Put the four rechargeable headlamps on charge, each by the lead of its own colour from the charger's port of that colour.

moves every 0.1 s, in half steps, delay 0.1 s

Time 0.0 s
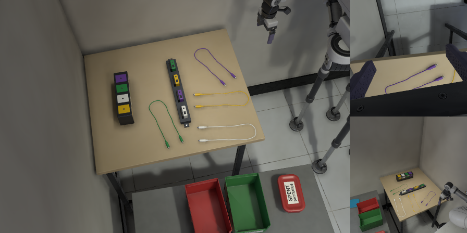C560 R590857566499600500530500405110e668821608

hold
R500496500
R500486500e500486500
R500470500e500470500
R500458500e500458500
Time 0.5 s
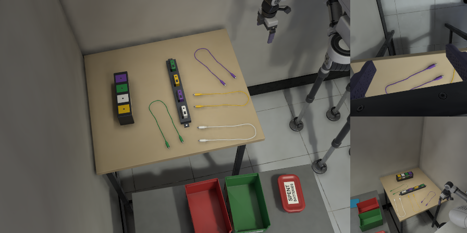C560 R590854566499600500530500405110e668820608

R500448500e498454498
R500450500e498456500
R500454500e500456500
R500458500e500456500
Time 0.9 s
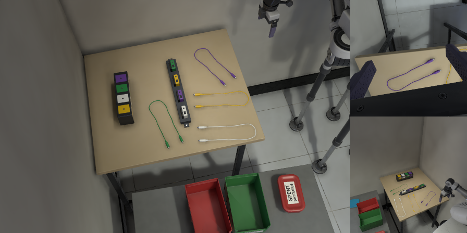C560 R590844566499600500530500405110e668811608

R500456500e500456500
R500458500e500458500
R500460500e500460500
R500462500e500460500
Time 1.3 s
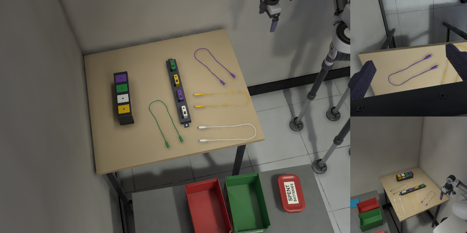C560 R590835566499600500530500405110e668801608

R500460500e500458500
R500458500e500458500
R500464500e502462502
R500476500e502468502
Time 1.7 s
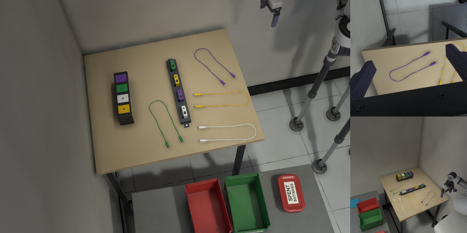C560 R590826566499600500530500405110e668793608

hold
hold
hold
R500498500
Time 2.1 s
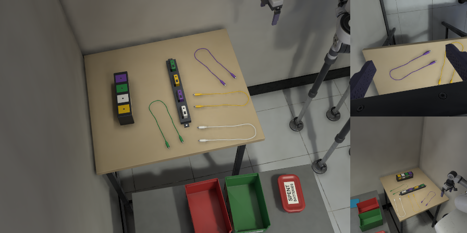C560 R590825566499600500530500405110e668789608

hold
hold
R494498497500500502500
R481494494498498504500
R465486488493498507500
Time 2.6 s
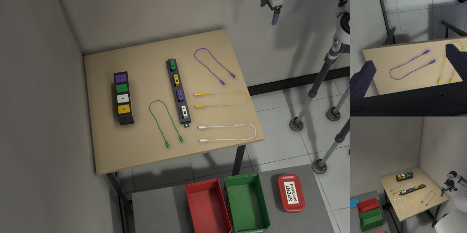C560 R589824566499600500530500405110e668789608

R448480482491498511500
R433474474488496515500e458500497
R419466466486494518500e448500494
R406458459483494522500e439502491
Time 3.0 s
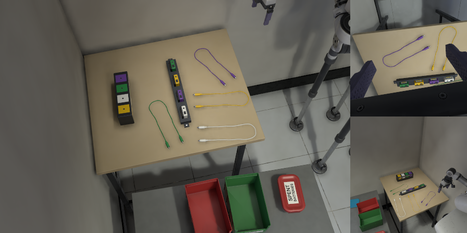C560 R577820561490599492533496406110e660789608

R393452451479494526500e429506488
R384444444477494527500e421508483
R377438435475494527500e412508476
R372432426472494529500e407508469
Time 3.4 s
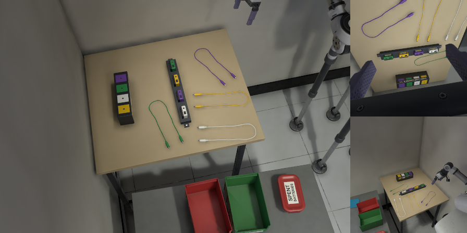C560 R555809551474594477538488409110e646790605

R369428418470494531500e406508461
R369424412468494530500e405510453
R370424408466496528500e404512444
R372424404465498526500e405512434
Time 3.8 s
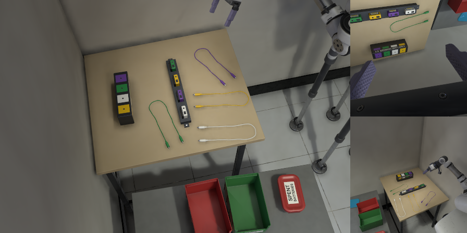C560 R528794533458580456546477414110e626792597

R377426401465498526500e410510427
R381432401467500524500e415510419
R387438400467502522500e421510416
R397448401468502518500e428512411
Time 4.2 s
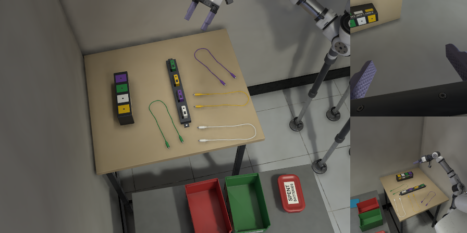C560 R503779513448559438552465422110e606793581

R405458402470504517500e438512410
R413468405472506513500e447510407
R420474408475506511500e456510408
R430484413477506509500e462510411
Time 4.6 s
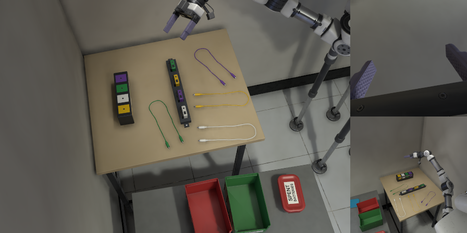C560 R484771492442540429554454430110e593795561

R439492418479506508500e470510416
R448500425481506506500e477508425
R458504433485506504500e486508434
R467506442488506503500
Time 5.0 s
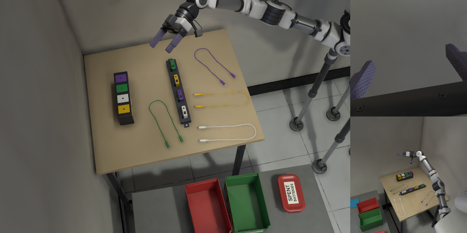C560 R472769476438527427554447435110e586797543

R474506451490506503500
R478506461
R485506472496504502500
R492504481496502500500
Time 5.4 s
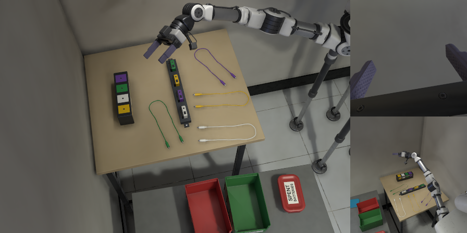C560 R467771466435522427553444436110e584797532

hold
hold
hold
hold
R498494496498500502500
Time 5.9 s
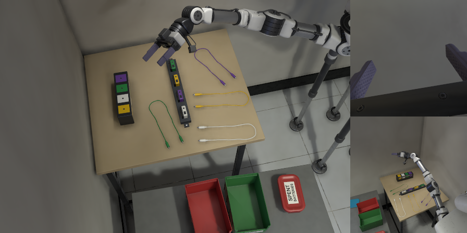C560 R466771465434521427552442437110e584798529

R500476484493500507500
R504454470486500512500
R505432460480500516500
R506412452473502521500
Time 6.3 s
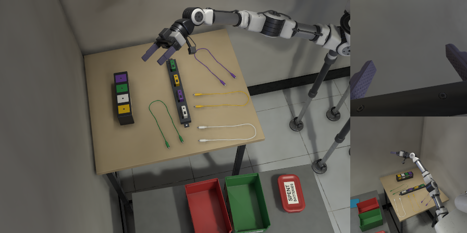C560 R466765460434512426556442441110e584798528

R510396449467504524500
R514386453459506525500e499506458
R515380461453508525500e502506446
R513384473449512522500e505506440
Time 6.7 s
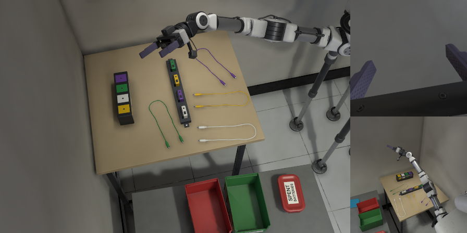C560 R469743451432481429564438455110e584797519

R512394485447516520500
R508412497444518514500
R503436508443520505500e511506439
R496464514444522499500e515508437
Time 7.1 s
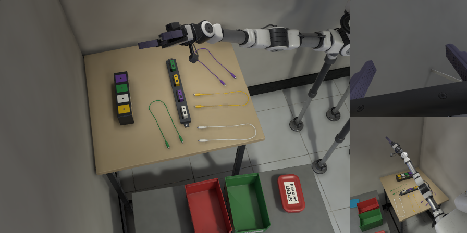C560 R471722448429450450568431473110e586797507

R490492515449524492500e515510439
R486520514454524484500e515512443
R489536511456522483500e516510448
R488554503462520477500e518508450
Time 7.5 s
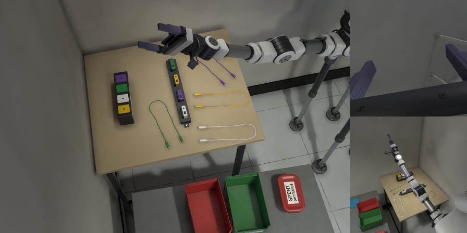C560 R469722451420443482559420489110e589798495

R490562497469520476500e517506456
R493566493475516477500e517508462
R495560489480512480500e514506469
R497552490486510482500e513504479
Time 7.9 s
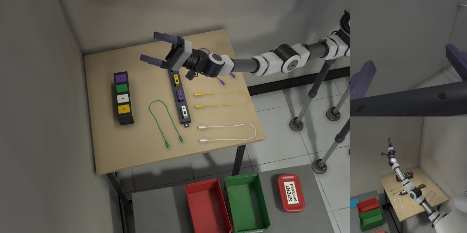C560 R468734450410456503544410501110e592800486

R499536492491508487500e510502487
R501520494e507502493
R500506498
hold
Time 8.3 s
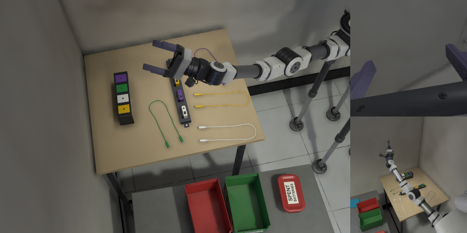C560 R467741448407463509537407504110e594801482

hold
hold
hold
R506494499496500500500
R516482498490500499500
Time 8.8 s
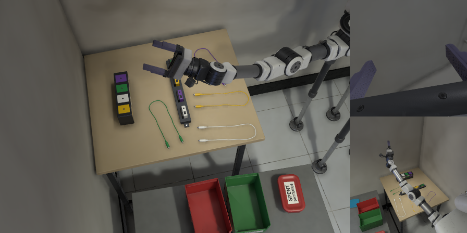C560 R467741448407463509537407504110e594800482

R531468496484500500500
R545458497476502501500
R556456505468504498500e527498459
R563460513461504493500e536496448
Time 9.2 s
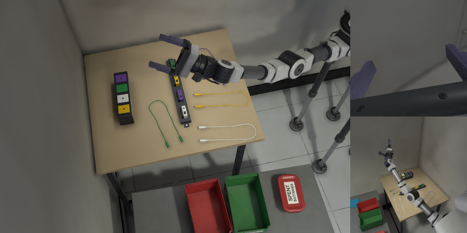C560 R475734448407465515537409517110e596801478

R566474524455504489500e543498443
R566500534450504482500e547498439
R562534540445506473500e557498440
R558574539442506463500e564496439
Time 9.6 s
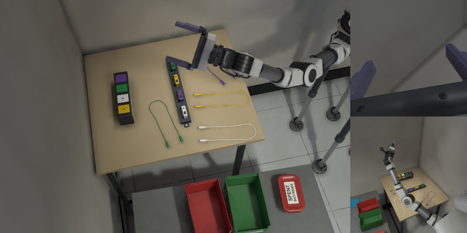C560 R488731454405482526528416546110e605801467

R558614535443504453500e572498438
R560654521446500443500e577502441
R566688504449498438500e579500445
R578712487454498432500e584498450
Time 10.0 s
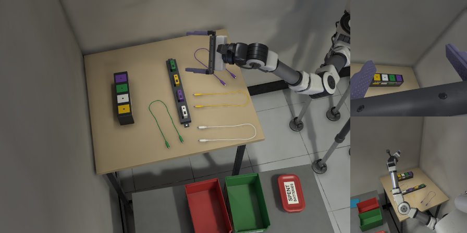C560 R500757459407527525502435576110e620801454

R596726471460496427500e586498456
R614726457464492427500e585498462
R629716451470492428500e582500469
R639698452478492433500e577502475
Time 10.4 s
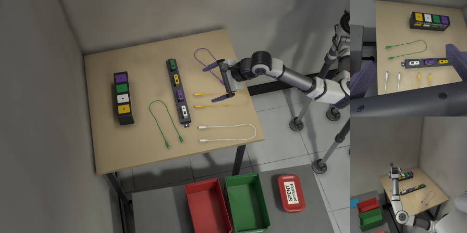C560 R521804453432573507472466590110e638801444

R640670456483492438500e569500482
R633640463486492446500
R616610473489492454500
R593582483494494465500
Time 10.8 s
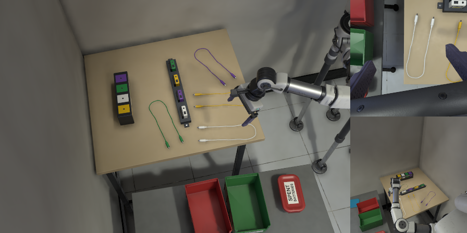C560 R549838445468594494457491590110e654802439

R564552489497496475500
R535526494498498486500
hold
hold
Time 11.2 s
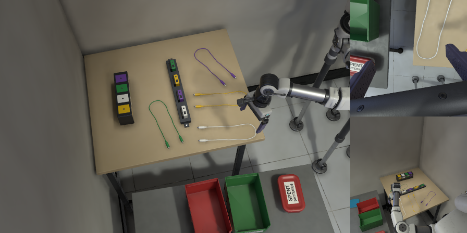C560 R561847443483598491454500589110e660802438

hold
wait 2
B505498499
B515495495
B529490491
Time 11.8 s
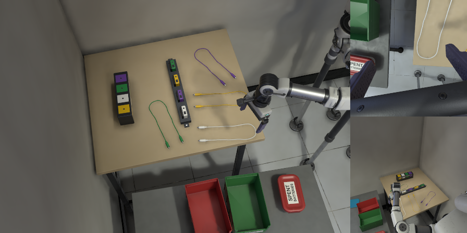C560 R561847443483598491454500589110e659802438

B541485488
B551481486
B557479483
B561478482
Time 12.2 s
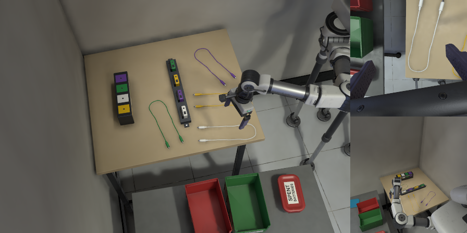C560 R541847449482598491457500590110e639802441

B560478482
B557480483
B551482485
B542485488
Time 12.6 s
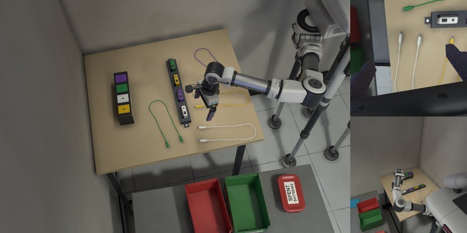C560 R509847460482598492462500592110e607802448

B531489491
B518493494
hold
hold
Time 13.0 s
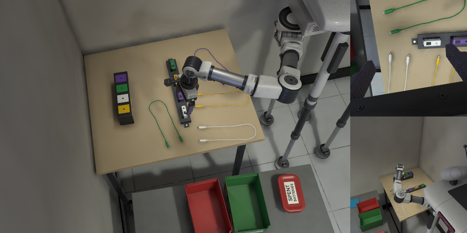C560 R492847467482598493464500593110e589802452

hold
hold
hold
hold
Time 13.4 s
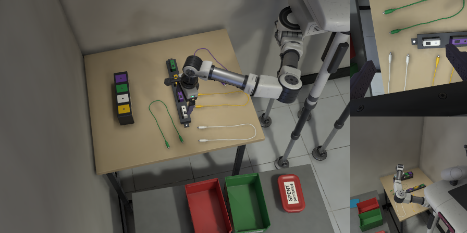C560 R492847467482598493464500593110e590802452

hold
hold
R508516510498504506493
R518536522496510514478
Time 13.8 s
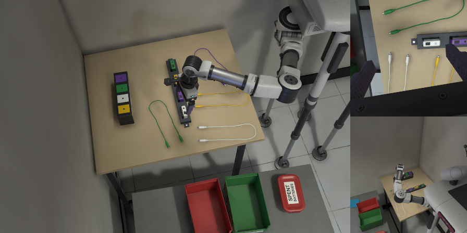C560 R492847468481598493465500594110e590802452

R532558534494518524500
R540574544492522530462
R546584552492524534500
R548588556494526536469
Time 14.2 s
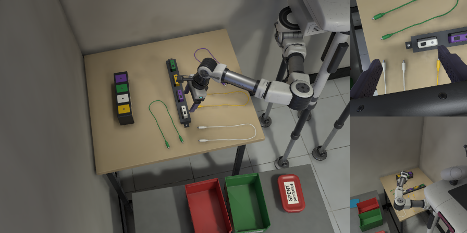C560 R499861475463593491477500597080e602809448

R550588556496528536500
R548588556498526536482
R548586556500526536500
R544584554500526534493
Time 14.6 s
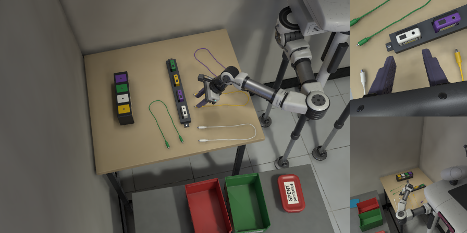C560 R509879487439579498496500600041e622828447

R532574542502520528500
R516564528502514520500
R502548514
R494534506500502502500
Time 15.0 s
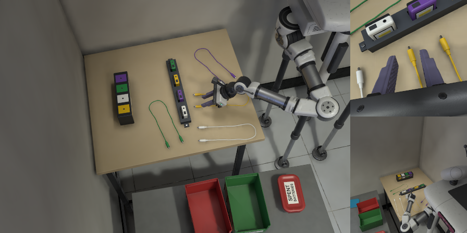C560 R515894495426567507510500600035e639848455

R494518500
hold
hold
R500500500
R498504500
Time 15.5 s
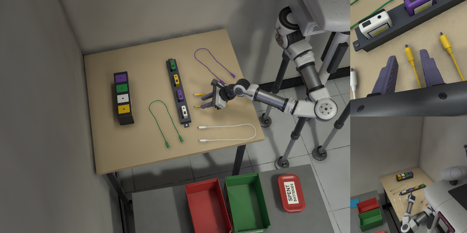C560 R514897495426567507510500600035e639852456

R490518500
R482534500500502500500
R478536500
R478526502
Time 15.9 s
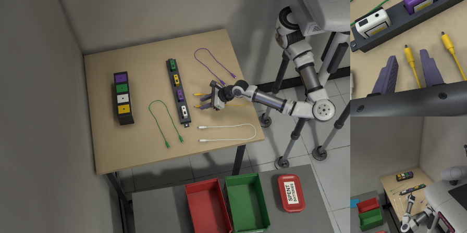C560 R512901495426567508510500599035e637854456

R486512502
hold
R500500500
R500500500500500500465
hold
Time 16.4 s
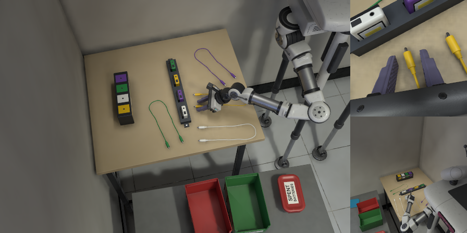C560 R509905496426567508511500599035e634857456

hold
hold
hold
hold
hold
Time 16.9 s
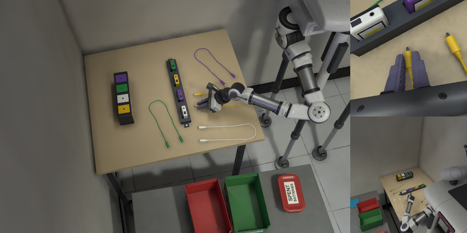C560 R509905496426567508511500599011e634857456

hold
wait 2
R510476500
R514454500500498496500e502460486
R506442508498490482500
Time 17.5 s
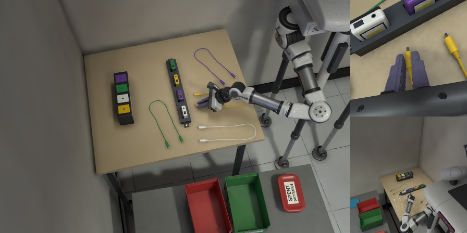C560 R510902496426567508511500599011e635856456

R490446520498482466500
R476458532498478456500
R470474536500478454500e338444475
R468482538502478454500
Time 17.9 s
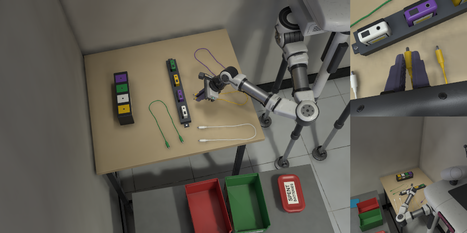C560 R507891500444583499498500600011e617846449

R466484540502476454500
R466484542504476454500
R466486540506476456500
R466486540510478456500
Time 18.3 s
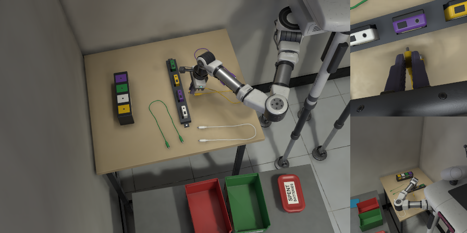C560 R500888508475597495480500598011e585836451

R466486540512478456500
R466486542514476458500
R468488542514476458500
R468488542516478458500
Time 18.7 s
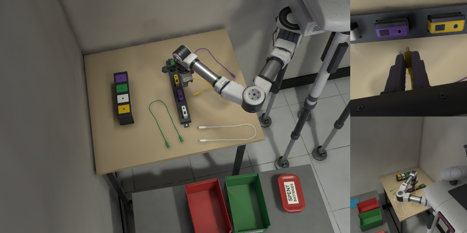C560 R493885517506600503464500593011e563833460

R468486542518478460500e430482554
R468486542520476460500e440478552
R468486542522476462500e440480556
R468488542524476462500e448502556
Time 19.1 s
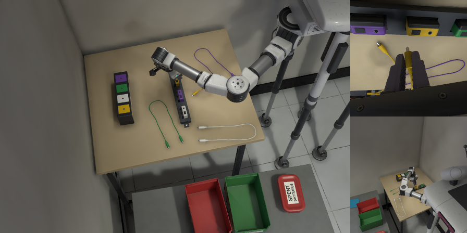C560 R486882526534592520449500586011e547830472

R468490540524476464500e452506556
R474504532522480470500e464506546
R482514524516486480500
R490526512510492490500
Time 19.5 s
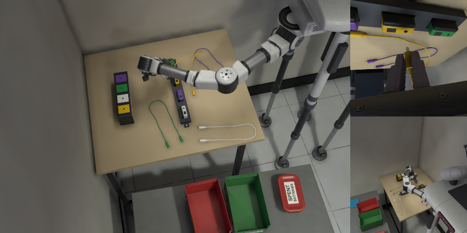C560 R480881534549577541436500577011e537830483

R496528504
R500520500
hold
hold
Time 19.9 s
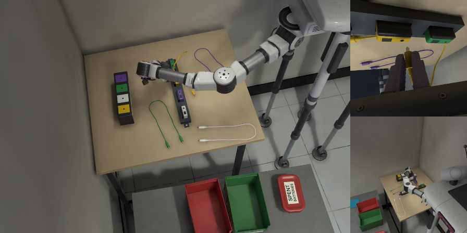C560 R479885535550574544435499576011e536834486

hold
hold
hold
R500500500500500498500
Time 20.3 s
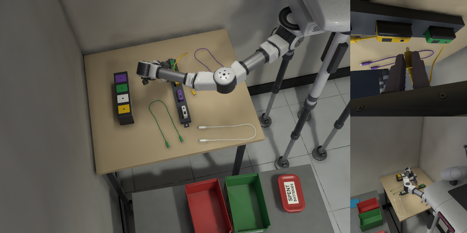C560 R479885535550574544435499576011e536834486

hold
hold
R506504500498500500500
R512510498498500498500
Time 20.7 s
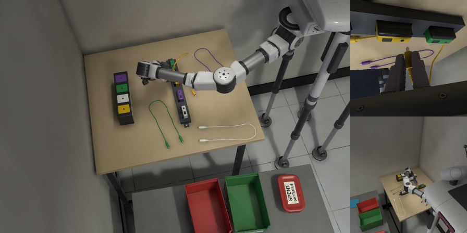C560 R479885535551574544435500576011e536834486

R514512498
R510510498
R506506500
hold
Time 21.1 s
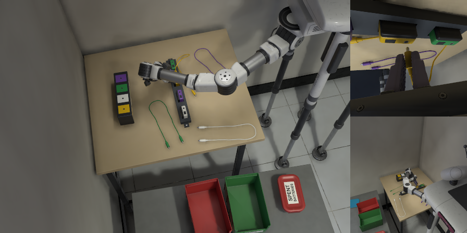C560 R482888534552574543435501576011e537835484

hold
hold
hold
R500502500498500500500
R498506498
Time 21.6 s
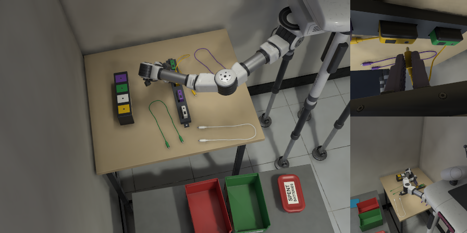C560 R482888535552574543435501576011e537835484

R498510498
R500510500
R500510500
R500510500
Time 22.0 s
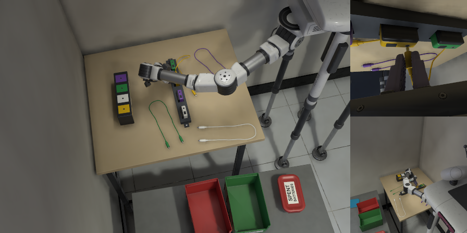C560 R482889534552574543435502576011e537835485

R500510500
R500512500
R500516500
R500518500
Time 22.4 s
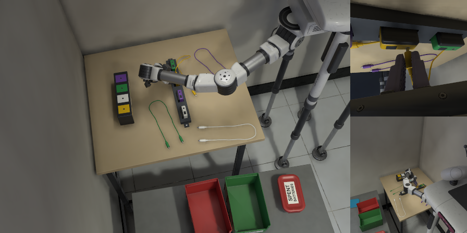C560 R481890534552574543435502576011e537836485

R502518500
R502520500
R502518500
R502518500
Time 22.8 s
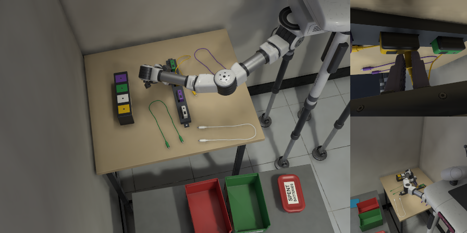C560 R481892534552574543435501576011e537837485

R502520500
R502524500
R502526500
R502528500
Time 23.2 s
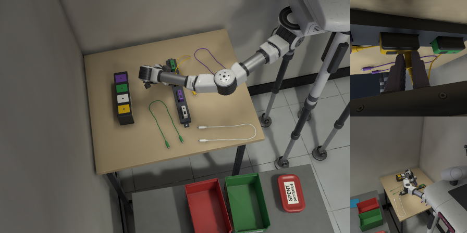C560 R481892534552573544435501576011e536837486

R502528500
R498502500500500500500
R500502500498500500500
hold
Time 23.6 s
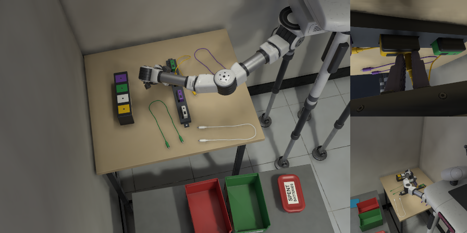C560 R481893534552573544435501576011e536838486

hold
hold
hold
R502504500498500500524
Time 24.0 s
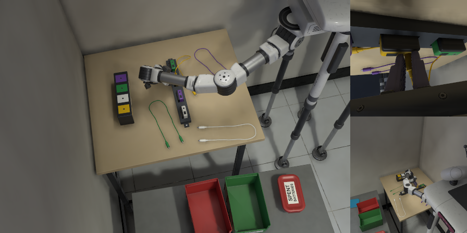C560 R481893534552573544435501576011e537838485

hold
hold
R502504500
hold
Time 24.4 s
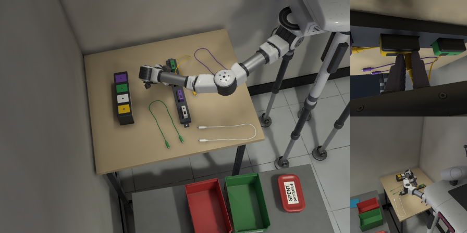C560 R481893534552574543435502576015e537837485

hold
hold
R490490496
R478470484500498502500
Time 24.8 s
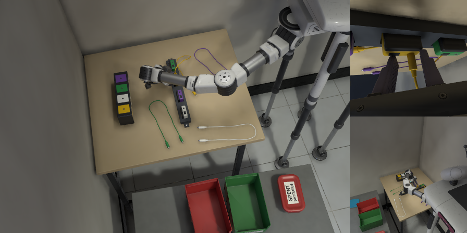C560 R482893534552574543435502576035e537837485

R472444472496492508500
R474422462488486514500
R480428448480478520500
R484450436476472524500
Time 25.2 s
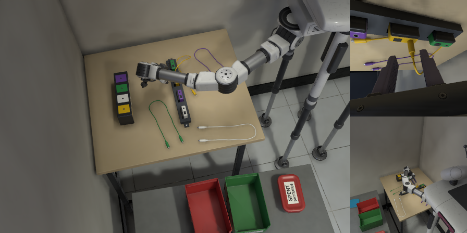C560 R476880528543580542429501571035e537830483

R486474426472468526500
R486484422470468524500
R486490418468468522500
R486494418466468520500
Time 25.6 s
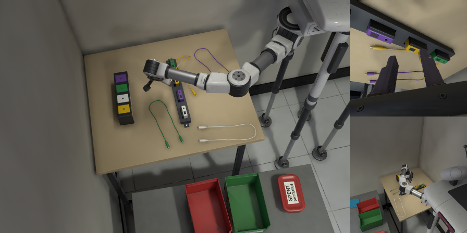C560 R474875512520593531415501553035e547819472

R486498416464468518500
R486498416464468516500
R486496416462466514500
R486496418462466512500
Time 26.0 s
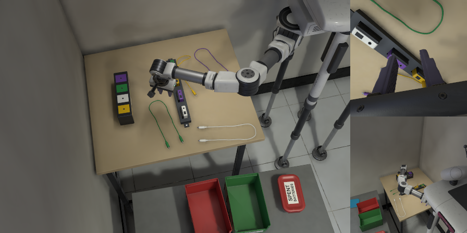C560 R471874494503600508405500531035e555810467

R486498418462468508500
R488500418462468506500
R488502418460468504500
R488504420460468502500
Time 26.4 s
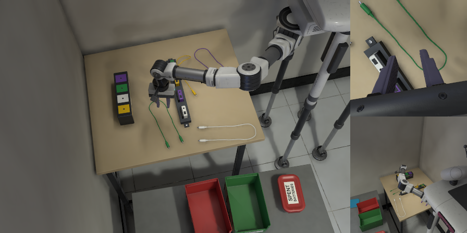C560 R468874477499598480400500507035e556803468

R490512424460468500500
R490520428460468498500
R490538436460468494500
R492558446462468492500
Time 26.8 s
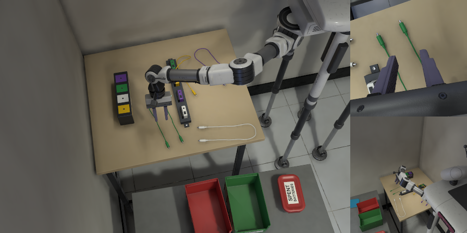C560 R466877461508588454401500483035e549802474

R496574458466472492500
R500580468472478492500
R502568480484486494500
R504548488494494498500
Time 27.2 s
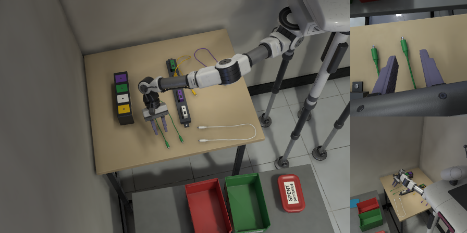C560 R466891453523576439406500465035e538815483

R504526492
hold
hold
hold
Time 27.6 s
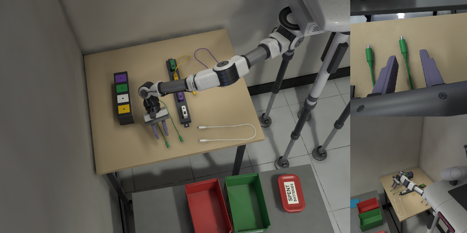C560 R466896451524575438407500464035e536820485

R508510492500498500500
R518520480500496498500
R524530472502494498500
R522532472
R516528476500498502500
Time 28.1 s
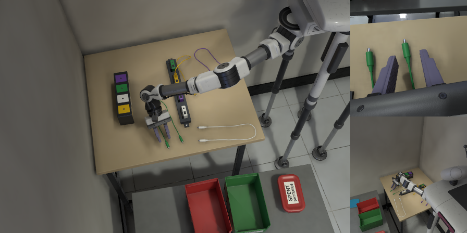C560 R469900448526575439408500461035e537822483

R508520484
R504510492
hold
hold
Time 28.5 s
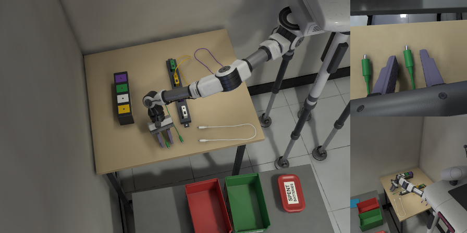C560 R472904444526575439408500461035e539824481

R500500500500500500465
hold
hold
hold
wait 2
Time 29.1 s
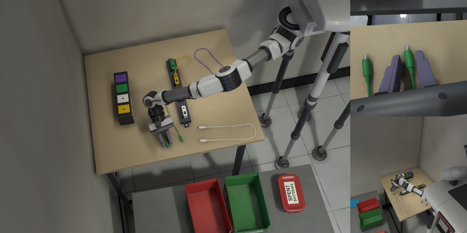C560 R472904444526575439408500461015e539824481

hold
hold
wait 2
R496478508
R490456518504498500500
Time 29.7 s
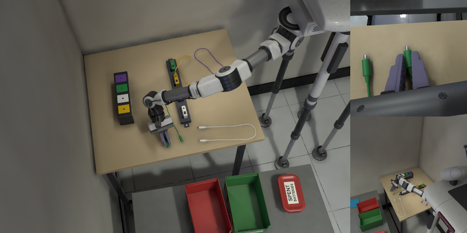C560 R472904444526575439408500461011e539824481

R478438532516494506500
R468438544528488510500
R454448556536486516500
R448466566540484520500
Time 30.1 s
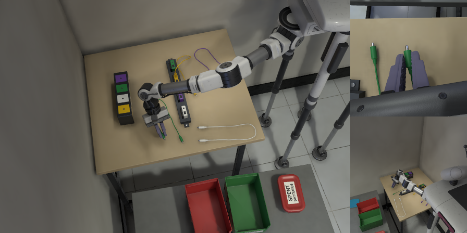C560 R466891452525584452410501455011e539818482

R444474570540482522500
R442476570540482524500
R442476570538484524500
R442476570538484526500
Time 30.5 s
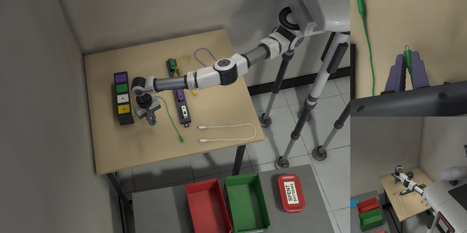C560 R454886466513597480417500445011e536819486

R440476572538482528500
R440478570538482528500
R440478572536484530500
R440476572536484532500
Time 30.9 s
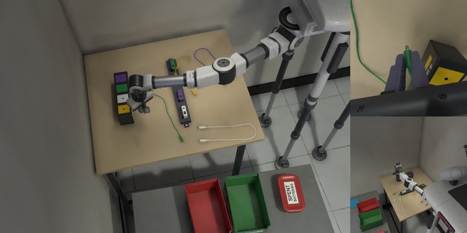C560 R442881481494600508424501435011e534820488

R442474572534482532500
R442476570534482534500
R440476572532484534500
R440474570532484536500
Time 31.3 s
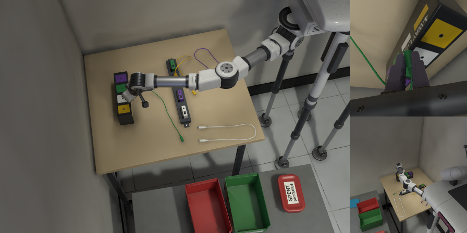C560 R429876496469591528432500426011e537822484

R440476572532484536500
R444480566530484536500
R456494554522486530500
R470510538516490522500
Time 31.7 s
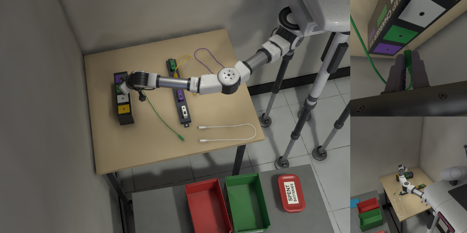C560 R417871510444572541441501419011e539828481

R484524520508494512500
R494530506
R498520500
hold
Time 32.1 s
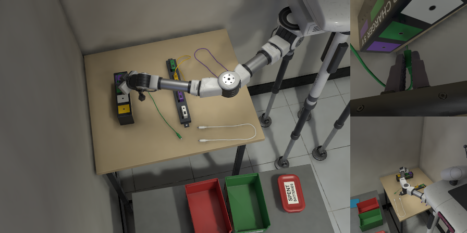C560 R414876514438566542444500417011e540834480

hold
hold
R508502500
R516504498
R516504496
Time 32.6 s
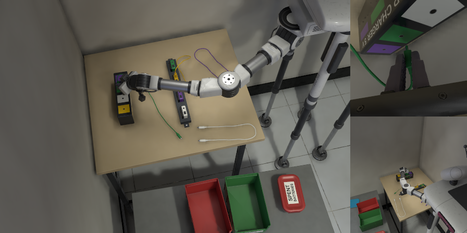C560 R414876514438566542444500417011e540834480

R510502498
R504502498
hold
hold
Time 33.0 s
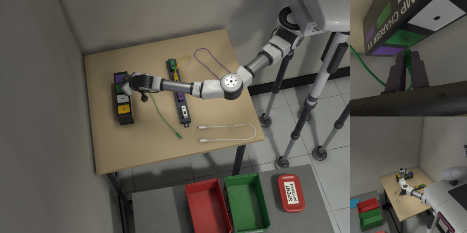C560 R416877513438566542444500417011e542834478

hold
hold
R500504502498500498500
R500508502
R500510500
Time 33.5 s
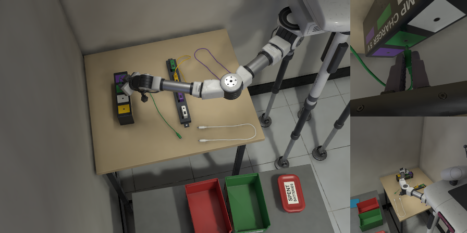C560 R417878513438567542444500417011e542834478

R500512500
R500510500
R500510500
R500510500
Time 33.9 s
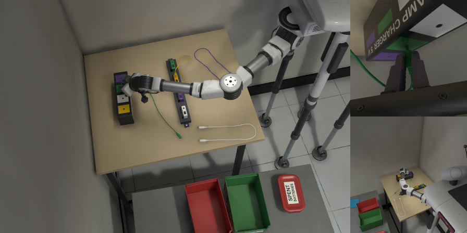C560 R416880513438567542444500417011e542835478

R500512500
R500514500
R500516500
R500518500
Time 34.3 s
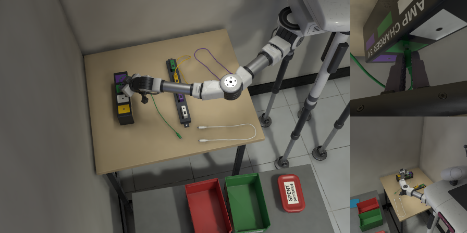C560 R416881513438566542444500417011e542836478

R500520500
R500522502
R500520502
R500520502
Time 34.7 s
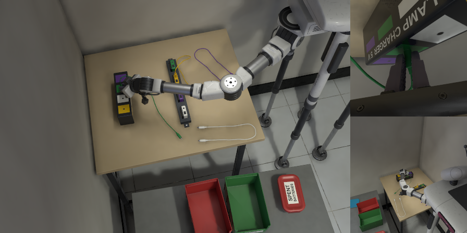C560 R416882513437566542444500417011e542837478

R500524500
R500528500
R500530500
R500534502
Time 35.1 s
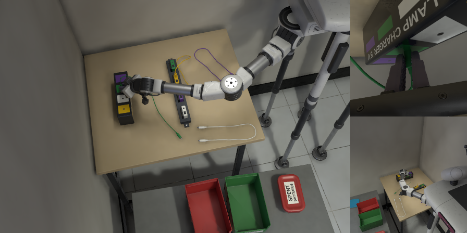C560 R416882513437565542444500417011e542837478

R500536502
R498506500500500498500
R498506500498500496500
hold
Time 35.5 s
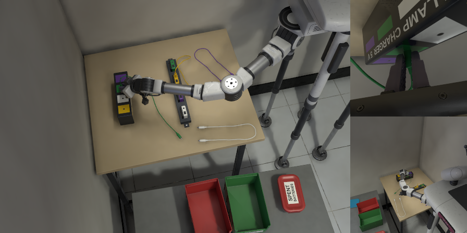C560 R416882513437565542444500417011e542838478

hold
hold
hold
R500502502498500496500
R500500502
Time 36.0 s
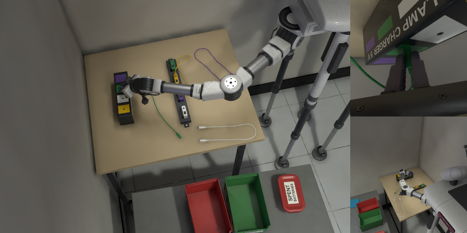C560 R416882513437566542444500417011e542837478

R500498502
hold
hold
R502498500500502500524
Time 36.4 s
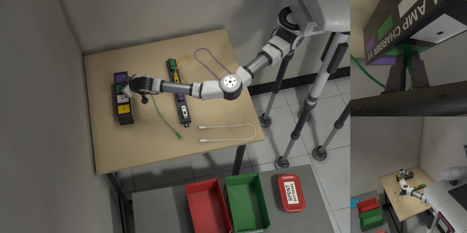C560 R416882513438567541444500417011e542836479

hold
R502498500500500500500
hold
R500500500
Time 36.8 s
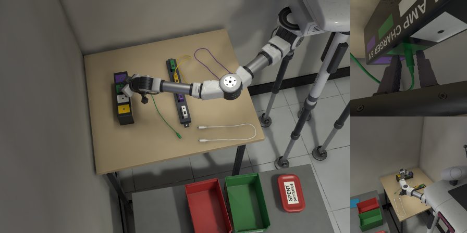C560 R417881513438567541444500417032e542836479

hold
R508492494
R522476484
R532454474498500496500
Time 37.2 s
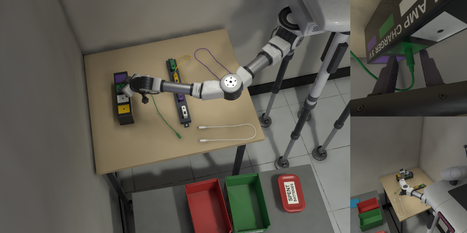C560 R418880512439567541444500417035e542835478

R538432472492500490500
R542420468486502480500
R546418462480502470500
R552432452476502464500
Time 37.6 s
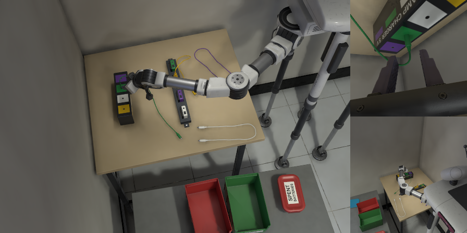C560 R426866506446576536444500417035e547824472

R562454444472502460500
R572474436470504458500
R576486432470504458500
R578494430470502458500
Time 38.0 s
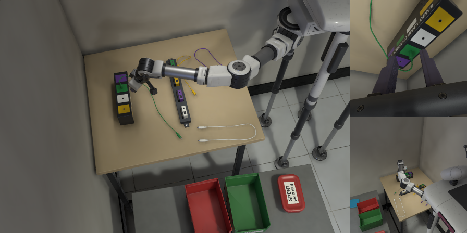C560 R440857494470593520442499418035e546809475

R580498430470502458500
R578504430470502458500
R576510430470502458500
R572520436470502458500
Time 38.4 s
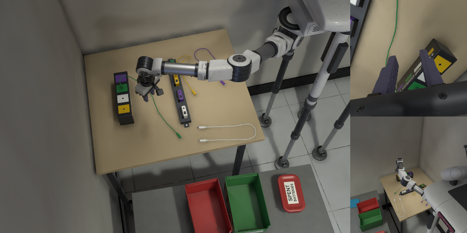C560 R456857480499600500441499419035e547801477

R568534440470502460500
R560556446470504460500
R552580452468504460500
R542598462470502460500
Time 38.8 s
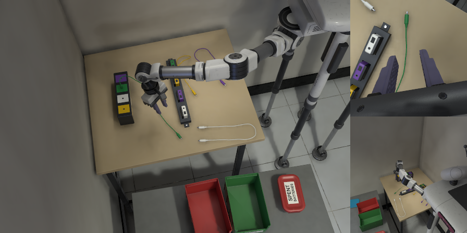C560 R470865468527594479440500420035e544802479

R534610470472502464500
R526606476476502470500
R522592482482502478500
R518570486488502486500
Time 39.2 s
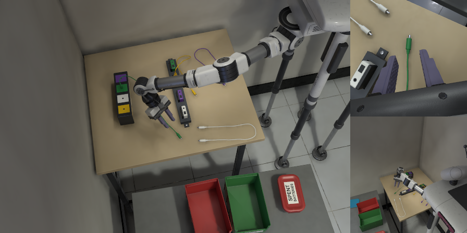C560 R477887462548579463439500421035e536815486

R512548490
R506526494
R504512496
hold
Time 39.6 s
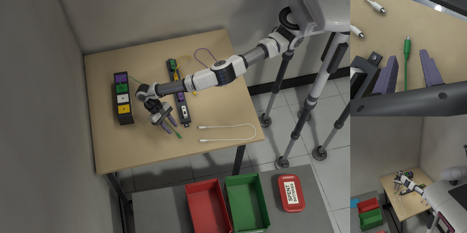C560 R479896460552576460438500421035e534823488

hold
hold
R508508496500496500500
R518518490500494498500
R524528484500494498500
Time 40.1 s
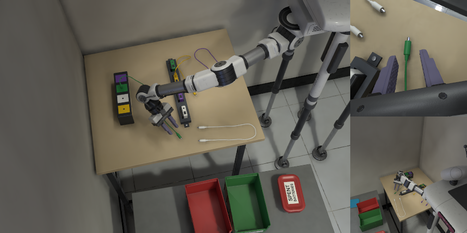C560 R480897459552576460440500420035e534823487

R524530484500496500500
R520526488
R514518492500498500500
R506508496
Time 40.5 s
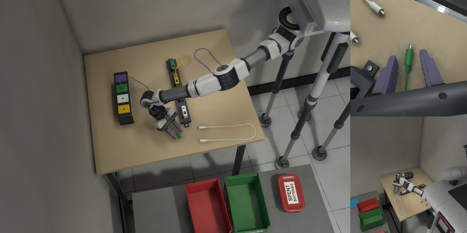C560 R485903456553575462442500419035e537825484

hold
hold
R500500500500500500465
hold
hold
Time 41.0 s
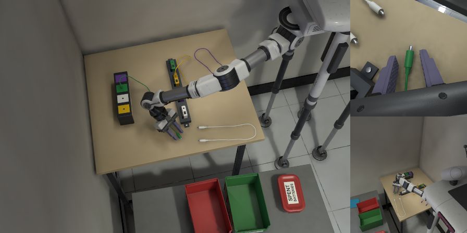C560 R485903456554575462442500418035e537826483

hold
hold
hold
hold
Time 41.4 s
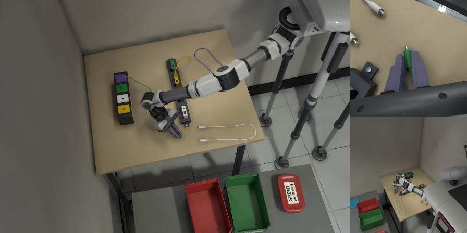C560 R485903456554575462442500418011e537826483

hold
R492476506
R486448514502504504500
R486416524508512510500
R492396532514520516500
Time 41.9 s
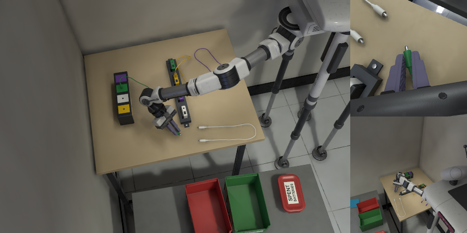C560 R483897458551577461440500420011e537823483

R494382538518526520500
R496378542522528522500
R498380546526530522500
R498384550528532520500
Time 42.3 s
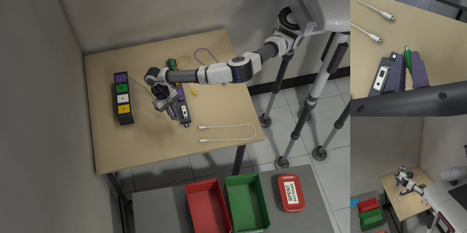C560 R482872466532588464426499433011e548802475

R498400558530534520500e560452472
R496418570530536518500e550488466
R496440580532536516500e538508468
R496458588534536514500
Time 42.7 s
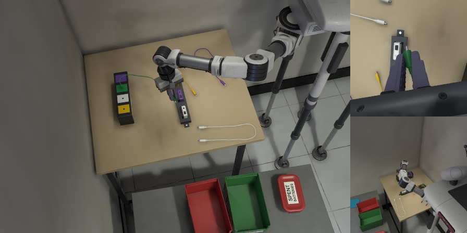C560 R482852479511597478411499454011e561791469

R496474596536536512500
R494486602536536512500
R494498606536534508500
R496502608536534506500
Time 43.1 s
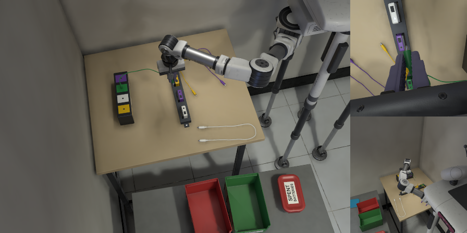C560 R480848499499600501402499478011e564794465

R496502610538536504500
R496502608538536502500
R496504608538536498500
R496508606536536496500
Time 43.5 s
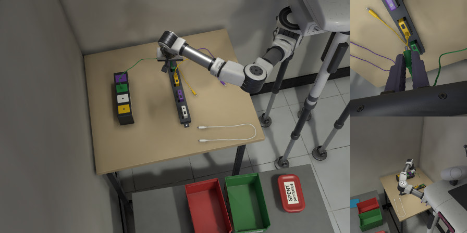C560 R479848522501596528400500504011e559803465

R496518602536536494500
R498530596536534492500
R498550586536534490500
R498570576534534488500
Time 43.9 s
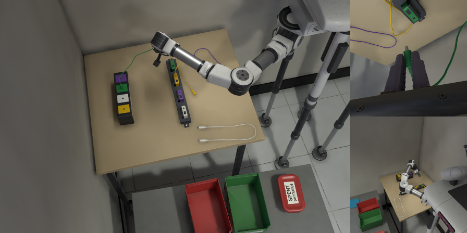C560 R478853543515585550404500530011e549815471

R498594562532534486500
R500608546528530486500
R500604532522524488500
R500588522514518492500
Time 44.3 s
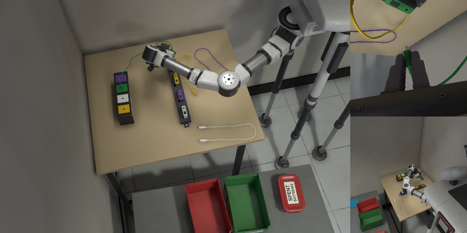C560 R478873555536570562414500551011e539834481

R500564512506510496500
R500542504
R500520500500500500500
hold
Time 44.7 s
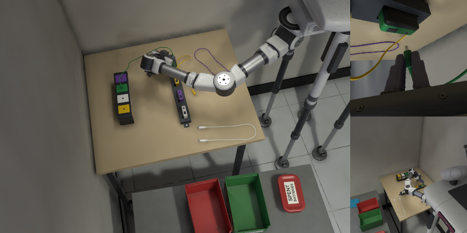C560 R478885557542566562417500556011e536843487

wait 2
R498500500
R498504500500500502500
R498508500
R496510500502500502500
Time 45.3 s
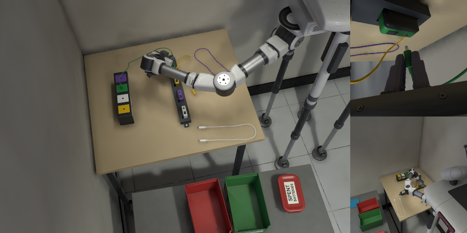C560 R478885557542566562417499556011e536843488

R496510502502500502500
R496510502
R498510502500500502500
R498510500
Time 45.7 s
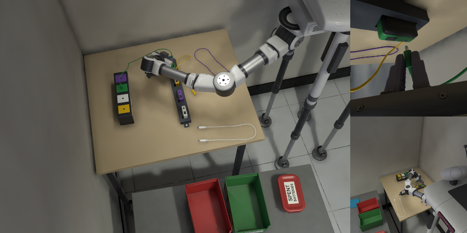C560 R477887558541566563417498556011e536844488

R500510500
R500510500
R500510500
R500510500
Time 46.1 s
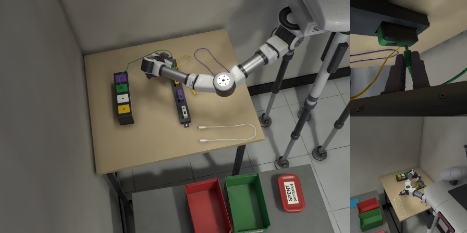C560 R477890558541566563417497556011e536845488

R500514500
R500516500
R500518500
R500518502
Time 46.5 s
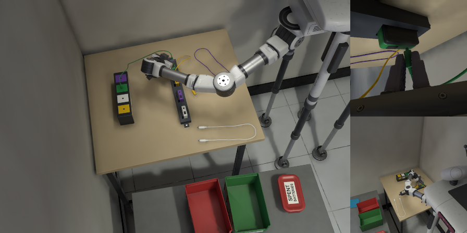C560 R477890558541566563417497556011e536846489

R500520502
R500524502
R500526502
R500526502
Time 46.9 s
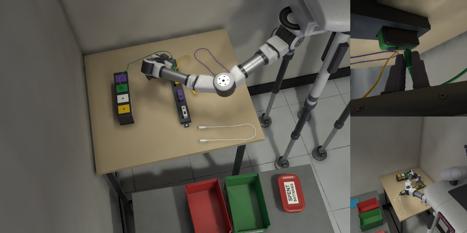C560 R477891557541565564417497556011e536847489

R500524502
R500526502
R500530502
R500530502
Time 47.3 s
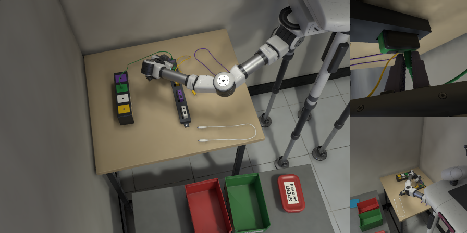C560 R477892558541565564417497556011e536847489

R500530500
R498504500498500502500
hold
hold
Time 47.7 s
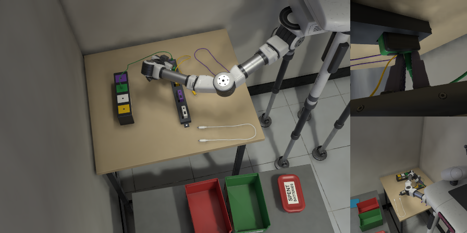C560 R477893558541565564417497556011e536847490

hold
hold
hold
R500502500500500500500
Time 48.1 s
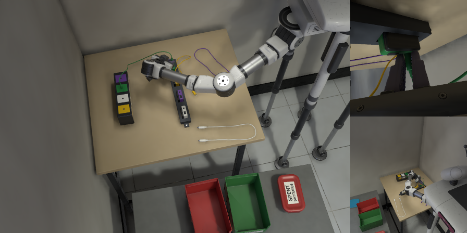C560 R476893557541565564417497556011e536847489

hold
hold
hold
R500500500
hold
hold
hold
R500500500500500500524
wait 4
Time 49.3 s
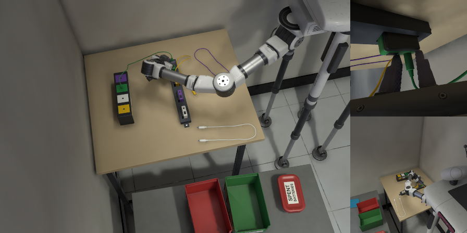C560 R477893557541565564417497556029e536847489

hold
R498498498
R490486486494500498500
R484468472492500496500
R486440462488504502500
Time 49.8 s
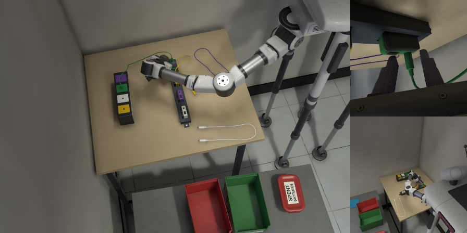C560 R476892556541566563417498556035e536846489

R494420460486510508500
R504404460480514514500
R516400462476516518500
R528406450472520524500
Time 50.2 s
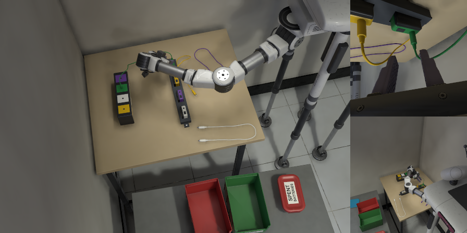C560 R474876548541574553421501561035e535834487

R538420434470524528500
R548442418470524532500
R552464410470524532500
R556480402470526534500
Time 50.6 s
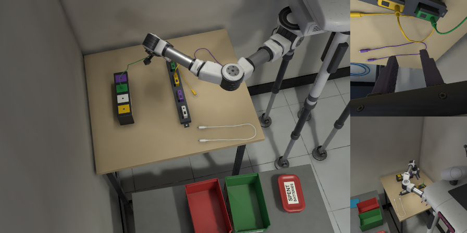C560 R482859535531590530431500573035e543817477

R558490400472526534500
R560494398476524536500e608480426
R560496398476524538500e618490430
R558496400478526538500
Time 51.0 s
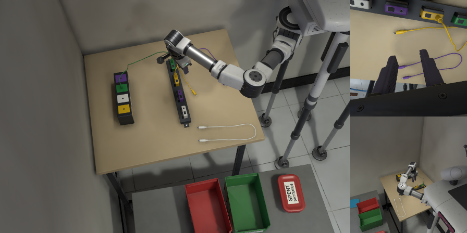C560 R495857515510599506445501584035e563809462

R560498400480526538500
R560502402482524540500
R558508404484524542500
R552524410484524542500
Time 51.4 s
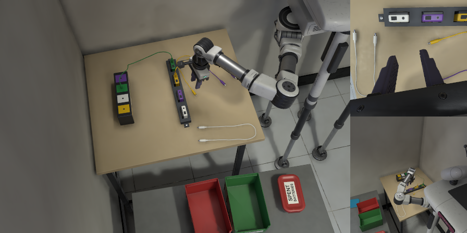C560 R507856494481598491461501592035e593810450

R548542416486524542500
R542568428490524542500
R536590440492524542500
R528604456492522540500
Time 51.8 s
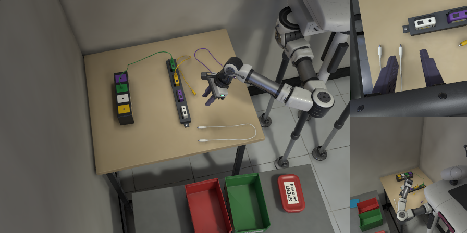C560 R518865476451586488478501598035e628827449

R520608466494518536500
R510600476496514528500
R504588480498512520500e548550544
R496564488500508510500e520520518
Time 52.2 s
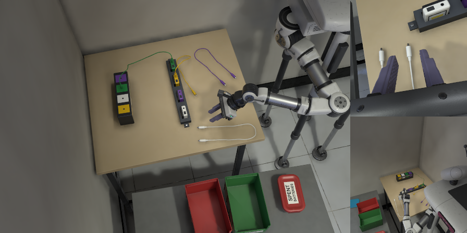C560 R522887469429570493492502600035e653853462

R492540494500502504500e500516506
R492518500e494510500
hold
hold
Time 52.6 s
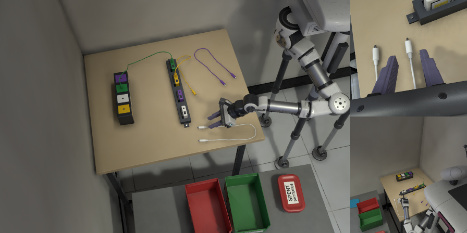C560 R521897467425566495495502600035e655857465

R490512498502500500500
R476524498504502500500
R464532498504502498500
R462532498
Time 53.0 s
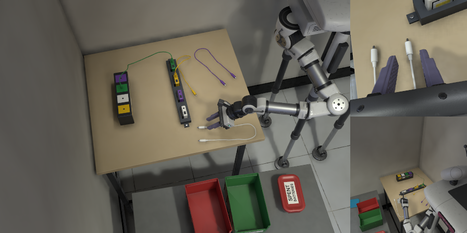C560 R519899467425566496495500600035e652858464

R470526498
R482518498
R492510500
R496504500
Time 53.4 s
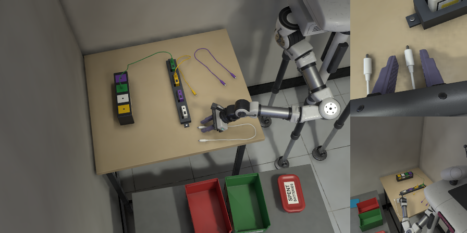C560 R513905466426567497496500600035e646862462

hold
R498502500500500500465
hold
hold
hold
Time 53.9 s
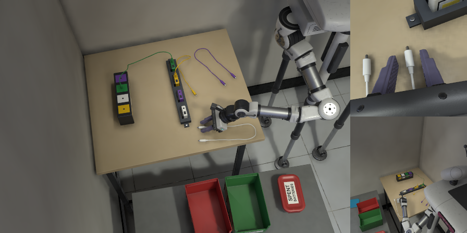C560 R512905466426567497496500600035e645862463

hold
hold
hold
hold
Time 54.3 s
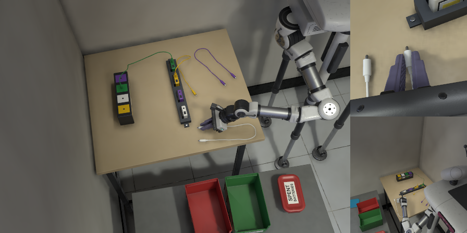C560 R512905466426567497496500600011e645862463

R508480502500502498500
R514456502500502494500
R508442504500508482500
R496446512500514468500
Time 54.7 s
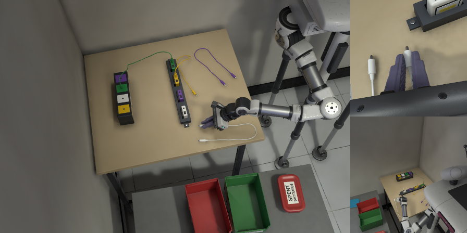C560 R514899467428569498497500600011e646859461

R484458518498518458500
R478472522498518454500
R474480524496518454500
R474484524494518454500
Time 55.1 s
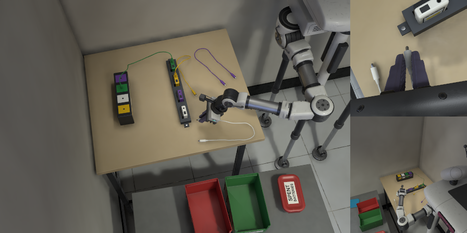C560 R511891470452588505509500600011e630838450

R474484524492520456500
R474484524490520456500
R476486524488518456500
R476488524488518456500
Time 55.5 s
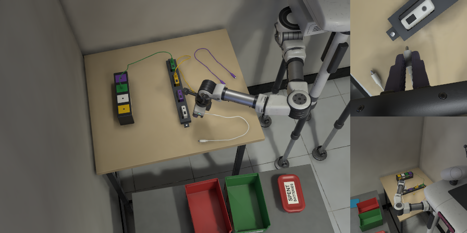C560 R505887475483598504523500597011e604824447

R474488524486518456500
R474486522484518458500
R476486522484518458500
R476486522482518458500
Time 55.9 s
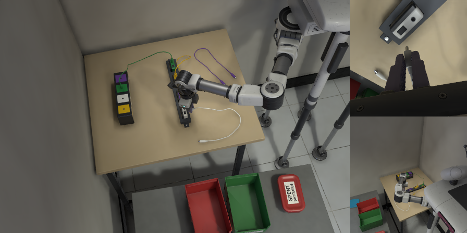C560 R500884480514599494535500594011e578815453

R476486524480520458500
R474486524478520460500e394468580
R476488522478518460500e400458592
R476488520478518464500e408464596
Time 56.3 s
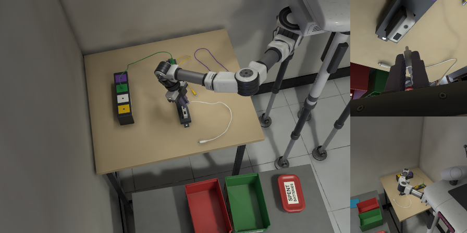C560 R494881485541588478548500588011e555811467

R482502516480516470500e430484582
R486516512484512478500e448506562
R494528504
R498528502498502496500
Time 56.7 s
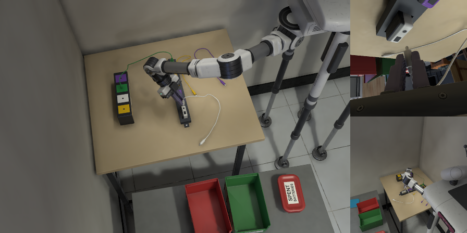C560 R491882489555575463556500583011e539807484

R502518498
R500506500
hold
hold
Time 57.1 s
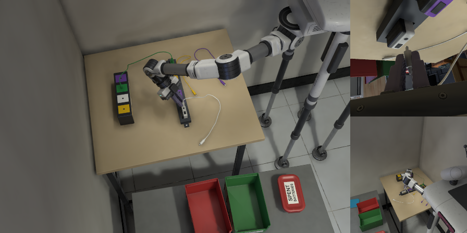C560 R491886488556574462556500583011e538809485

R500502500
R500506500
R500510500500500502500
R502512502
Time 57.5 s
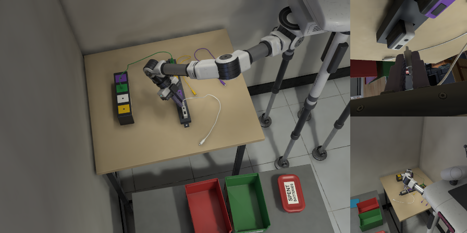C560 R491886488555574462556500583011e537810485

R502510502
R500510500
R500510500
R500510500
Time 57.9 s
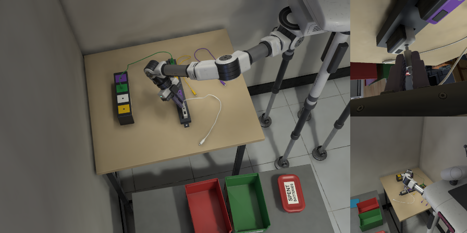C560 R491889488555575462556500583011e537811485

R500510500
R500512500
R500514500
R500518500
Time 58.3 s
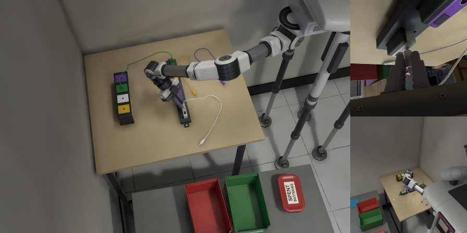C560 R491890488555574462556500583011e537812485

R498518502
R498520502
R500522502
R500524502
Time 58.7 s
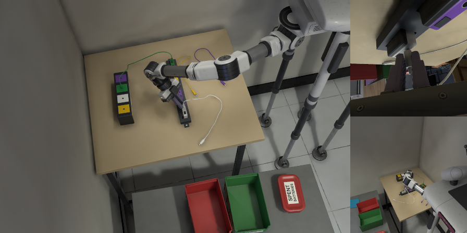C560 R491890488556573462556501583011e536813486

R500528500
R500524502
R500526502
R498502500502500500500
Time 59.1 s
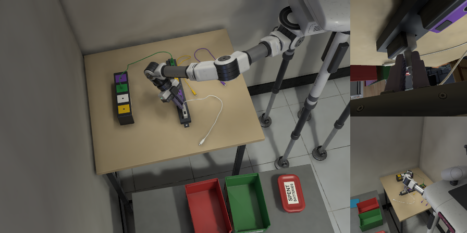C560 R491892488556574461556501583011e536813486

hold
R500502500502500502500
hold
R500502500
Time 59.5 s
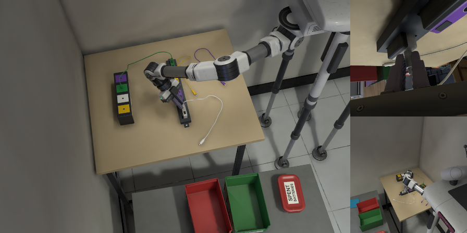C560 R491892489555574462556501583011e536813486

hold
R500502500502500500524
R500502500502500502500
hold
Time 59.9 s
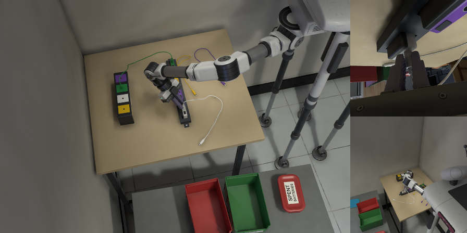C560 R491892488555574462556500583011e537813485

hold
hold
hold
hold
hold
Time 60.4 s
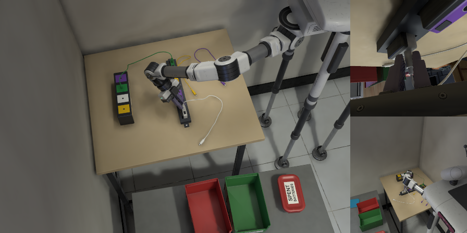C560 R491892489555575462556500583021e537813485

hold
hold
R492490506
R480472514502498500500
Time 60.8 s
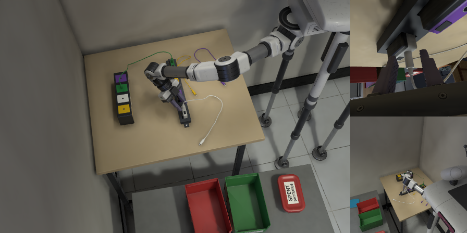C560 R491892489555575463556500583035e537813485

R474454518502488500500
R476442516504472504500
R484444512504458506500e498482508
R496458508504452506500e504476502
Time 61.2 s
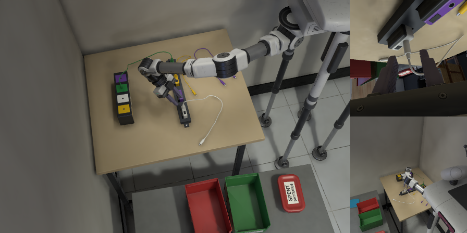C560 R486882492558577472545499589035e535811488

R504474510502450506500e512480492
R510484510502450508500
R512488512502450508500
R516492514500450508500
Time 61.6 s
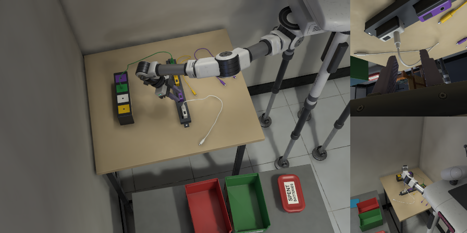C560 R487876494560580495510499599035e537807486

R516494516500450508500
R516494516500450508500
R516496516498450508500
R516498518498450508500
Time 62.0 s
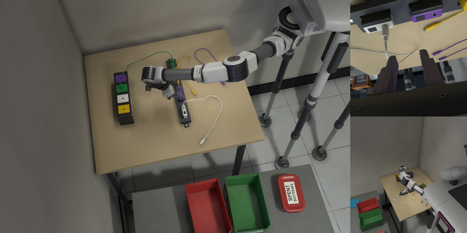C560 R490875497553584515474499597035e544804479

R516498518498450508500e548486458
R518498516498450506500
R518498516496450506500
R518500518494450506500
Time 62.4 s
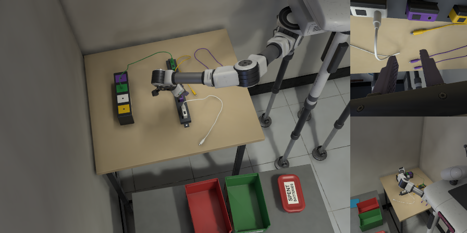C560 R494875501540587530442499581035e554801470

R518500518494450506500e556482468
R518502518494450506500e558496464
R518504516494450504500e556500466
R518504516494450502500e554500470
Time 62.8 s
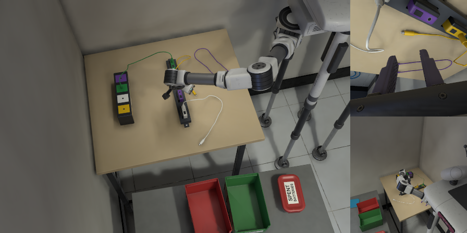C560 R497875505524590537416499555035e565797464

R518506516492450502500e552500474
R516508516492450502500e548500478
R516510516492450502500e544496482
R516512516492450502500e540500484
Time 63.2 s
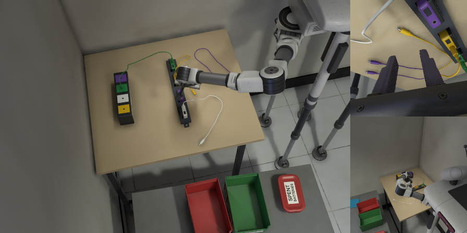C560 R501877508508592538402500521035e576797458

R516518514492450500500e536508484
R514524514492450498500e524512488
R512530512492450498500e516508492
R510538510492450498500e510506494
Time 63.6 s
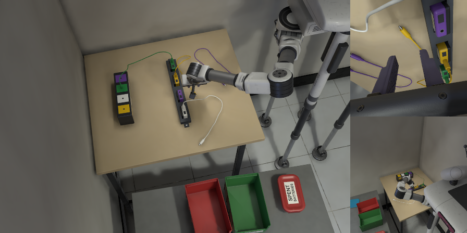C560 R504881511495594533401500485035e583798455

R510544510494454496500e498498502
R508546510494460496500e486490508
R504544508494470498500
R502538508498484498500
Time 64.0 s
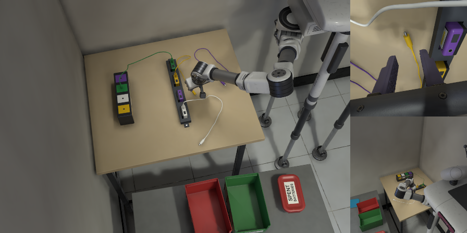C560 R506890513488596525410500456035e583797455

R500528504
hold
hold
hold
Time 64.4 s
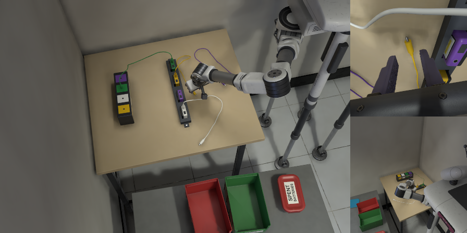C560 R506895514488596524412501452035e580798456

hold
R498514504498500500500
R494530508496498500500
R492542510
R492544510498498500500
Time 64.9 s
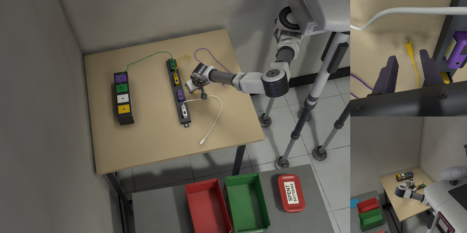C560 R505898515487597523413500451035e578799457

R494534508
R496522506
R500512502
hold
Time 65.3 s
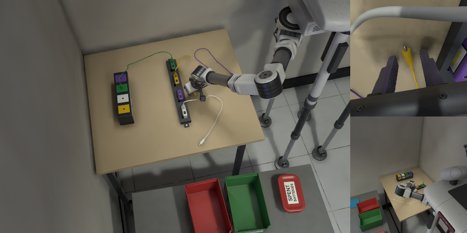C560 R504905516487597522413500451035e573802458

hold
R500500500500500500465
hold
hold
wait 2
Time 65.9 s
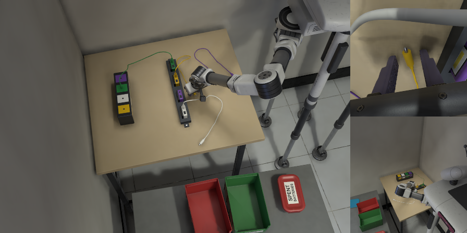C560 R504906516487597522413500451031e573803458

hold
hold
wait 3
R508482502
R522466506
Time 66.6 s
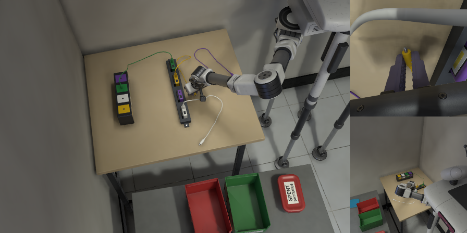C560 R504906516487597522413500451011e573803458

R558468516
R590486524e554484484
R596502526e558510476
R578510522e548532474
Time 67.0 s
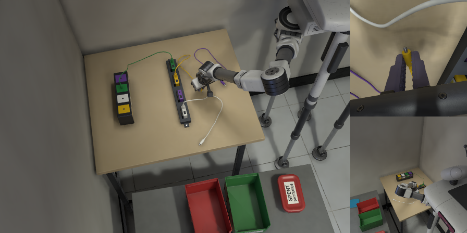C560 R515900520487597522413499451011e580797456

R546522514e530546476
R516528506e508542486
R502522500
hold
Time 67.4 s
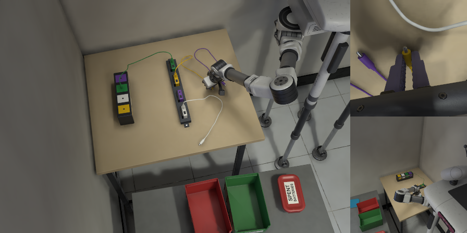C560 R526904523487597522413500451011e587805452

hold
hold
R500500500500500500524
hold
hold
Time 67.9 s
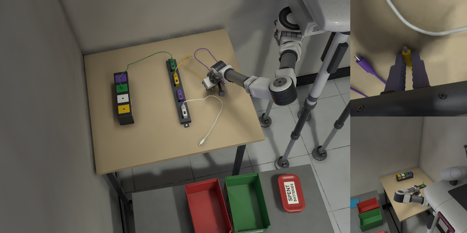C560 R526905523487597522413500451011e587805452

hold
hold
hold
hold
hold
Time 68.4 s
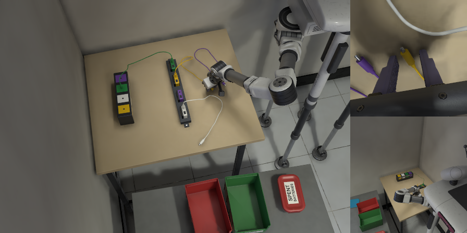C560 R526905523487597522413500451035e587805452

R500490498500506500500
R502472496498514498500
R502458492496530498500
R500456494492552498500
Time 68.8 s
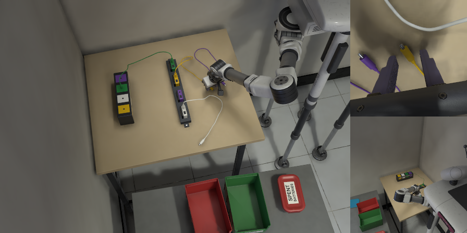C560 R526901522490597522410500457035e587803452

R498460496490566498500
R498464498488570498500
R498466498488570500500
R496466500488572502500e478496508
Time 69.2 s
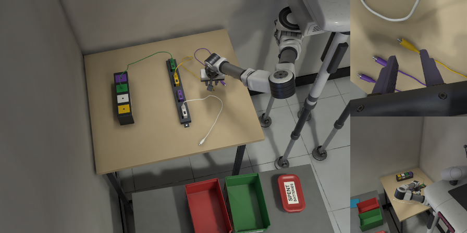C560 R526893521500599517400500502035e585798454

R496466502490572504500e486520498
R496468500490572506500e490518498
R498468500490572506500e490500504
R498468502490572508500e490488508
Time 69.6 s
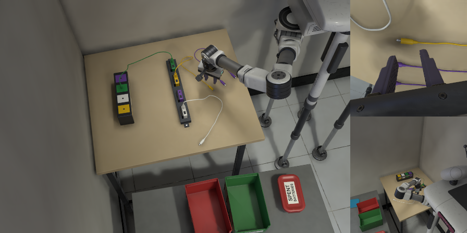C560 R525886521504600508414499552035e582800455

R498468502492570508500e496486506
R496468502492570510500e500490504
R496468502494572512500e510492500
R498470504496572512500
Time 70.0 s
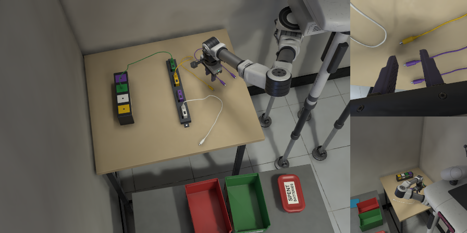C560 R524879522500600500451500587035e581797456

R498470504496570512500
R498472504498570512500
R498474506500572512500
R498474506502572512500
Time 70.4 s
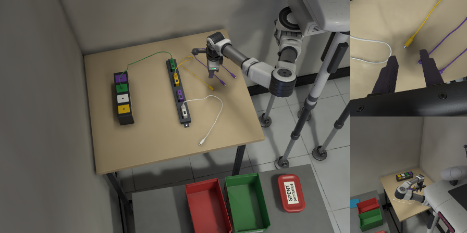C560 R524873523491600500501500600035e585796455

R498476508502572512500
R498478506504570512500
R498480508506570510500
R498482508506572510500
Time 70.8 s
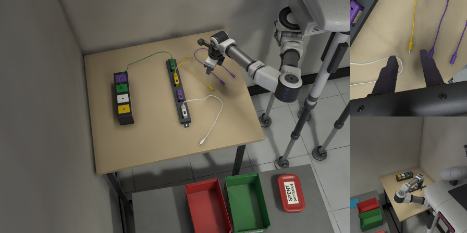C560 R524868524485598509550500586035e590801452

R496486508508572508500e514530490
R496490508510572508500
R496492510510572506500
R496496510510572506500
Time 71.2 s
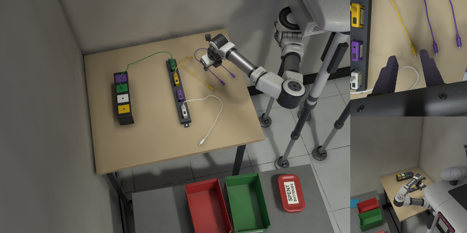C560 R523865526487597522587500550035e594808450

R496502510510572504500
R496506508512572502500
R496510508512572500500
R498514508510572500500
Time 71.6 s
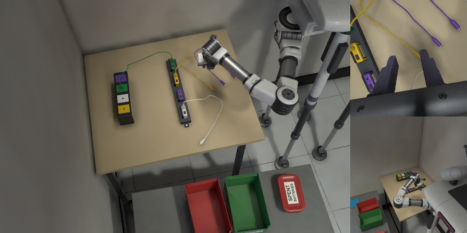C560 R522865528500594534600500500035e590819449

R498516506510572498500
R500518504510570496500
R500520502510570496500
R500524502510572494500
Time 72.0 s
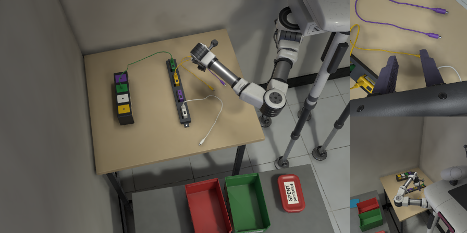C560 R522869529521591536587500450035e580827452

R500526502508572492500
R500528502506572492500e440480528
R498528500506572492500e438452530
R498528498504572490500
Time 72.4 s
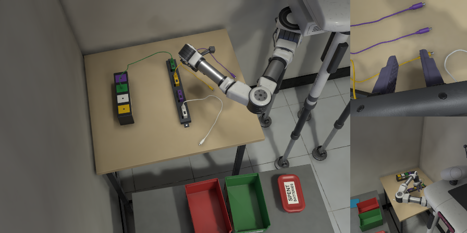C560 R522874529542587525550500414035e568830457

R498532500502572490500e434436546
R498534500502572490500e434416554
R498530496500570490500e438430558
R498530498500570490500e440464560
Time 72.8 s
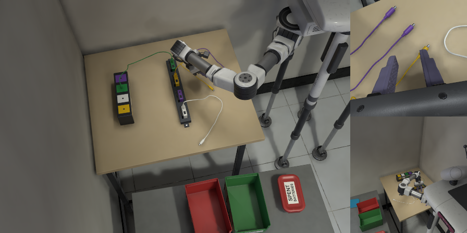C560 R521881529556583500501500400035e554817467

R496532498498572490500e444484558
R496536498496572490500e448482560
R498528498496556492500e462484548
R498512500498528498500e482486526
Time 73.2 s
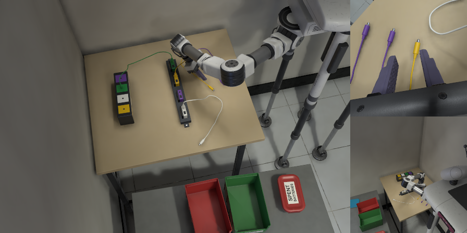C560 R521888528555578470452500412035e542811479

R500502500e496498506
hold
hold
R500518498498520498500
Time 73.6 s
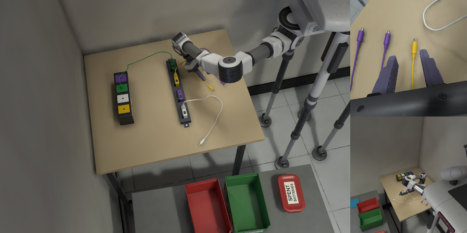C560 R521888528553578466446500416035e540810482

R502532496496536496500
R504536494496532496500
R504530494498516498500
R504520496
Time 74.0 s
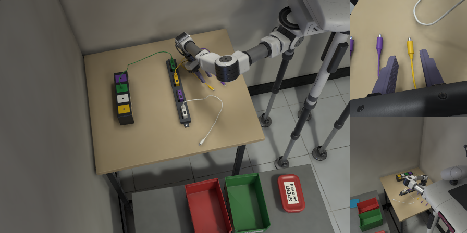C560 R521894527547576455431500428035e537812485

hold
R500500500
hold
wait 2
R506512492
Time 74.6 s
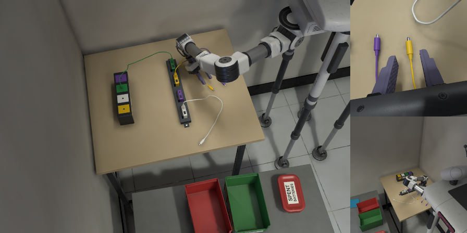C560 R521896527547576454430500428035e537814485

R514524484500498500500
R520532480
R520534480
R516528484
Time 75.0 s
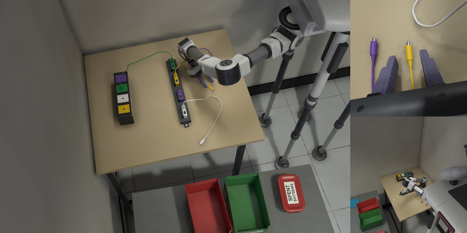C560 R524901524547576455431500428035e538816483

R512518488
R506508494
hold
hold
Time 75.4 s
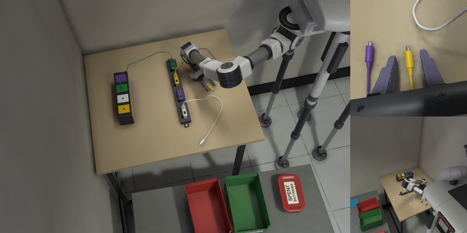C560 R526904522547576455431500428035e539817481

R500500500500500500465
hold
hold
hold
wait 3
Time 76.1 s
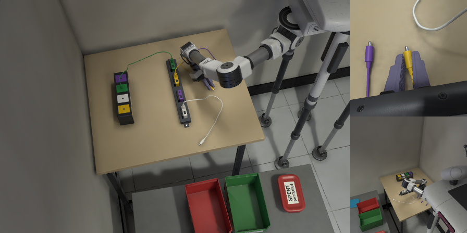C560 R526904522547576455431500428011e539817481

hold
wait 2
R494478506
R484452510502498502500
R472422506508492510500
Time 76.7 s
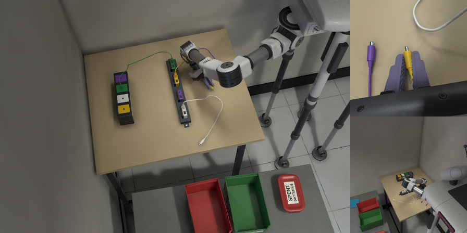C560 R526901523547576455431500428011e539817481

R462406496516484516500
R444416482522480524500
R424440472524476530500
R410462464524474534500
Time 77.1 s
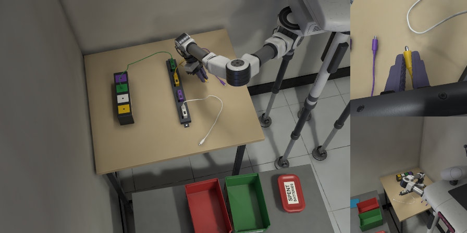C560 R516884521540586470440500420011e546806475

R402474462522474536500
R400482462520474538500e534500472
R398488462520474538500
R396488462518474540500
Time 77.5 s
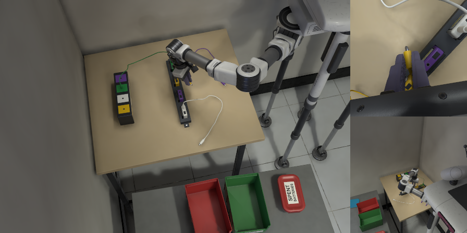C560 R496879513520598490456500410011e555805468

R396490462516474540500
R394488462514476542500
R394488462512476542500
R394488460510474542500
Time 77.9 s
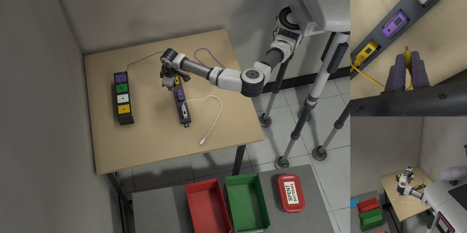C560 R474876504492600502473500404011e559809464

R396490462508474542500
R394488462506474544500
R394488462504474544500
R394488462502474544500
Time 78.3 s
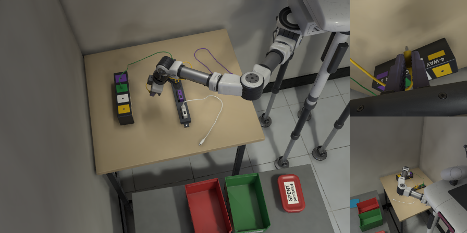C560 R452873496462592503492500400011e559813463

R394488464500474544500
R394490464498474544500
R400494464498476542500
R420506472496480534500
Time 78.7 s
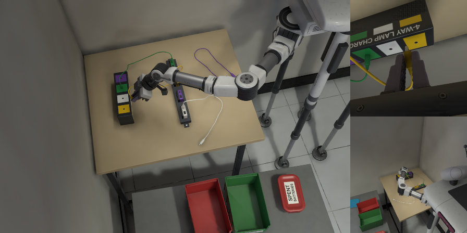C560 R431870487436577493510500401011e555817466

R444520482496486526500
R470530494498492514500
R490532500
R500520502
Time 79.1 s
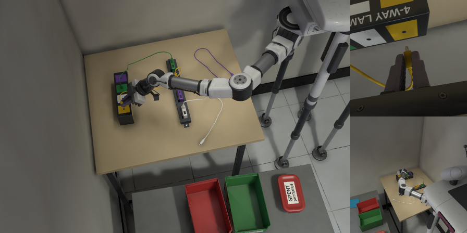C560 R420874483426566486519500402011e550823469

hold
R500502502
hold
hold
hold
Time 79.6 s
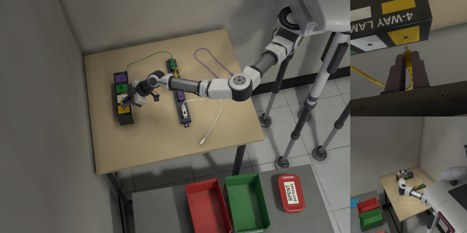C560 R421876483426566486519500402011e550824470

R500502500498500500500
R502506500
R502510500498500500500
R500510498498500500500
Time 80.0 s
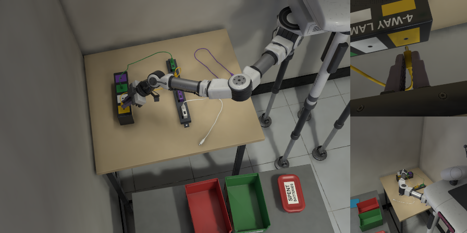C560 R421877483426566485519499402011e550824470

R500510498498500502500
R500510498498500502500
R500510500
R500510500
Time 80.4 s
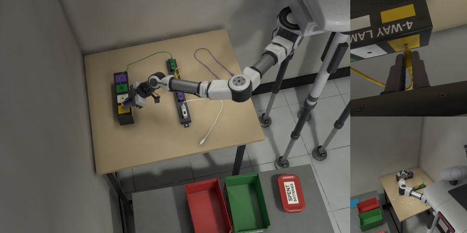C560 R421879483426565484519498402011e550825470

R500510500
R500512500
R500514500500500498500
R500520500
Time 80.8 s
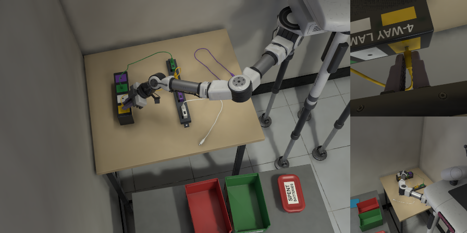C560 R421880483425564484519498402011e550826470

R500522500
R500518500
R500520500
R498520500
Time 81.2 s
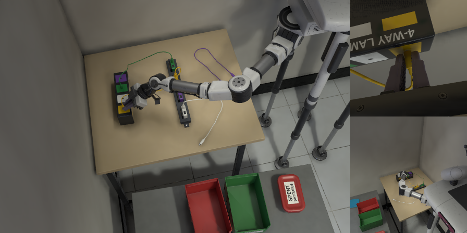C560 R421882483425565484519498402011e550827470

R498520500
R498524500
R498526500
R498530500
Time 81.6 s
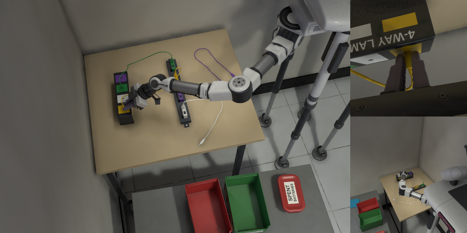C560 R421882483425564484519498402011e550828470

R498532500
R498536500
R498506500500500496500
hold
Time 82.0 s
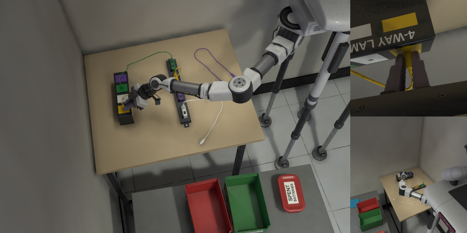C560 R421882483424563484519498402011e550828469

hold
hold
hold
hold
R498502500500500496500
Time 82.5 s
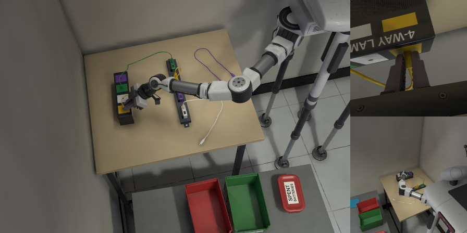C560 R421882483425564484519497402011e550827470

R498500500
R498498500
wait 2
R500498500500500502524
hold
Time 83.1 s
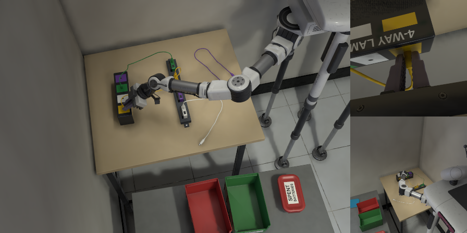C560 R421882483426566484519497402011e549827470

hold
hold
hold
hold
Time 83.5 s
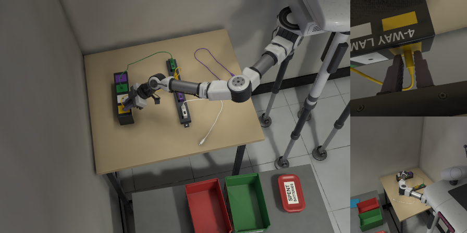C560 R421882483426565484519497402025e549827470

hold
hold
R510492502502500500500
R526476504506500500500
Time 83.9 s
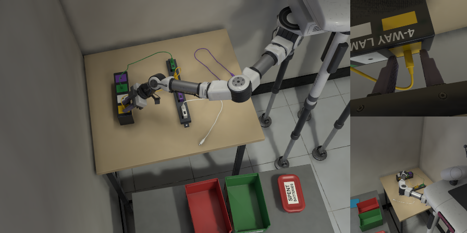C560 R421882483426565484519497402035e549827470

R544452510506504496500
R556430516504510486500
R570432526504516474500
R586452540504524464500e532442484
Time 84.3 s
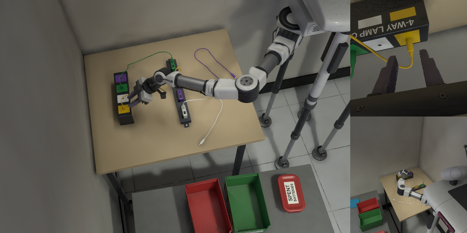C560 R431871486429570489515500401035e556819465

R598476548502528458500e530460486
R606490552500530456500
R610496554498530456500
R612498554496530456500
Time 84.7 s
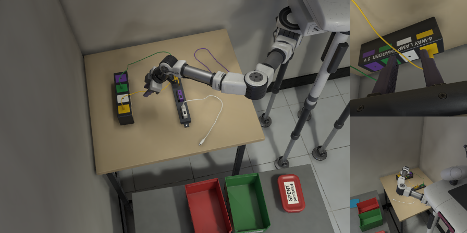C560 R451866496452588502496500400035e562809462

R610498554494530456500
R610500554492528456500
R610500554490528456500
R612498554488530456500
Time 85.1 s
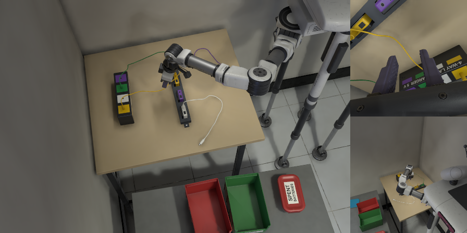C560 R474866507481598504475499403035e564803462

R610498552484530456500e480486518
R610498554482530458500e472502518
R610500554480530460500
R610498552478528460500
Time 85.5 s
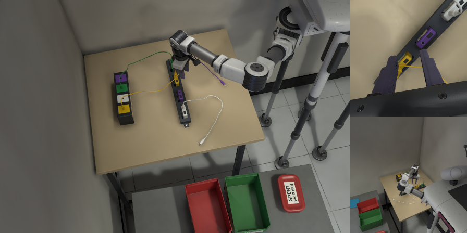C560 R497865518510599494455499410035e561800465

R608502552476528462500
R604510552476528462500
R596526548474530464500
R588544544472530466500e432508566
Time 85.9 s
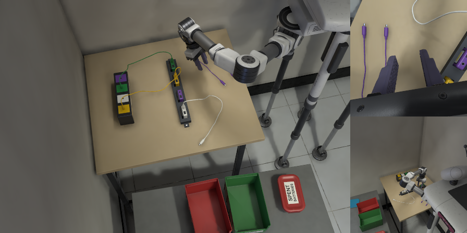C560 R519867529533591474438499421035e553797472

R574570536470528468500e426516576
R556594528472524472500e422542582
R538602518476520478500
R528596508480516484500
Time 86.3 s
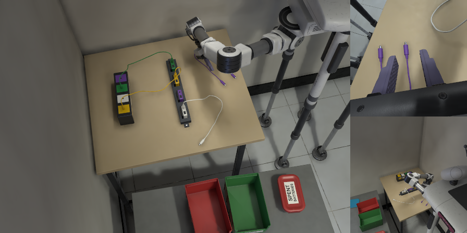C560 R532883536543574449424500435035e538801487

R520576500488512490500
R514550496
R506528494
R502512496500500500500
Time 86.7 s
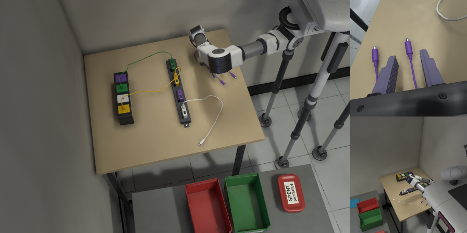C560 R536897536544567441420500440035e530813495

hold
hold
hold
R508508492
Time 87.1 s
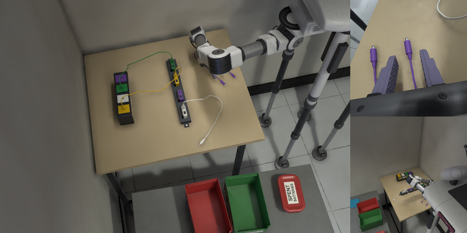C560 R536898536544567440420500440035e530814495

R516518482500498500500
R520526474
R520526474
R518522480
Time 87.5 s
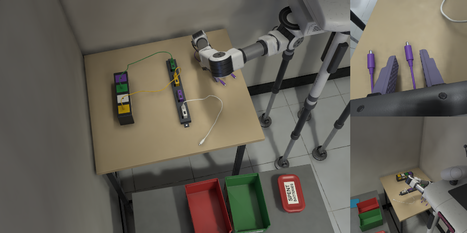C560 R539902532545567441420500440035e532816493

R512516486
hold
hold
R500502498500500500465
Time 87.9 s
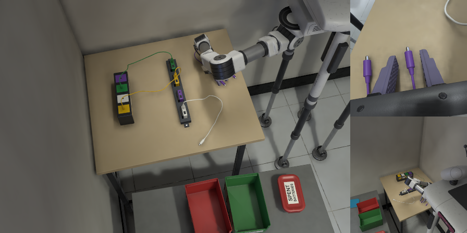C560 R541904529545567441420500440035e533817490

hold
hold
hold
hold
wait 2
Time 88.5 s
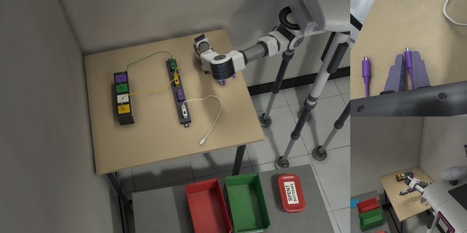C560 R541904529544567441420499440011e533817490

hold
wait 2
R496478508
R490456512504498502500
R476442506514492510500
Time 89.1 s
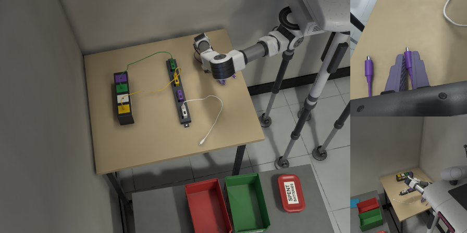C560 R541901530544567441420500440011e533816491

R466442496524488518500
R456456488532484526500
R450472482534482528500
R446482478532482530500
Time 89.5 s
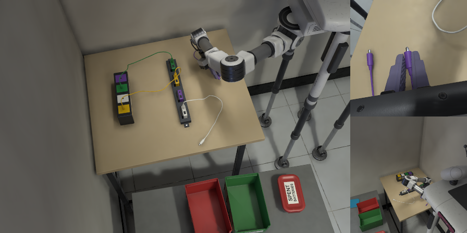C560 R533891529538583459426500433011e542807481

R446484478532484532500
R446484480532484534500
R446486480532482536500e580496444
R444486478530482536500e578508448
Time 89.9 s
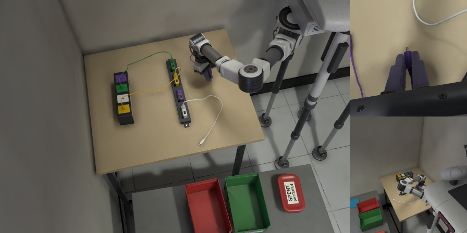C560 R522888524520596483435500424011e558804466

R444486478528482536500e576518452
R444486480528482538500
R444486480526482538500
R444486478524482538500
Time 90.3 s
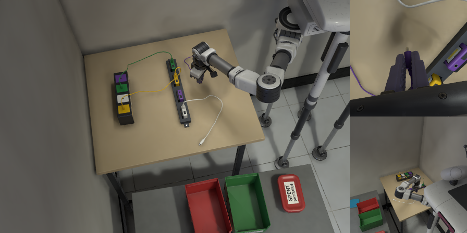C560 R510885520494600504445500416011e574807456

R442486478524482540500
R444486480522484542500
R444486480520484542500
R444486480520482542500
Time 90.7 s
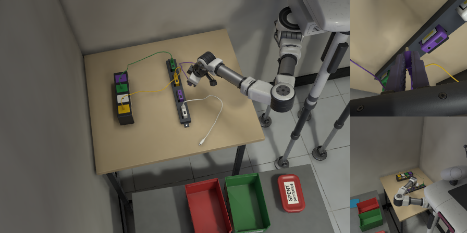C560 R499882515465592517456500410011e587815450

R446488480518482540500
R456502484514486534500
R470516490510490526500
R486528494
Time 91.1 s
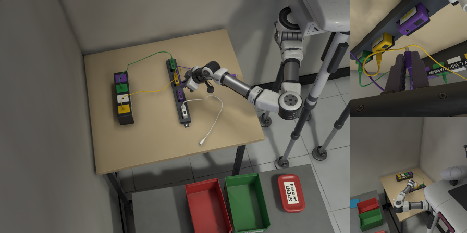C560 R488881511440577522466500406011e596826448

R496528498502498504500
R500518500
hold
hold
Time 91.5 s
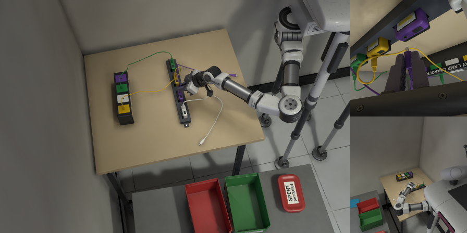C560 R487886511437574522468500405011e598833448

R500502500
R500506500
R498508500500500502500
R498510500
R500512500
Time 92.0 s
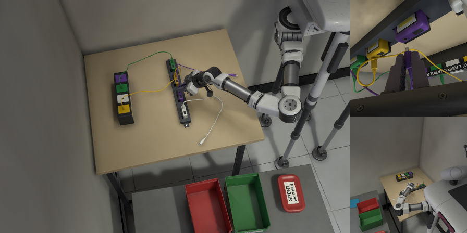C560 R487887511436574522468500405011e598834448

R500512502
R498510502
R498510500
R500510500
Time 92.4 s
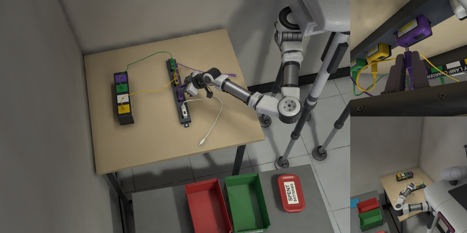C560 R487889511436574522468500405011e598836448

R500510500500500502500
R500510500
R500512500
R500514500
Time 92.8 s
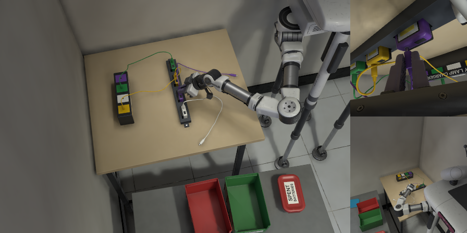C560 R487891511435573522468500405011e598838448

R500514500
R500516500
R500518500
R500520500
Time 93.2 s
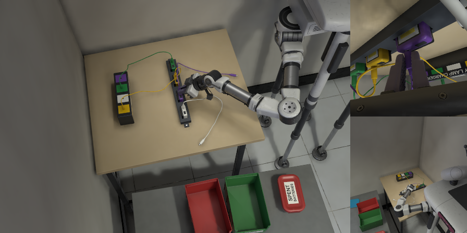C560 R487892511435573522468500405011e599839448

R500516500
R500518500
R500522500
R500526500e494514504
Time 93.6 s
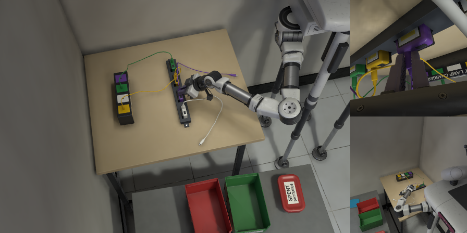C560 R487893511434572522468499405011e599840448

R500528500e494514504
R500504500500500496500e494490500
hold
hold
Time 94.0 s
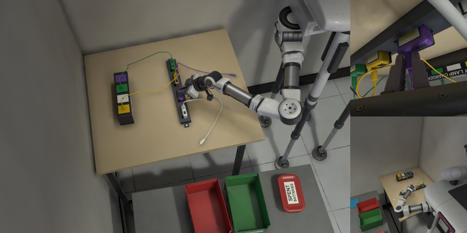C560 R487893511434572522468500405011e600840449

hold
hold
hold
R500500500500500500500
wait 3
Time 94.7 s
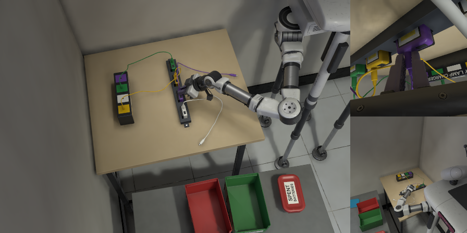C560 R487893511435572522468500405011e599839448

R500500500500500500524
hold
hold
hold
hold
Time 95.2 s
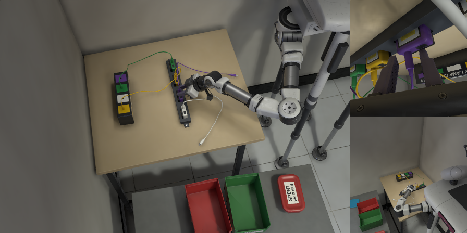C560 R487893511435572522468500405035e599839448

hold
R504496498500500498500
R518480494498500496500
R532460492498500492500
R542436496496500484500
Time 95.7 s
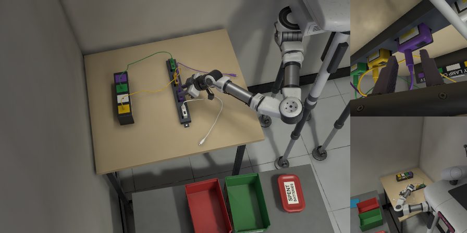C560 R489890510436574522468500405035e600837448

R546428506492498474500
R550442520486498464500e464398506
R554462532484498456500e444410514
R560478540484498454500
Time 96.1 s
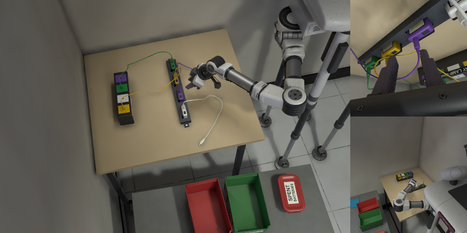C560 R499877512452586515469500405035e599818447

R564486542484498452500
R566492542484498452500
R566494542486498452500
R566496542486498452500
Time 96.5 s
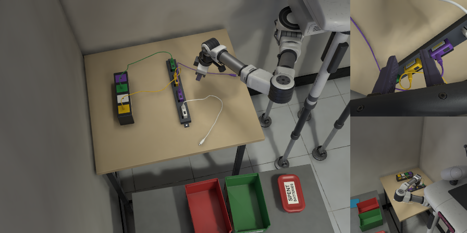C560 R512874521483598505471500404035e585803453

R566498542486498452500
R566500544486498452500
R566502542486498452500
R564506540486498454500
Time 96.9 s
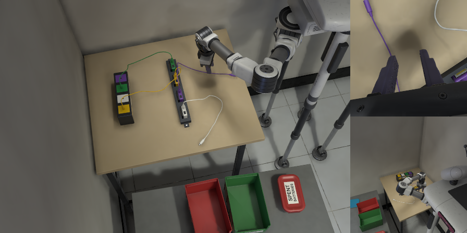C560 R526874530517598495472500404035e569797461

R560512540486498454500
R558520538486498452500
R552534534486498452500
R544556528488498454500
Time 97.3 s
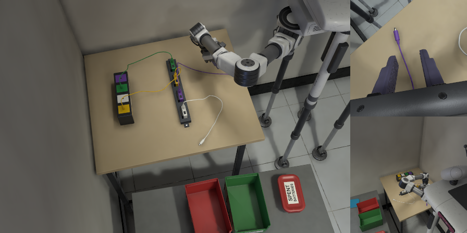C560 R539877539549586486474500403035e554800471

R536572522488498458500e438568544
R530576514490498466500
R524566506494498478500
R518548502498500490500
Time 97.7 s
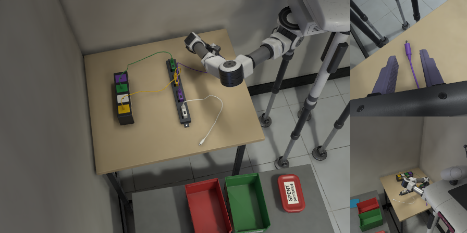C560 R546891543572567482475500403035e541813480

R512530498
R506514500500500500500
hold
hold
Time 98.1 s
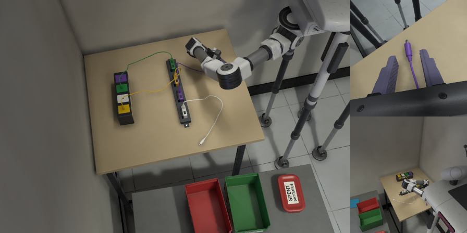C560 R548897543573565481476500403035e539820481

hold
R510510498502500502500
R520522496
R530528494502500502500
R532530494
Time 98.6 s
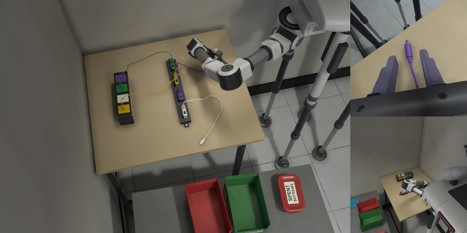C560 R550899542573566482475500403035e540821480

R526524494500500502500
R518518496
hold
hold
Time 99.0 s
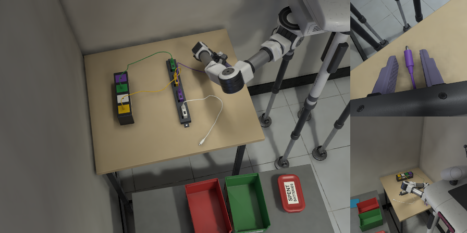C560 R555904541572567482475500403035e541823478

R502502498500500500465
hold
hold
hold
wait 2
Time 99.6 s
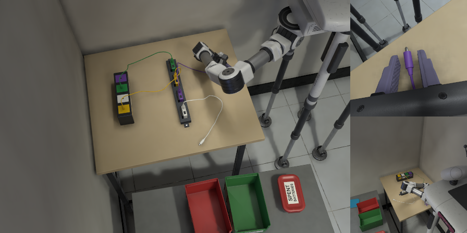C560 R556904541572567481475500403021e541823478

hold
R500502502
hold
hold
R490478504502500502500
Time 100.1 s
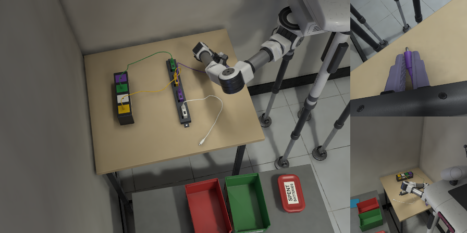C560 R556904541572567482475500403011e542823478

R476452506502498506500e504460498
R452426506504492518500
R432412506508484530500
R418406506508480540500
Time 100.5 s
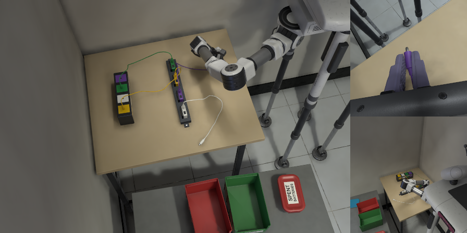C560 R549893542566574486479500402011e543816477

R410410506508480544500
R396424506506480544500e534434492
R380438506504480542500e518448504
R370454508502482538500e498466516
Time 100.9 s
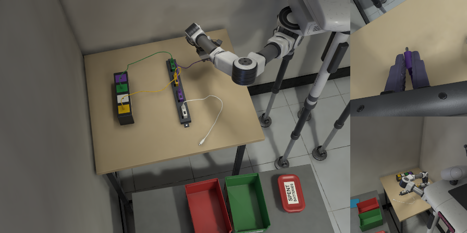C560 R529876543541591498493500400011e552800472

R364468510502484536500e484488520
R360476508500486534500e472518520
R360478508498486534500e468520524
R360482502498484536500
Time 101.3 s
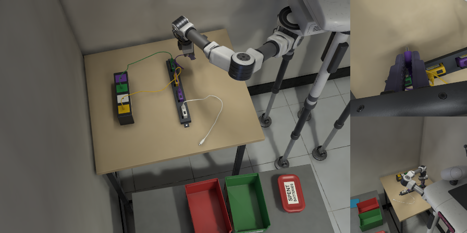C560 R500868544518598501505501400011e549797476

R358486494496482538500
R358494482494482540500
R358500474494482542500
R358504470492480544500
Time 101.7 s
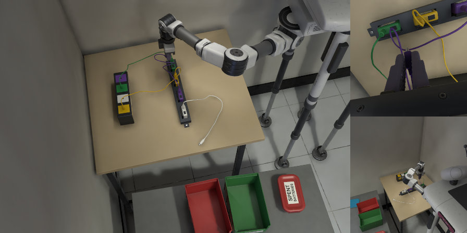C560 R471865542491600499517500401011e543798482

R358506468490480544500
R360506468488480544500
R360506466488482542500
R360508466486482542500
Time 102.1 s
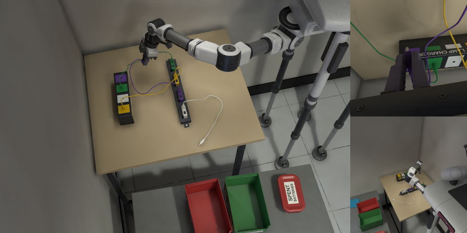C560 R441866535462592488531501405011e537800489

R368512468484482540500
R398528478484484534500
R430544486488488526500
R466550492494494516500
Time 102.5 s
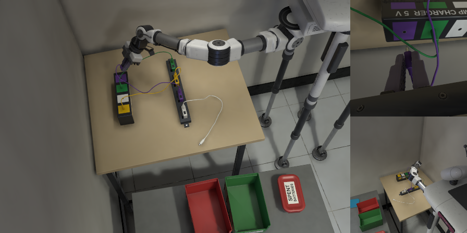C560 R417869529443578474542500409011e529807501

R490542496
R500524500498500502500
hold
hold
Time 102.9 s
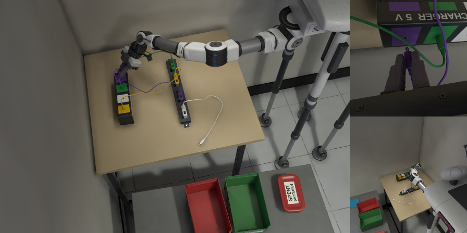C560 R414875528440574471544501410011e527811504

R500504500
hold
hold
R500504500
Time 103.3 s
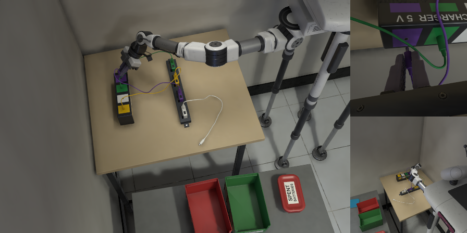C560 R414876528440574471544500410011e527812504

R500508500
R500510498498500500500
R500510498
R500510498498500500500
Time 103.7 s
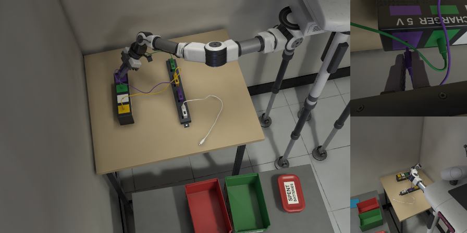C560 R414877528440574470544500410011e527812504

R500510500
R500510500
R500510500
R500510500
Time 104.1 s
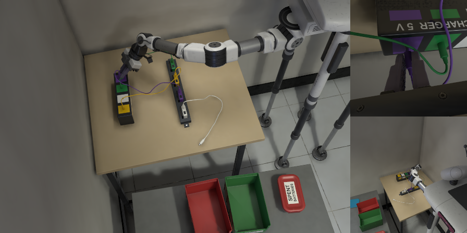C560 R414879528440574470544499410011e526813504

R500510500
R500512500
R500516500
R500518500500500498500
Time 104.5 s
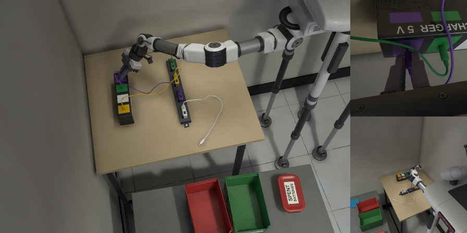C560 R414880528439573470544499410011e526814504

R500520500
R500522500
R500524500
R500526500
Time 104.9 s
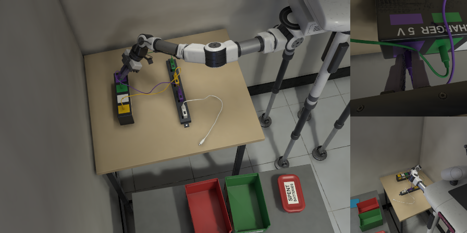C560 R414881528439573469544499410011e526815505

R500528498
R500524500
R500528500
R500530500
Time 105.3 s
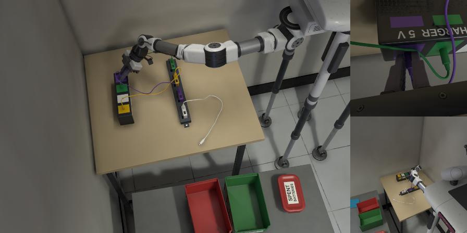C560 R414882528439573470544499410011e526815505

R500534500
R500538498
R498506500500500498500
R498506500502500496500
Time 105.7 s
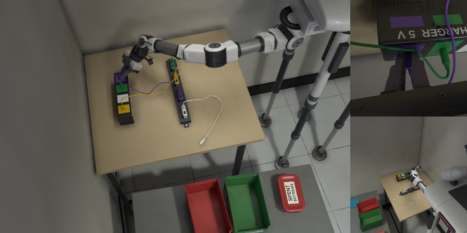C560 R414882528438572469544499410011e526816505

hold
hold
hold
hold
R500502500500500498500
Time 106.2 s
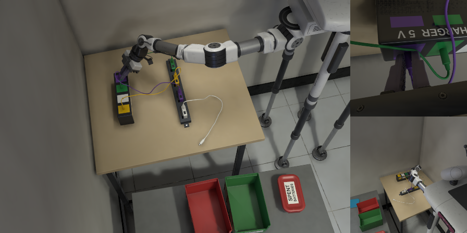C560 R414882528439573470544499410011e526815505

R500500500
R500498500
hold
hold
R500498500500500500524
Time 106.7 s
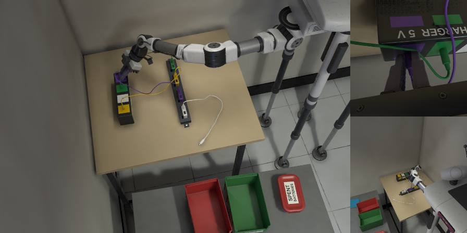C560 R414882528440574470544499410011e526815505

hold
hold
hold
hold
hold
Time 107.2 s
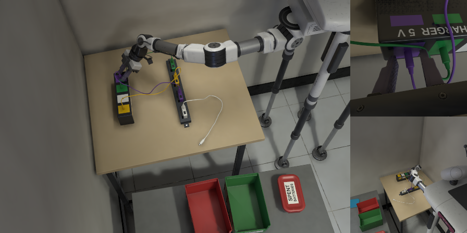C560 R414881528440574470544499410035e526815505

R508492502
R524472510502498500500
R534446510504490498500
R538422504506478492500
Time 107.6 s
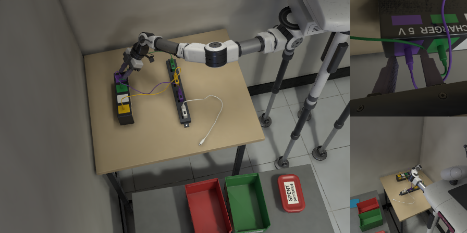C560 R417878529440574470545500411035e527812503

R538420494508466486500
R536430484510456484500
R536448474512452484500
R540462468514452486500
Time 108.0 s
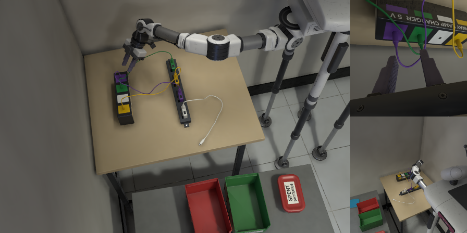C560 R425862527456581461566500425035e528803505

R546476464514452486500
R548484462514452488500
R550490460516450490500
R552494458518450490500
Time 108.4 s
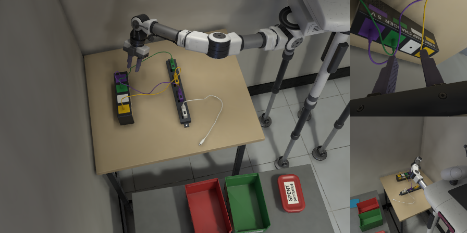C560 R435858520478588459588500452035e529801506

R552496458518452492500
R552498458518452494500
R552498458518452496500
R552498458520452498500
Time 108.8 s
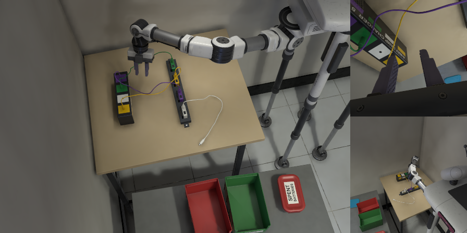C560 R446857511495594467599500486035e532800499

R552500458520452500500
R550500458520452500500
R552500458520452502500
R552498458518452504500
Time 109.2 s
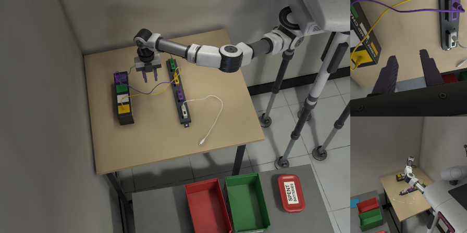C560 R457857503504598481598500521035e539800487

R552498456518452506500
R550498456518454508500
R552500456518452508500
R552498456516452510500
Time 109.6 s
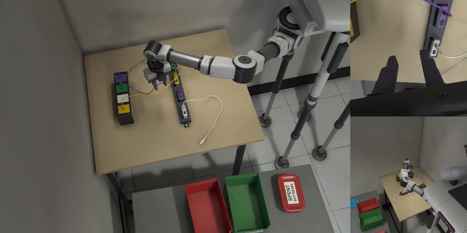C560 R468856494503600495585500553035e551799474

R550498456516452512500
R552498456514452514500
R552498454514452514500
R552498454512454516500
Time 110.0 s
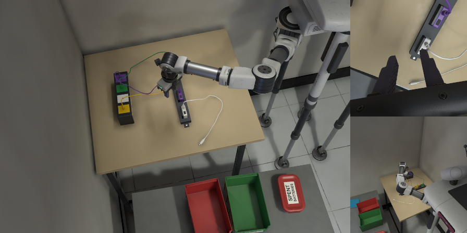C560 R479856485493600505561500579035e568799462

R550498456510454516500
R552500456508452516500
R552500454508452518500
R550502454506452518500
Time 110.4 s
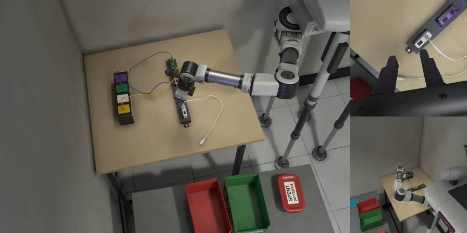C560 R490856475479598507530500595035e588798454

R550508458504452518500
R548514460502452520500
R546522460500452520500
R542528462498452518500
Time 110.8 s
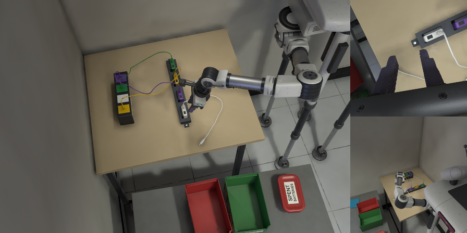C560 R501858466464593499496500600035e608796451

R540536466496452518500e558512500
R538546468496452518500e550540492
R532558472494452518500e536546490
R528568474492452516500e516542490
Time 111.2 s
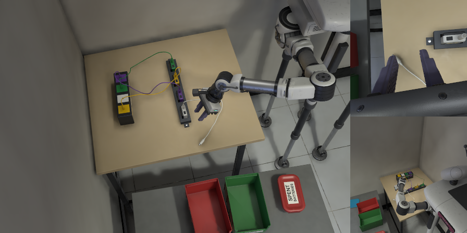C560 R509866459455587482462500592035e621799451

R526578478490452516500
R524582480488452516500
R518584484488456514500e476560486
R512578484490462512500e466556490
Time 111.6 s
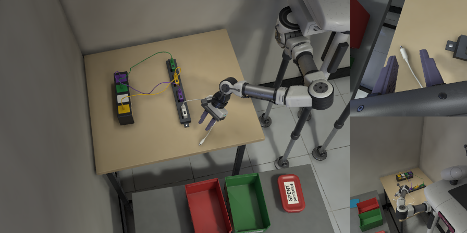C560 R514883455456580460433500574035e622810449

R506566484492474508500e474548492
R500548486496486504500e480536496
R498528492e490520498
R498512498
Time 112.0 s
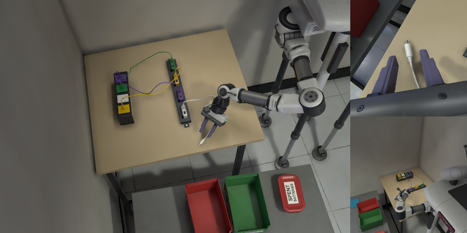C560 R515895452459576449422500563035e617820447

hold
hold
hold
R494518488
R486536476498500500500
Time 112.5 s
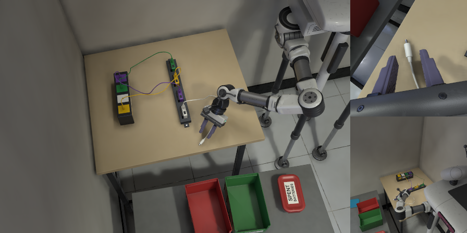C560 R515896452459576449422500563035e616821447

R484540476
R486530482
R492514490
hold
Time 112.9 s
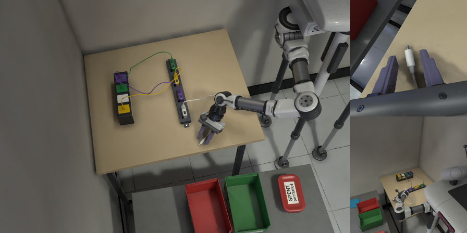C560 R512904447459575448422500563035e614826447

hold
R500500500500500500465
hold
hold
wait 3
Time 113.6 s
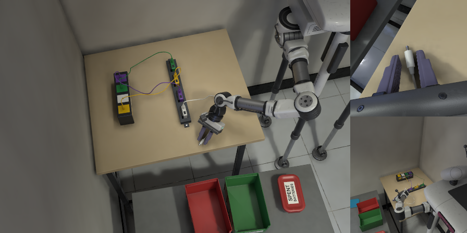C560 R512904447459575448422500563018e614827447

hold
hold
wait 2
R504476506502498500500
R506448512504496498500
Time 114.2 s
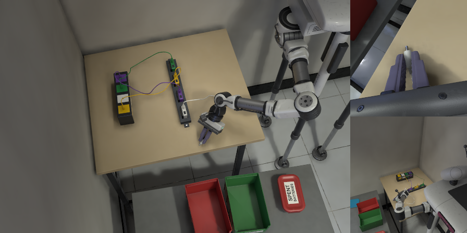C560 R512904447459575449422500562011e614827447

R496418516510486494500e480442502
R484398518516474488500
R472386518522466484500
R466386518526462484500
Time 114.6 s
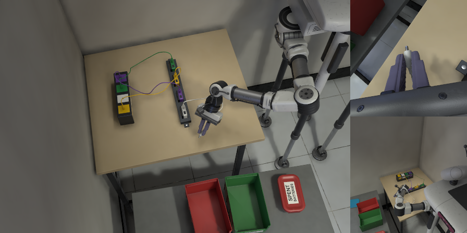C560 R511885450470582451414500552011e610816447

R458396520530460486500
R452412524532462488500
R446430528532462490500
R440446532532460492500
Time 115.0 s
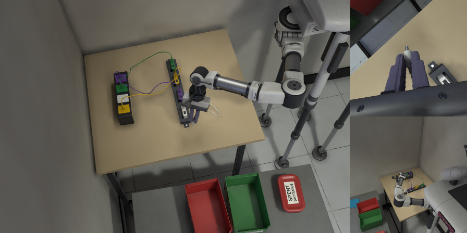C560 R501865455490593465403499526011e595807450

R434460536532460494500
R430474538532462496500
R426486538530462500500
R422496540530460502500
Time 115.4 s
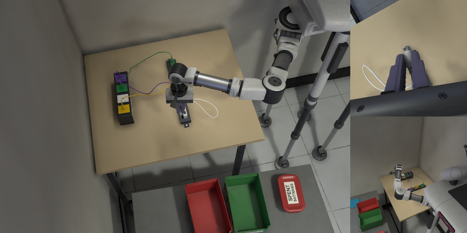C560 R487857462501599486400501497011e577807455

R420500542532460504500
R418502544532462508500
R418502544530462510500
R418502544530460512500
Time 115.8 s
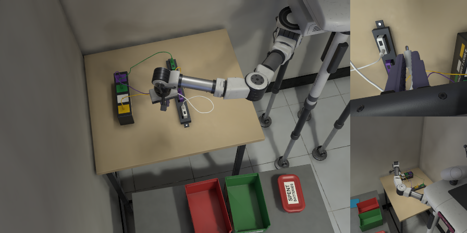C560 R470857471498600509405501469011e562812462

R416502544528460514500
R416502542528460516500
R416500544526462518500
R418502544526462520500
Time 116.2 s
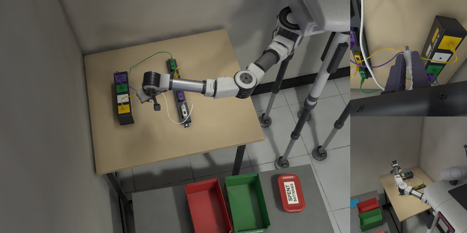C560 R453857480483595527417501444011e552816468

R416502544524460522500
R416504542522460524500
R418506544520460526500
R422512542520460528500
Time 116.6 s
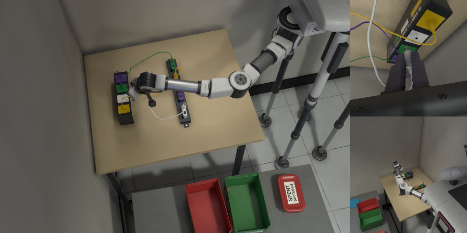C560 R435858489460585534436501423011e547822472

R426524538518460530500
R434540534514462530500
R454560524510470524500
R476570514508478518500
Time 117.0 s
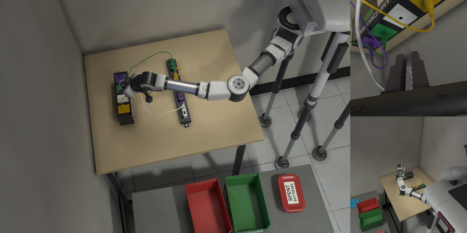C560 R420864497435571528460500408011e547830472

R492560506504488512500
R498542502
R500520502
hold
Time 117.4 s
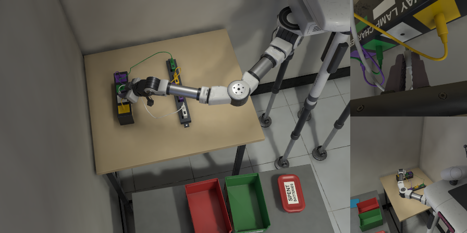C560 R418875498429565525467500405011e549837471

hold
hold
hold
hold
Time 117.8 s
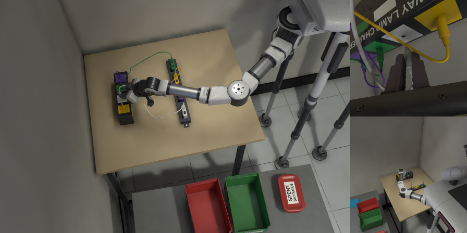C560 R418876498429566525467500406011e549838471

hold
R502504500
R504508500498498498500e504510500
R506512500e506518500
R506510500498500498500e504520502
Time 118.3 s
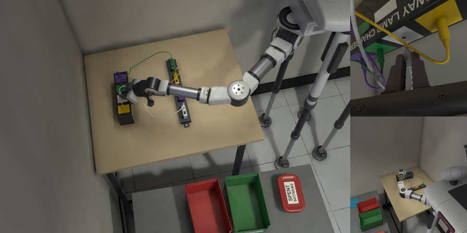C560 R418876498429566524467500405011e549839471

R504510498e504518502
R502510500
R500512500
R500510500
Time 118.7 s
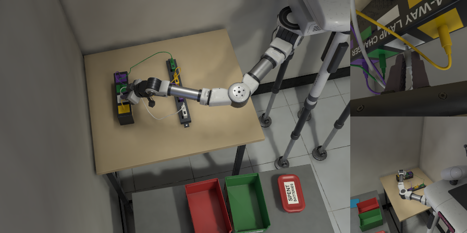C560 R419879498429567524467499405011e550842472

R500512500
R500514500
R500516500
R500518500
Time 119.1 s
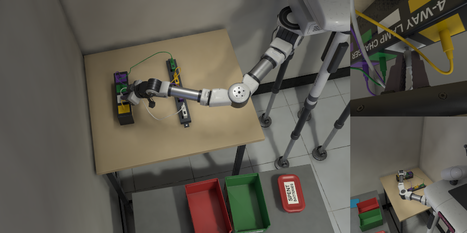C560 R419880498429566524467499405011e550843472

R500520500
R500522500
R500524500
R500526500498500496500
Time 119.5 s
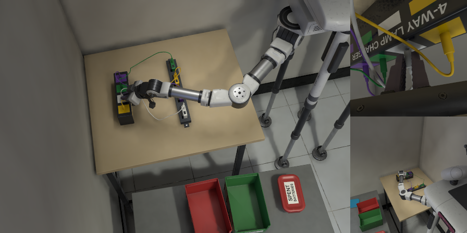C560 R419881498428565524468499405011e550844472

R500528500
R500524500
R500526500
R500530500
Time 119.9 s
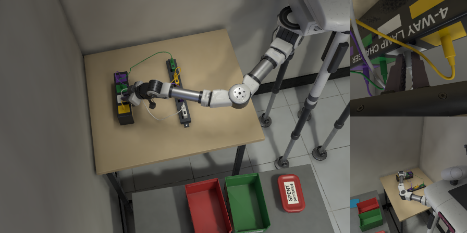C560 R419882498428565524468499405011e550845472

R500532500
R500536500
R500540500
R498506500500500496500
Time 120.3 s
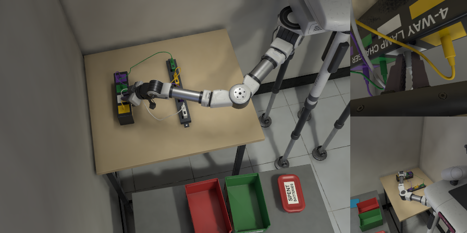C560 R419882498427564524468498405011e551845472

hold
hold
hold
hold
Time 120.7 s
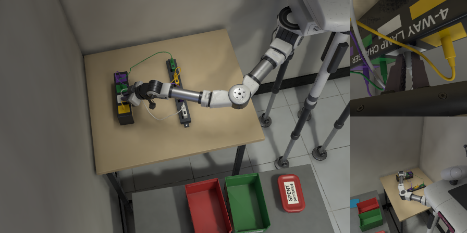C560 R419882498428565524468499405011e551845472

hold
R500502500498500496500
R500498500
hold
hold
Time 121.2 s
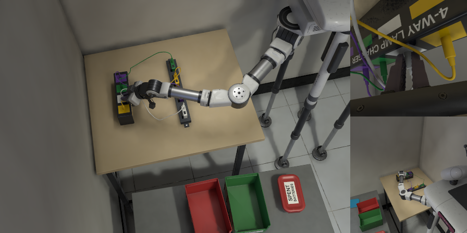C560 R419882498429566523468499405011e550844472

hold
R500498500500500500524
hold
hold
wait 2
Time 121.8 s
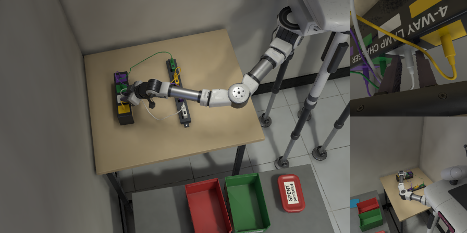C560 R419882498429567523468499405030e550844472

hold
R504498498
R516484494502500498500e516514492
R530466490502502498500e522526488
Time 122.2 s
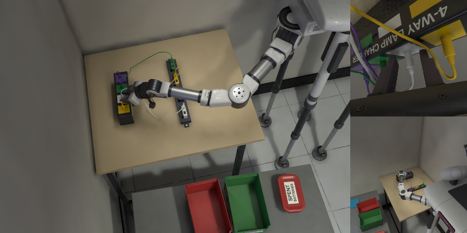C560 R420881498429567523468499405035e550844472

R538442486500506492500e520502484
R538422488496514486500
R534410494490522480500
R530414500486528476500
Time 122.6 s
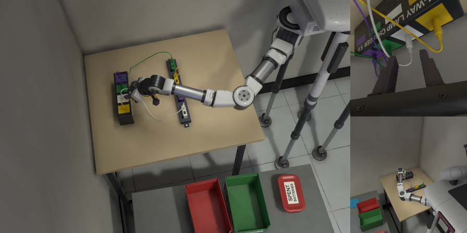C560 R428868495436572527461500408035e553843469

R534428504484532472500
R538442504484534472500
R544454504482534474500
R546462504480534474500
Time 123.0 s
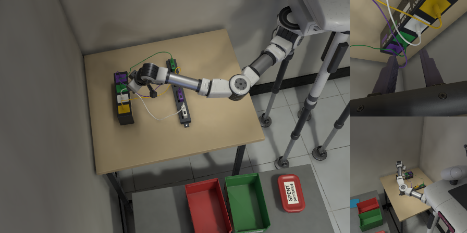C560 R435854496458585531441500419035e547827472

R544470504478532476500
R542474502478528480500
R534480502482524484500
R526484502486518488500
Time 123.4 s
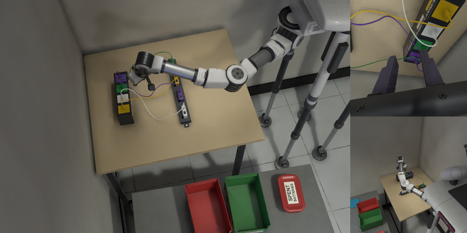C560 R444847497478595524425499434035e544817476

R516492502492512492500
R510496500494506494500
R504498500
hold
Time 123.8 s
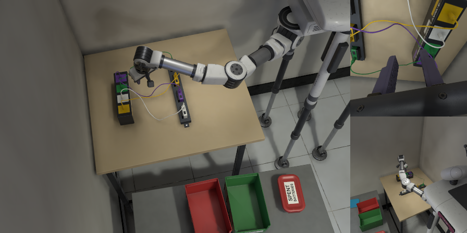C560 R447845497486597520420500440035e542813478

R500500500
hold
hold
hold
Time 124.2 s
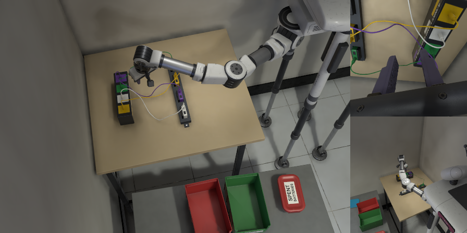C560 R447845497486597520420500440035e542813478

hold
hold
hold
hold
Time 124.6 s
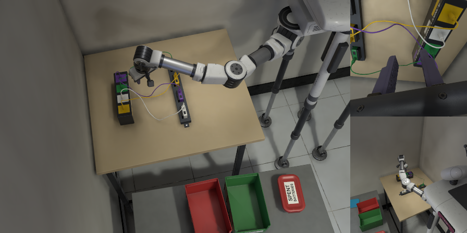C560 R447845497486597520420500440035e542813478

done
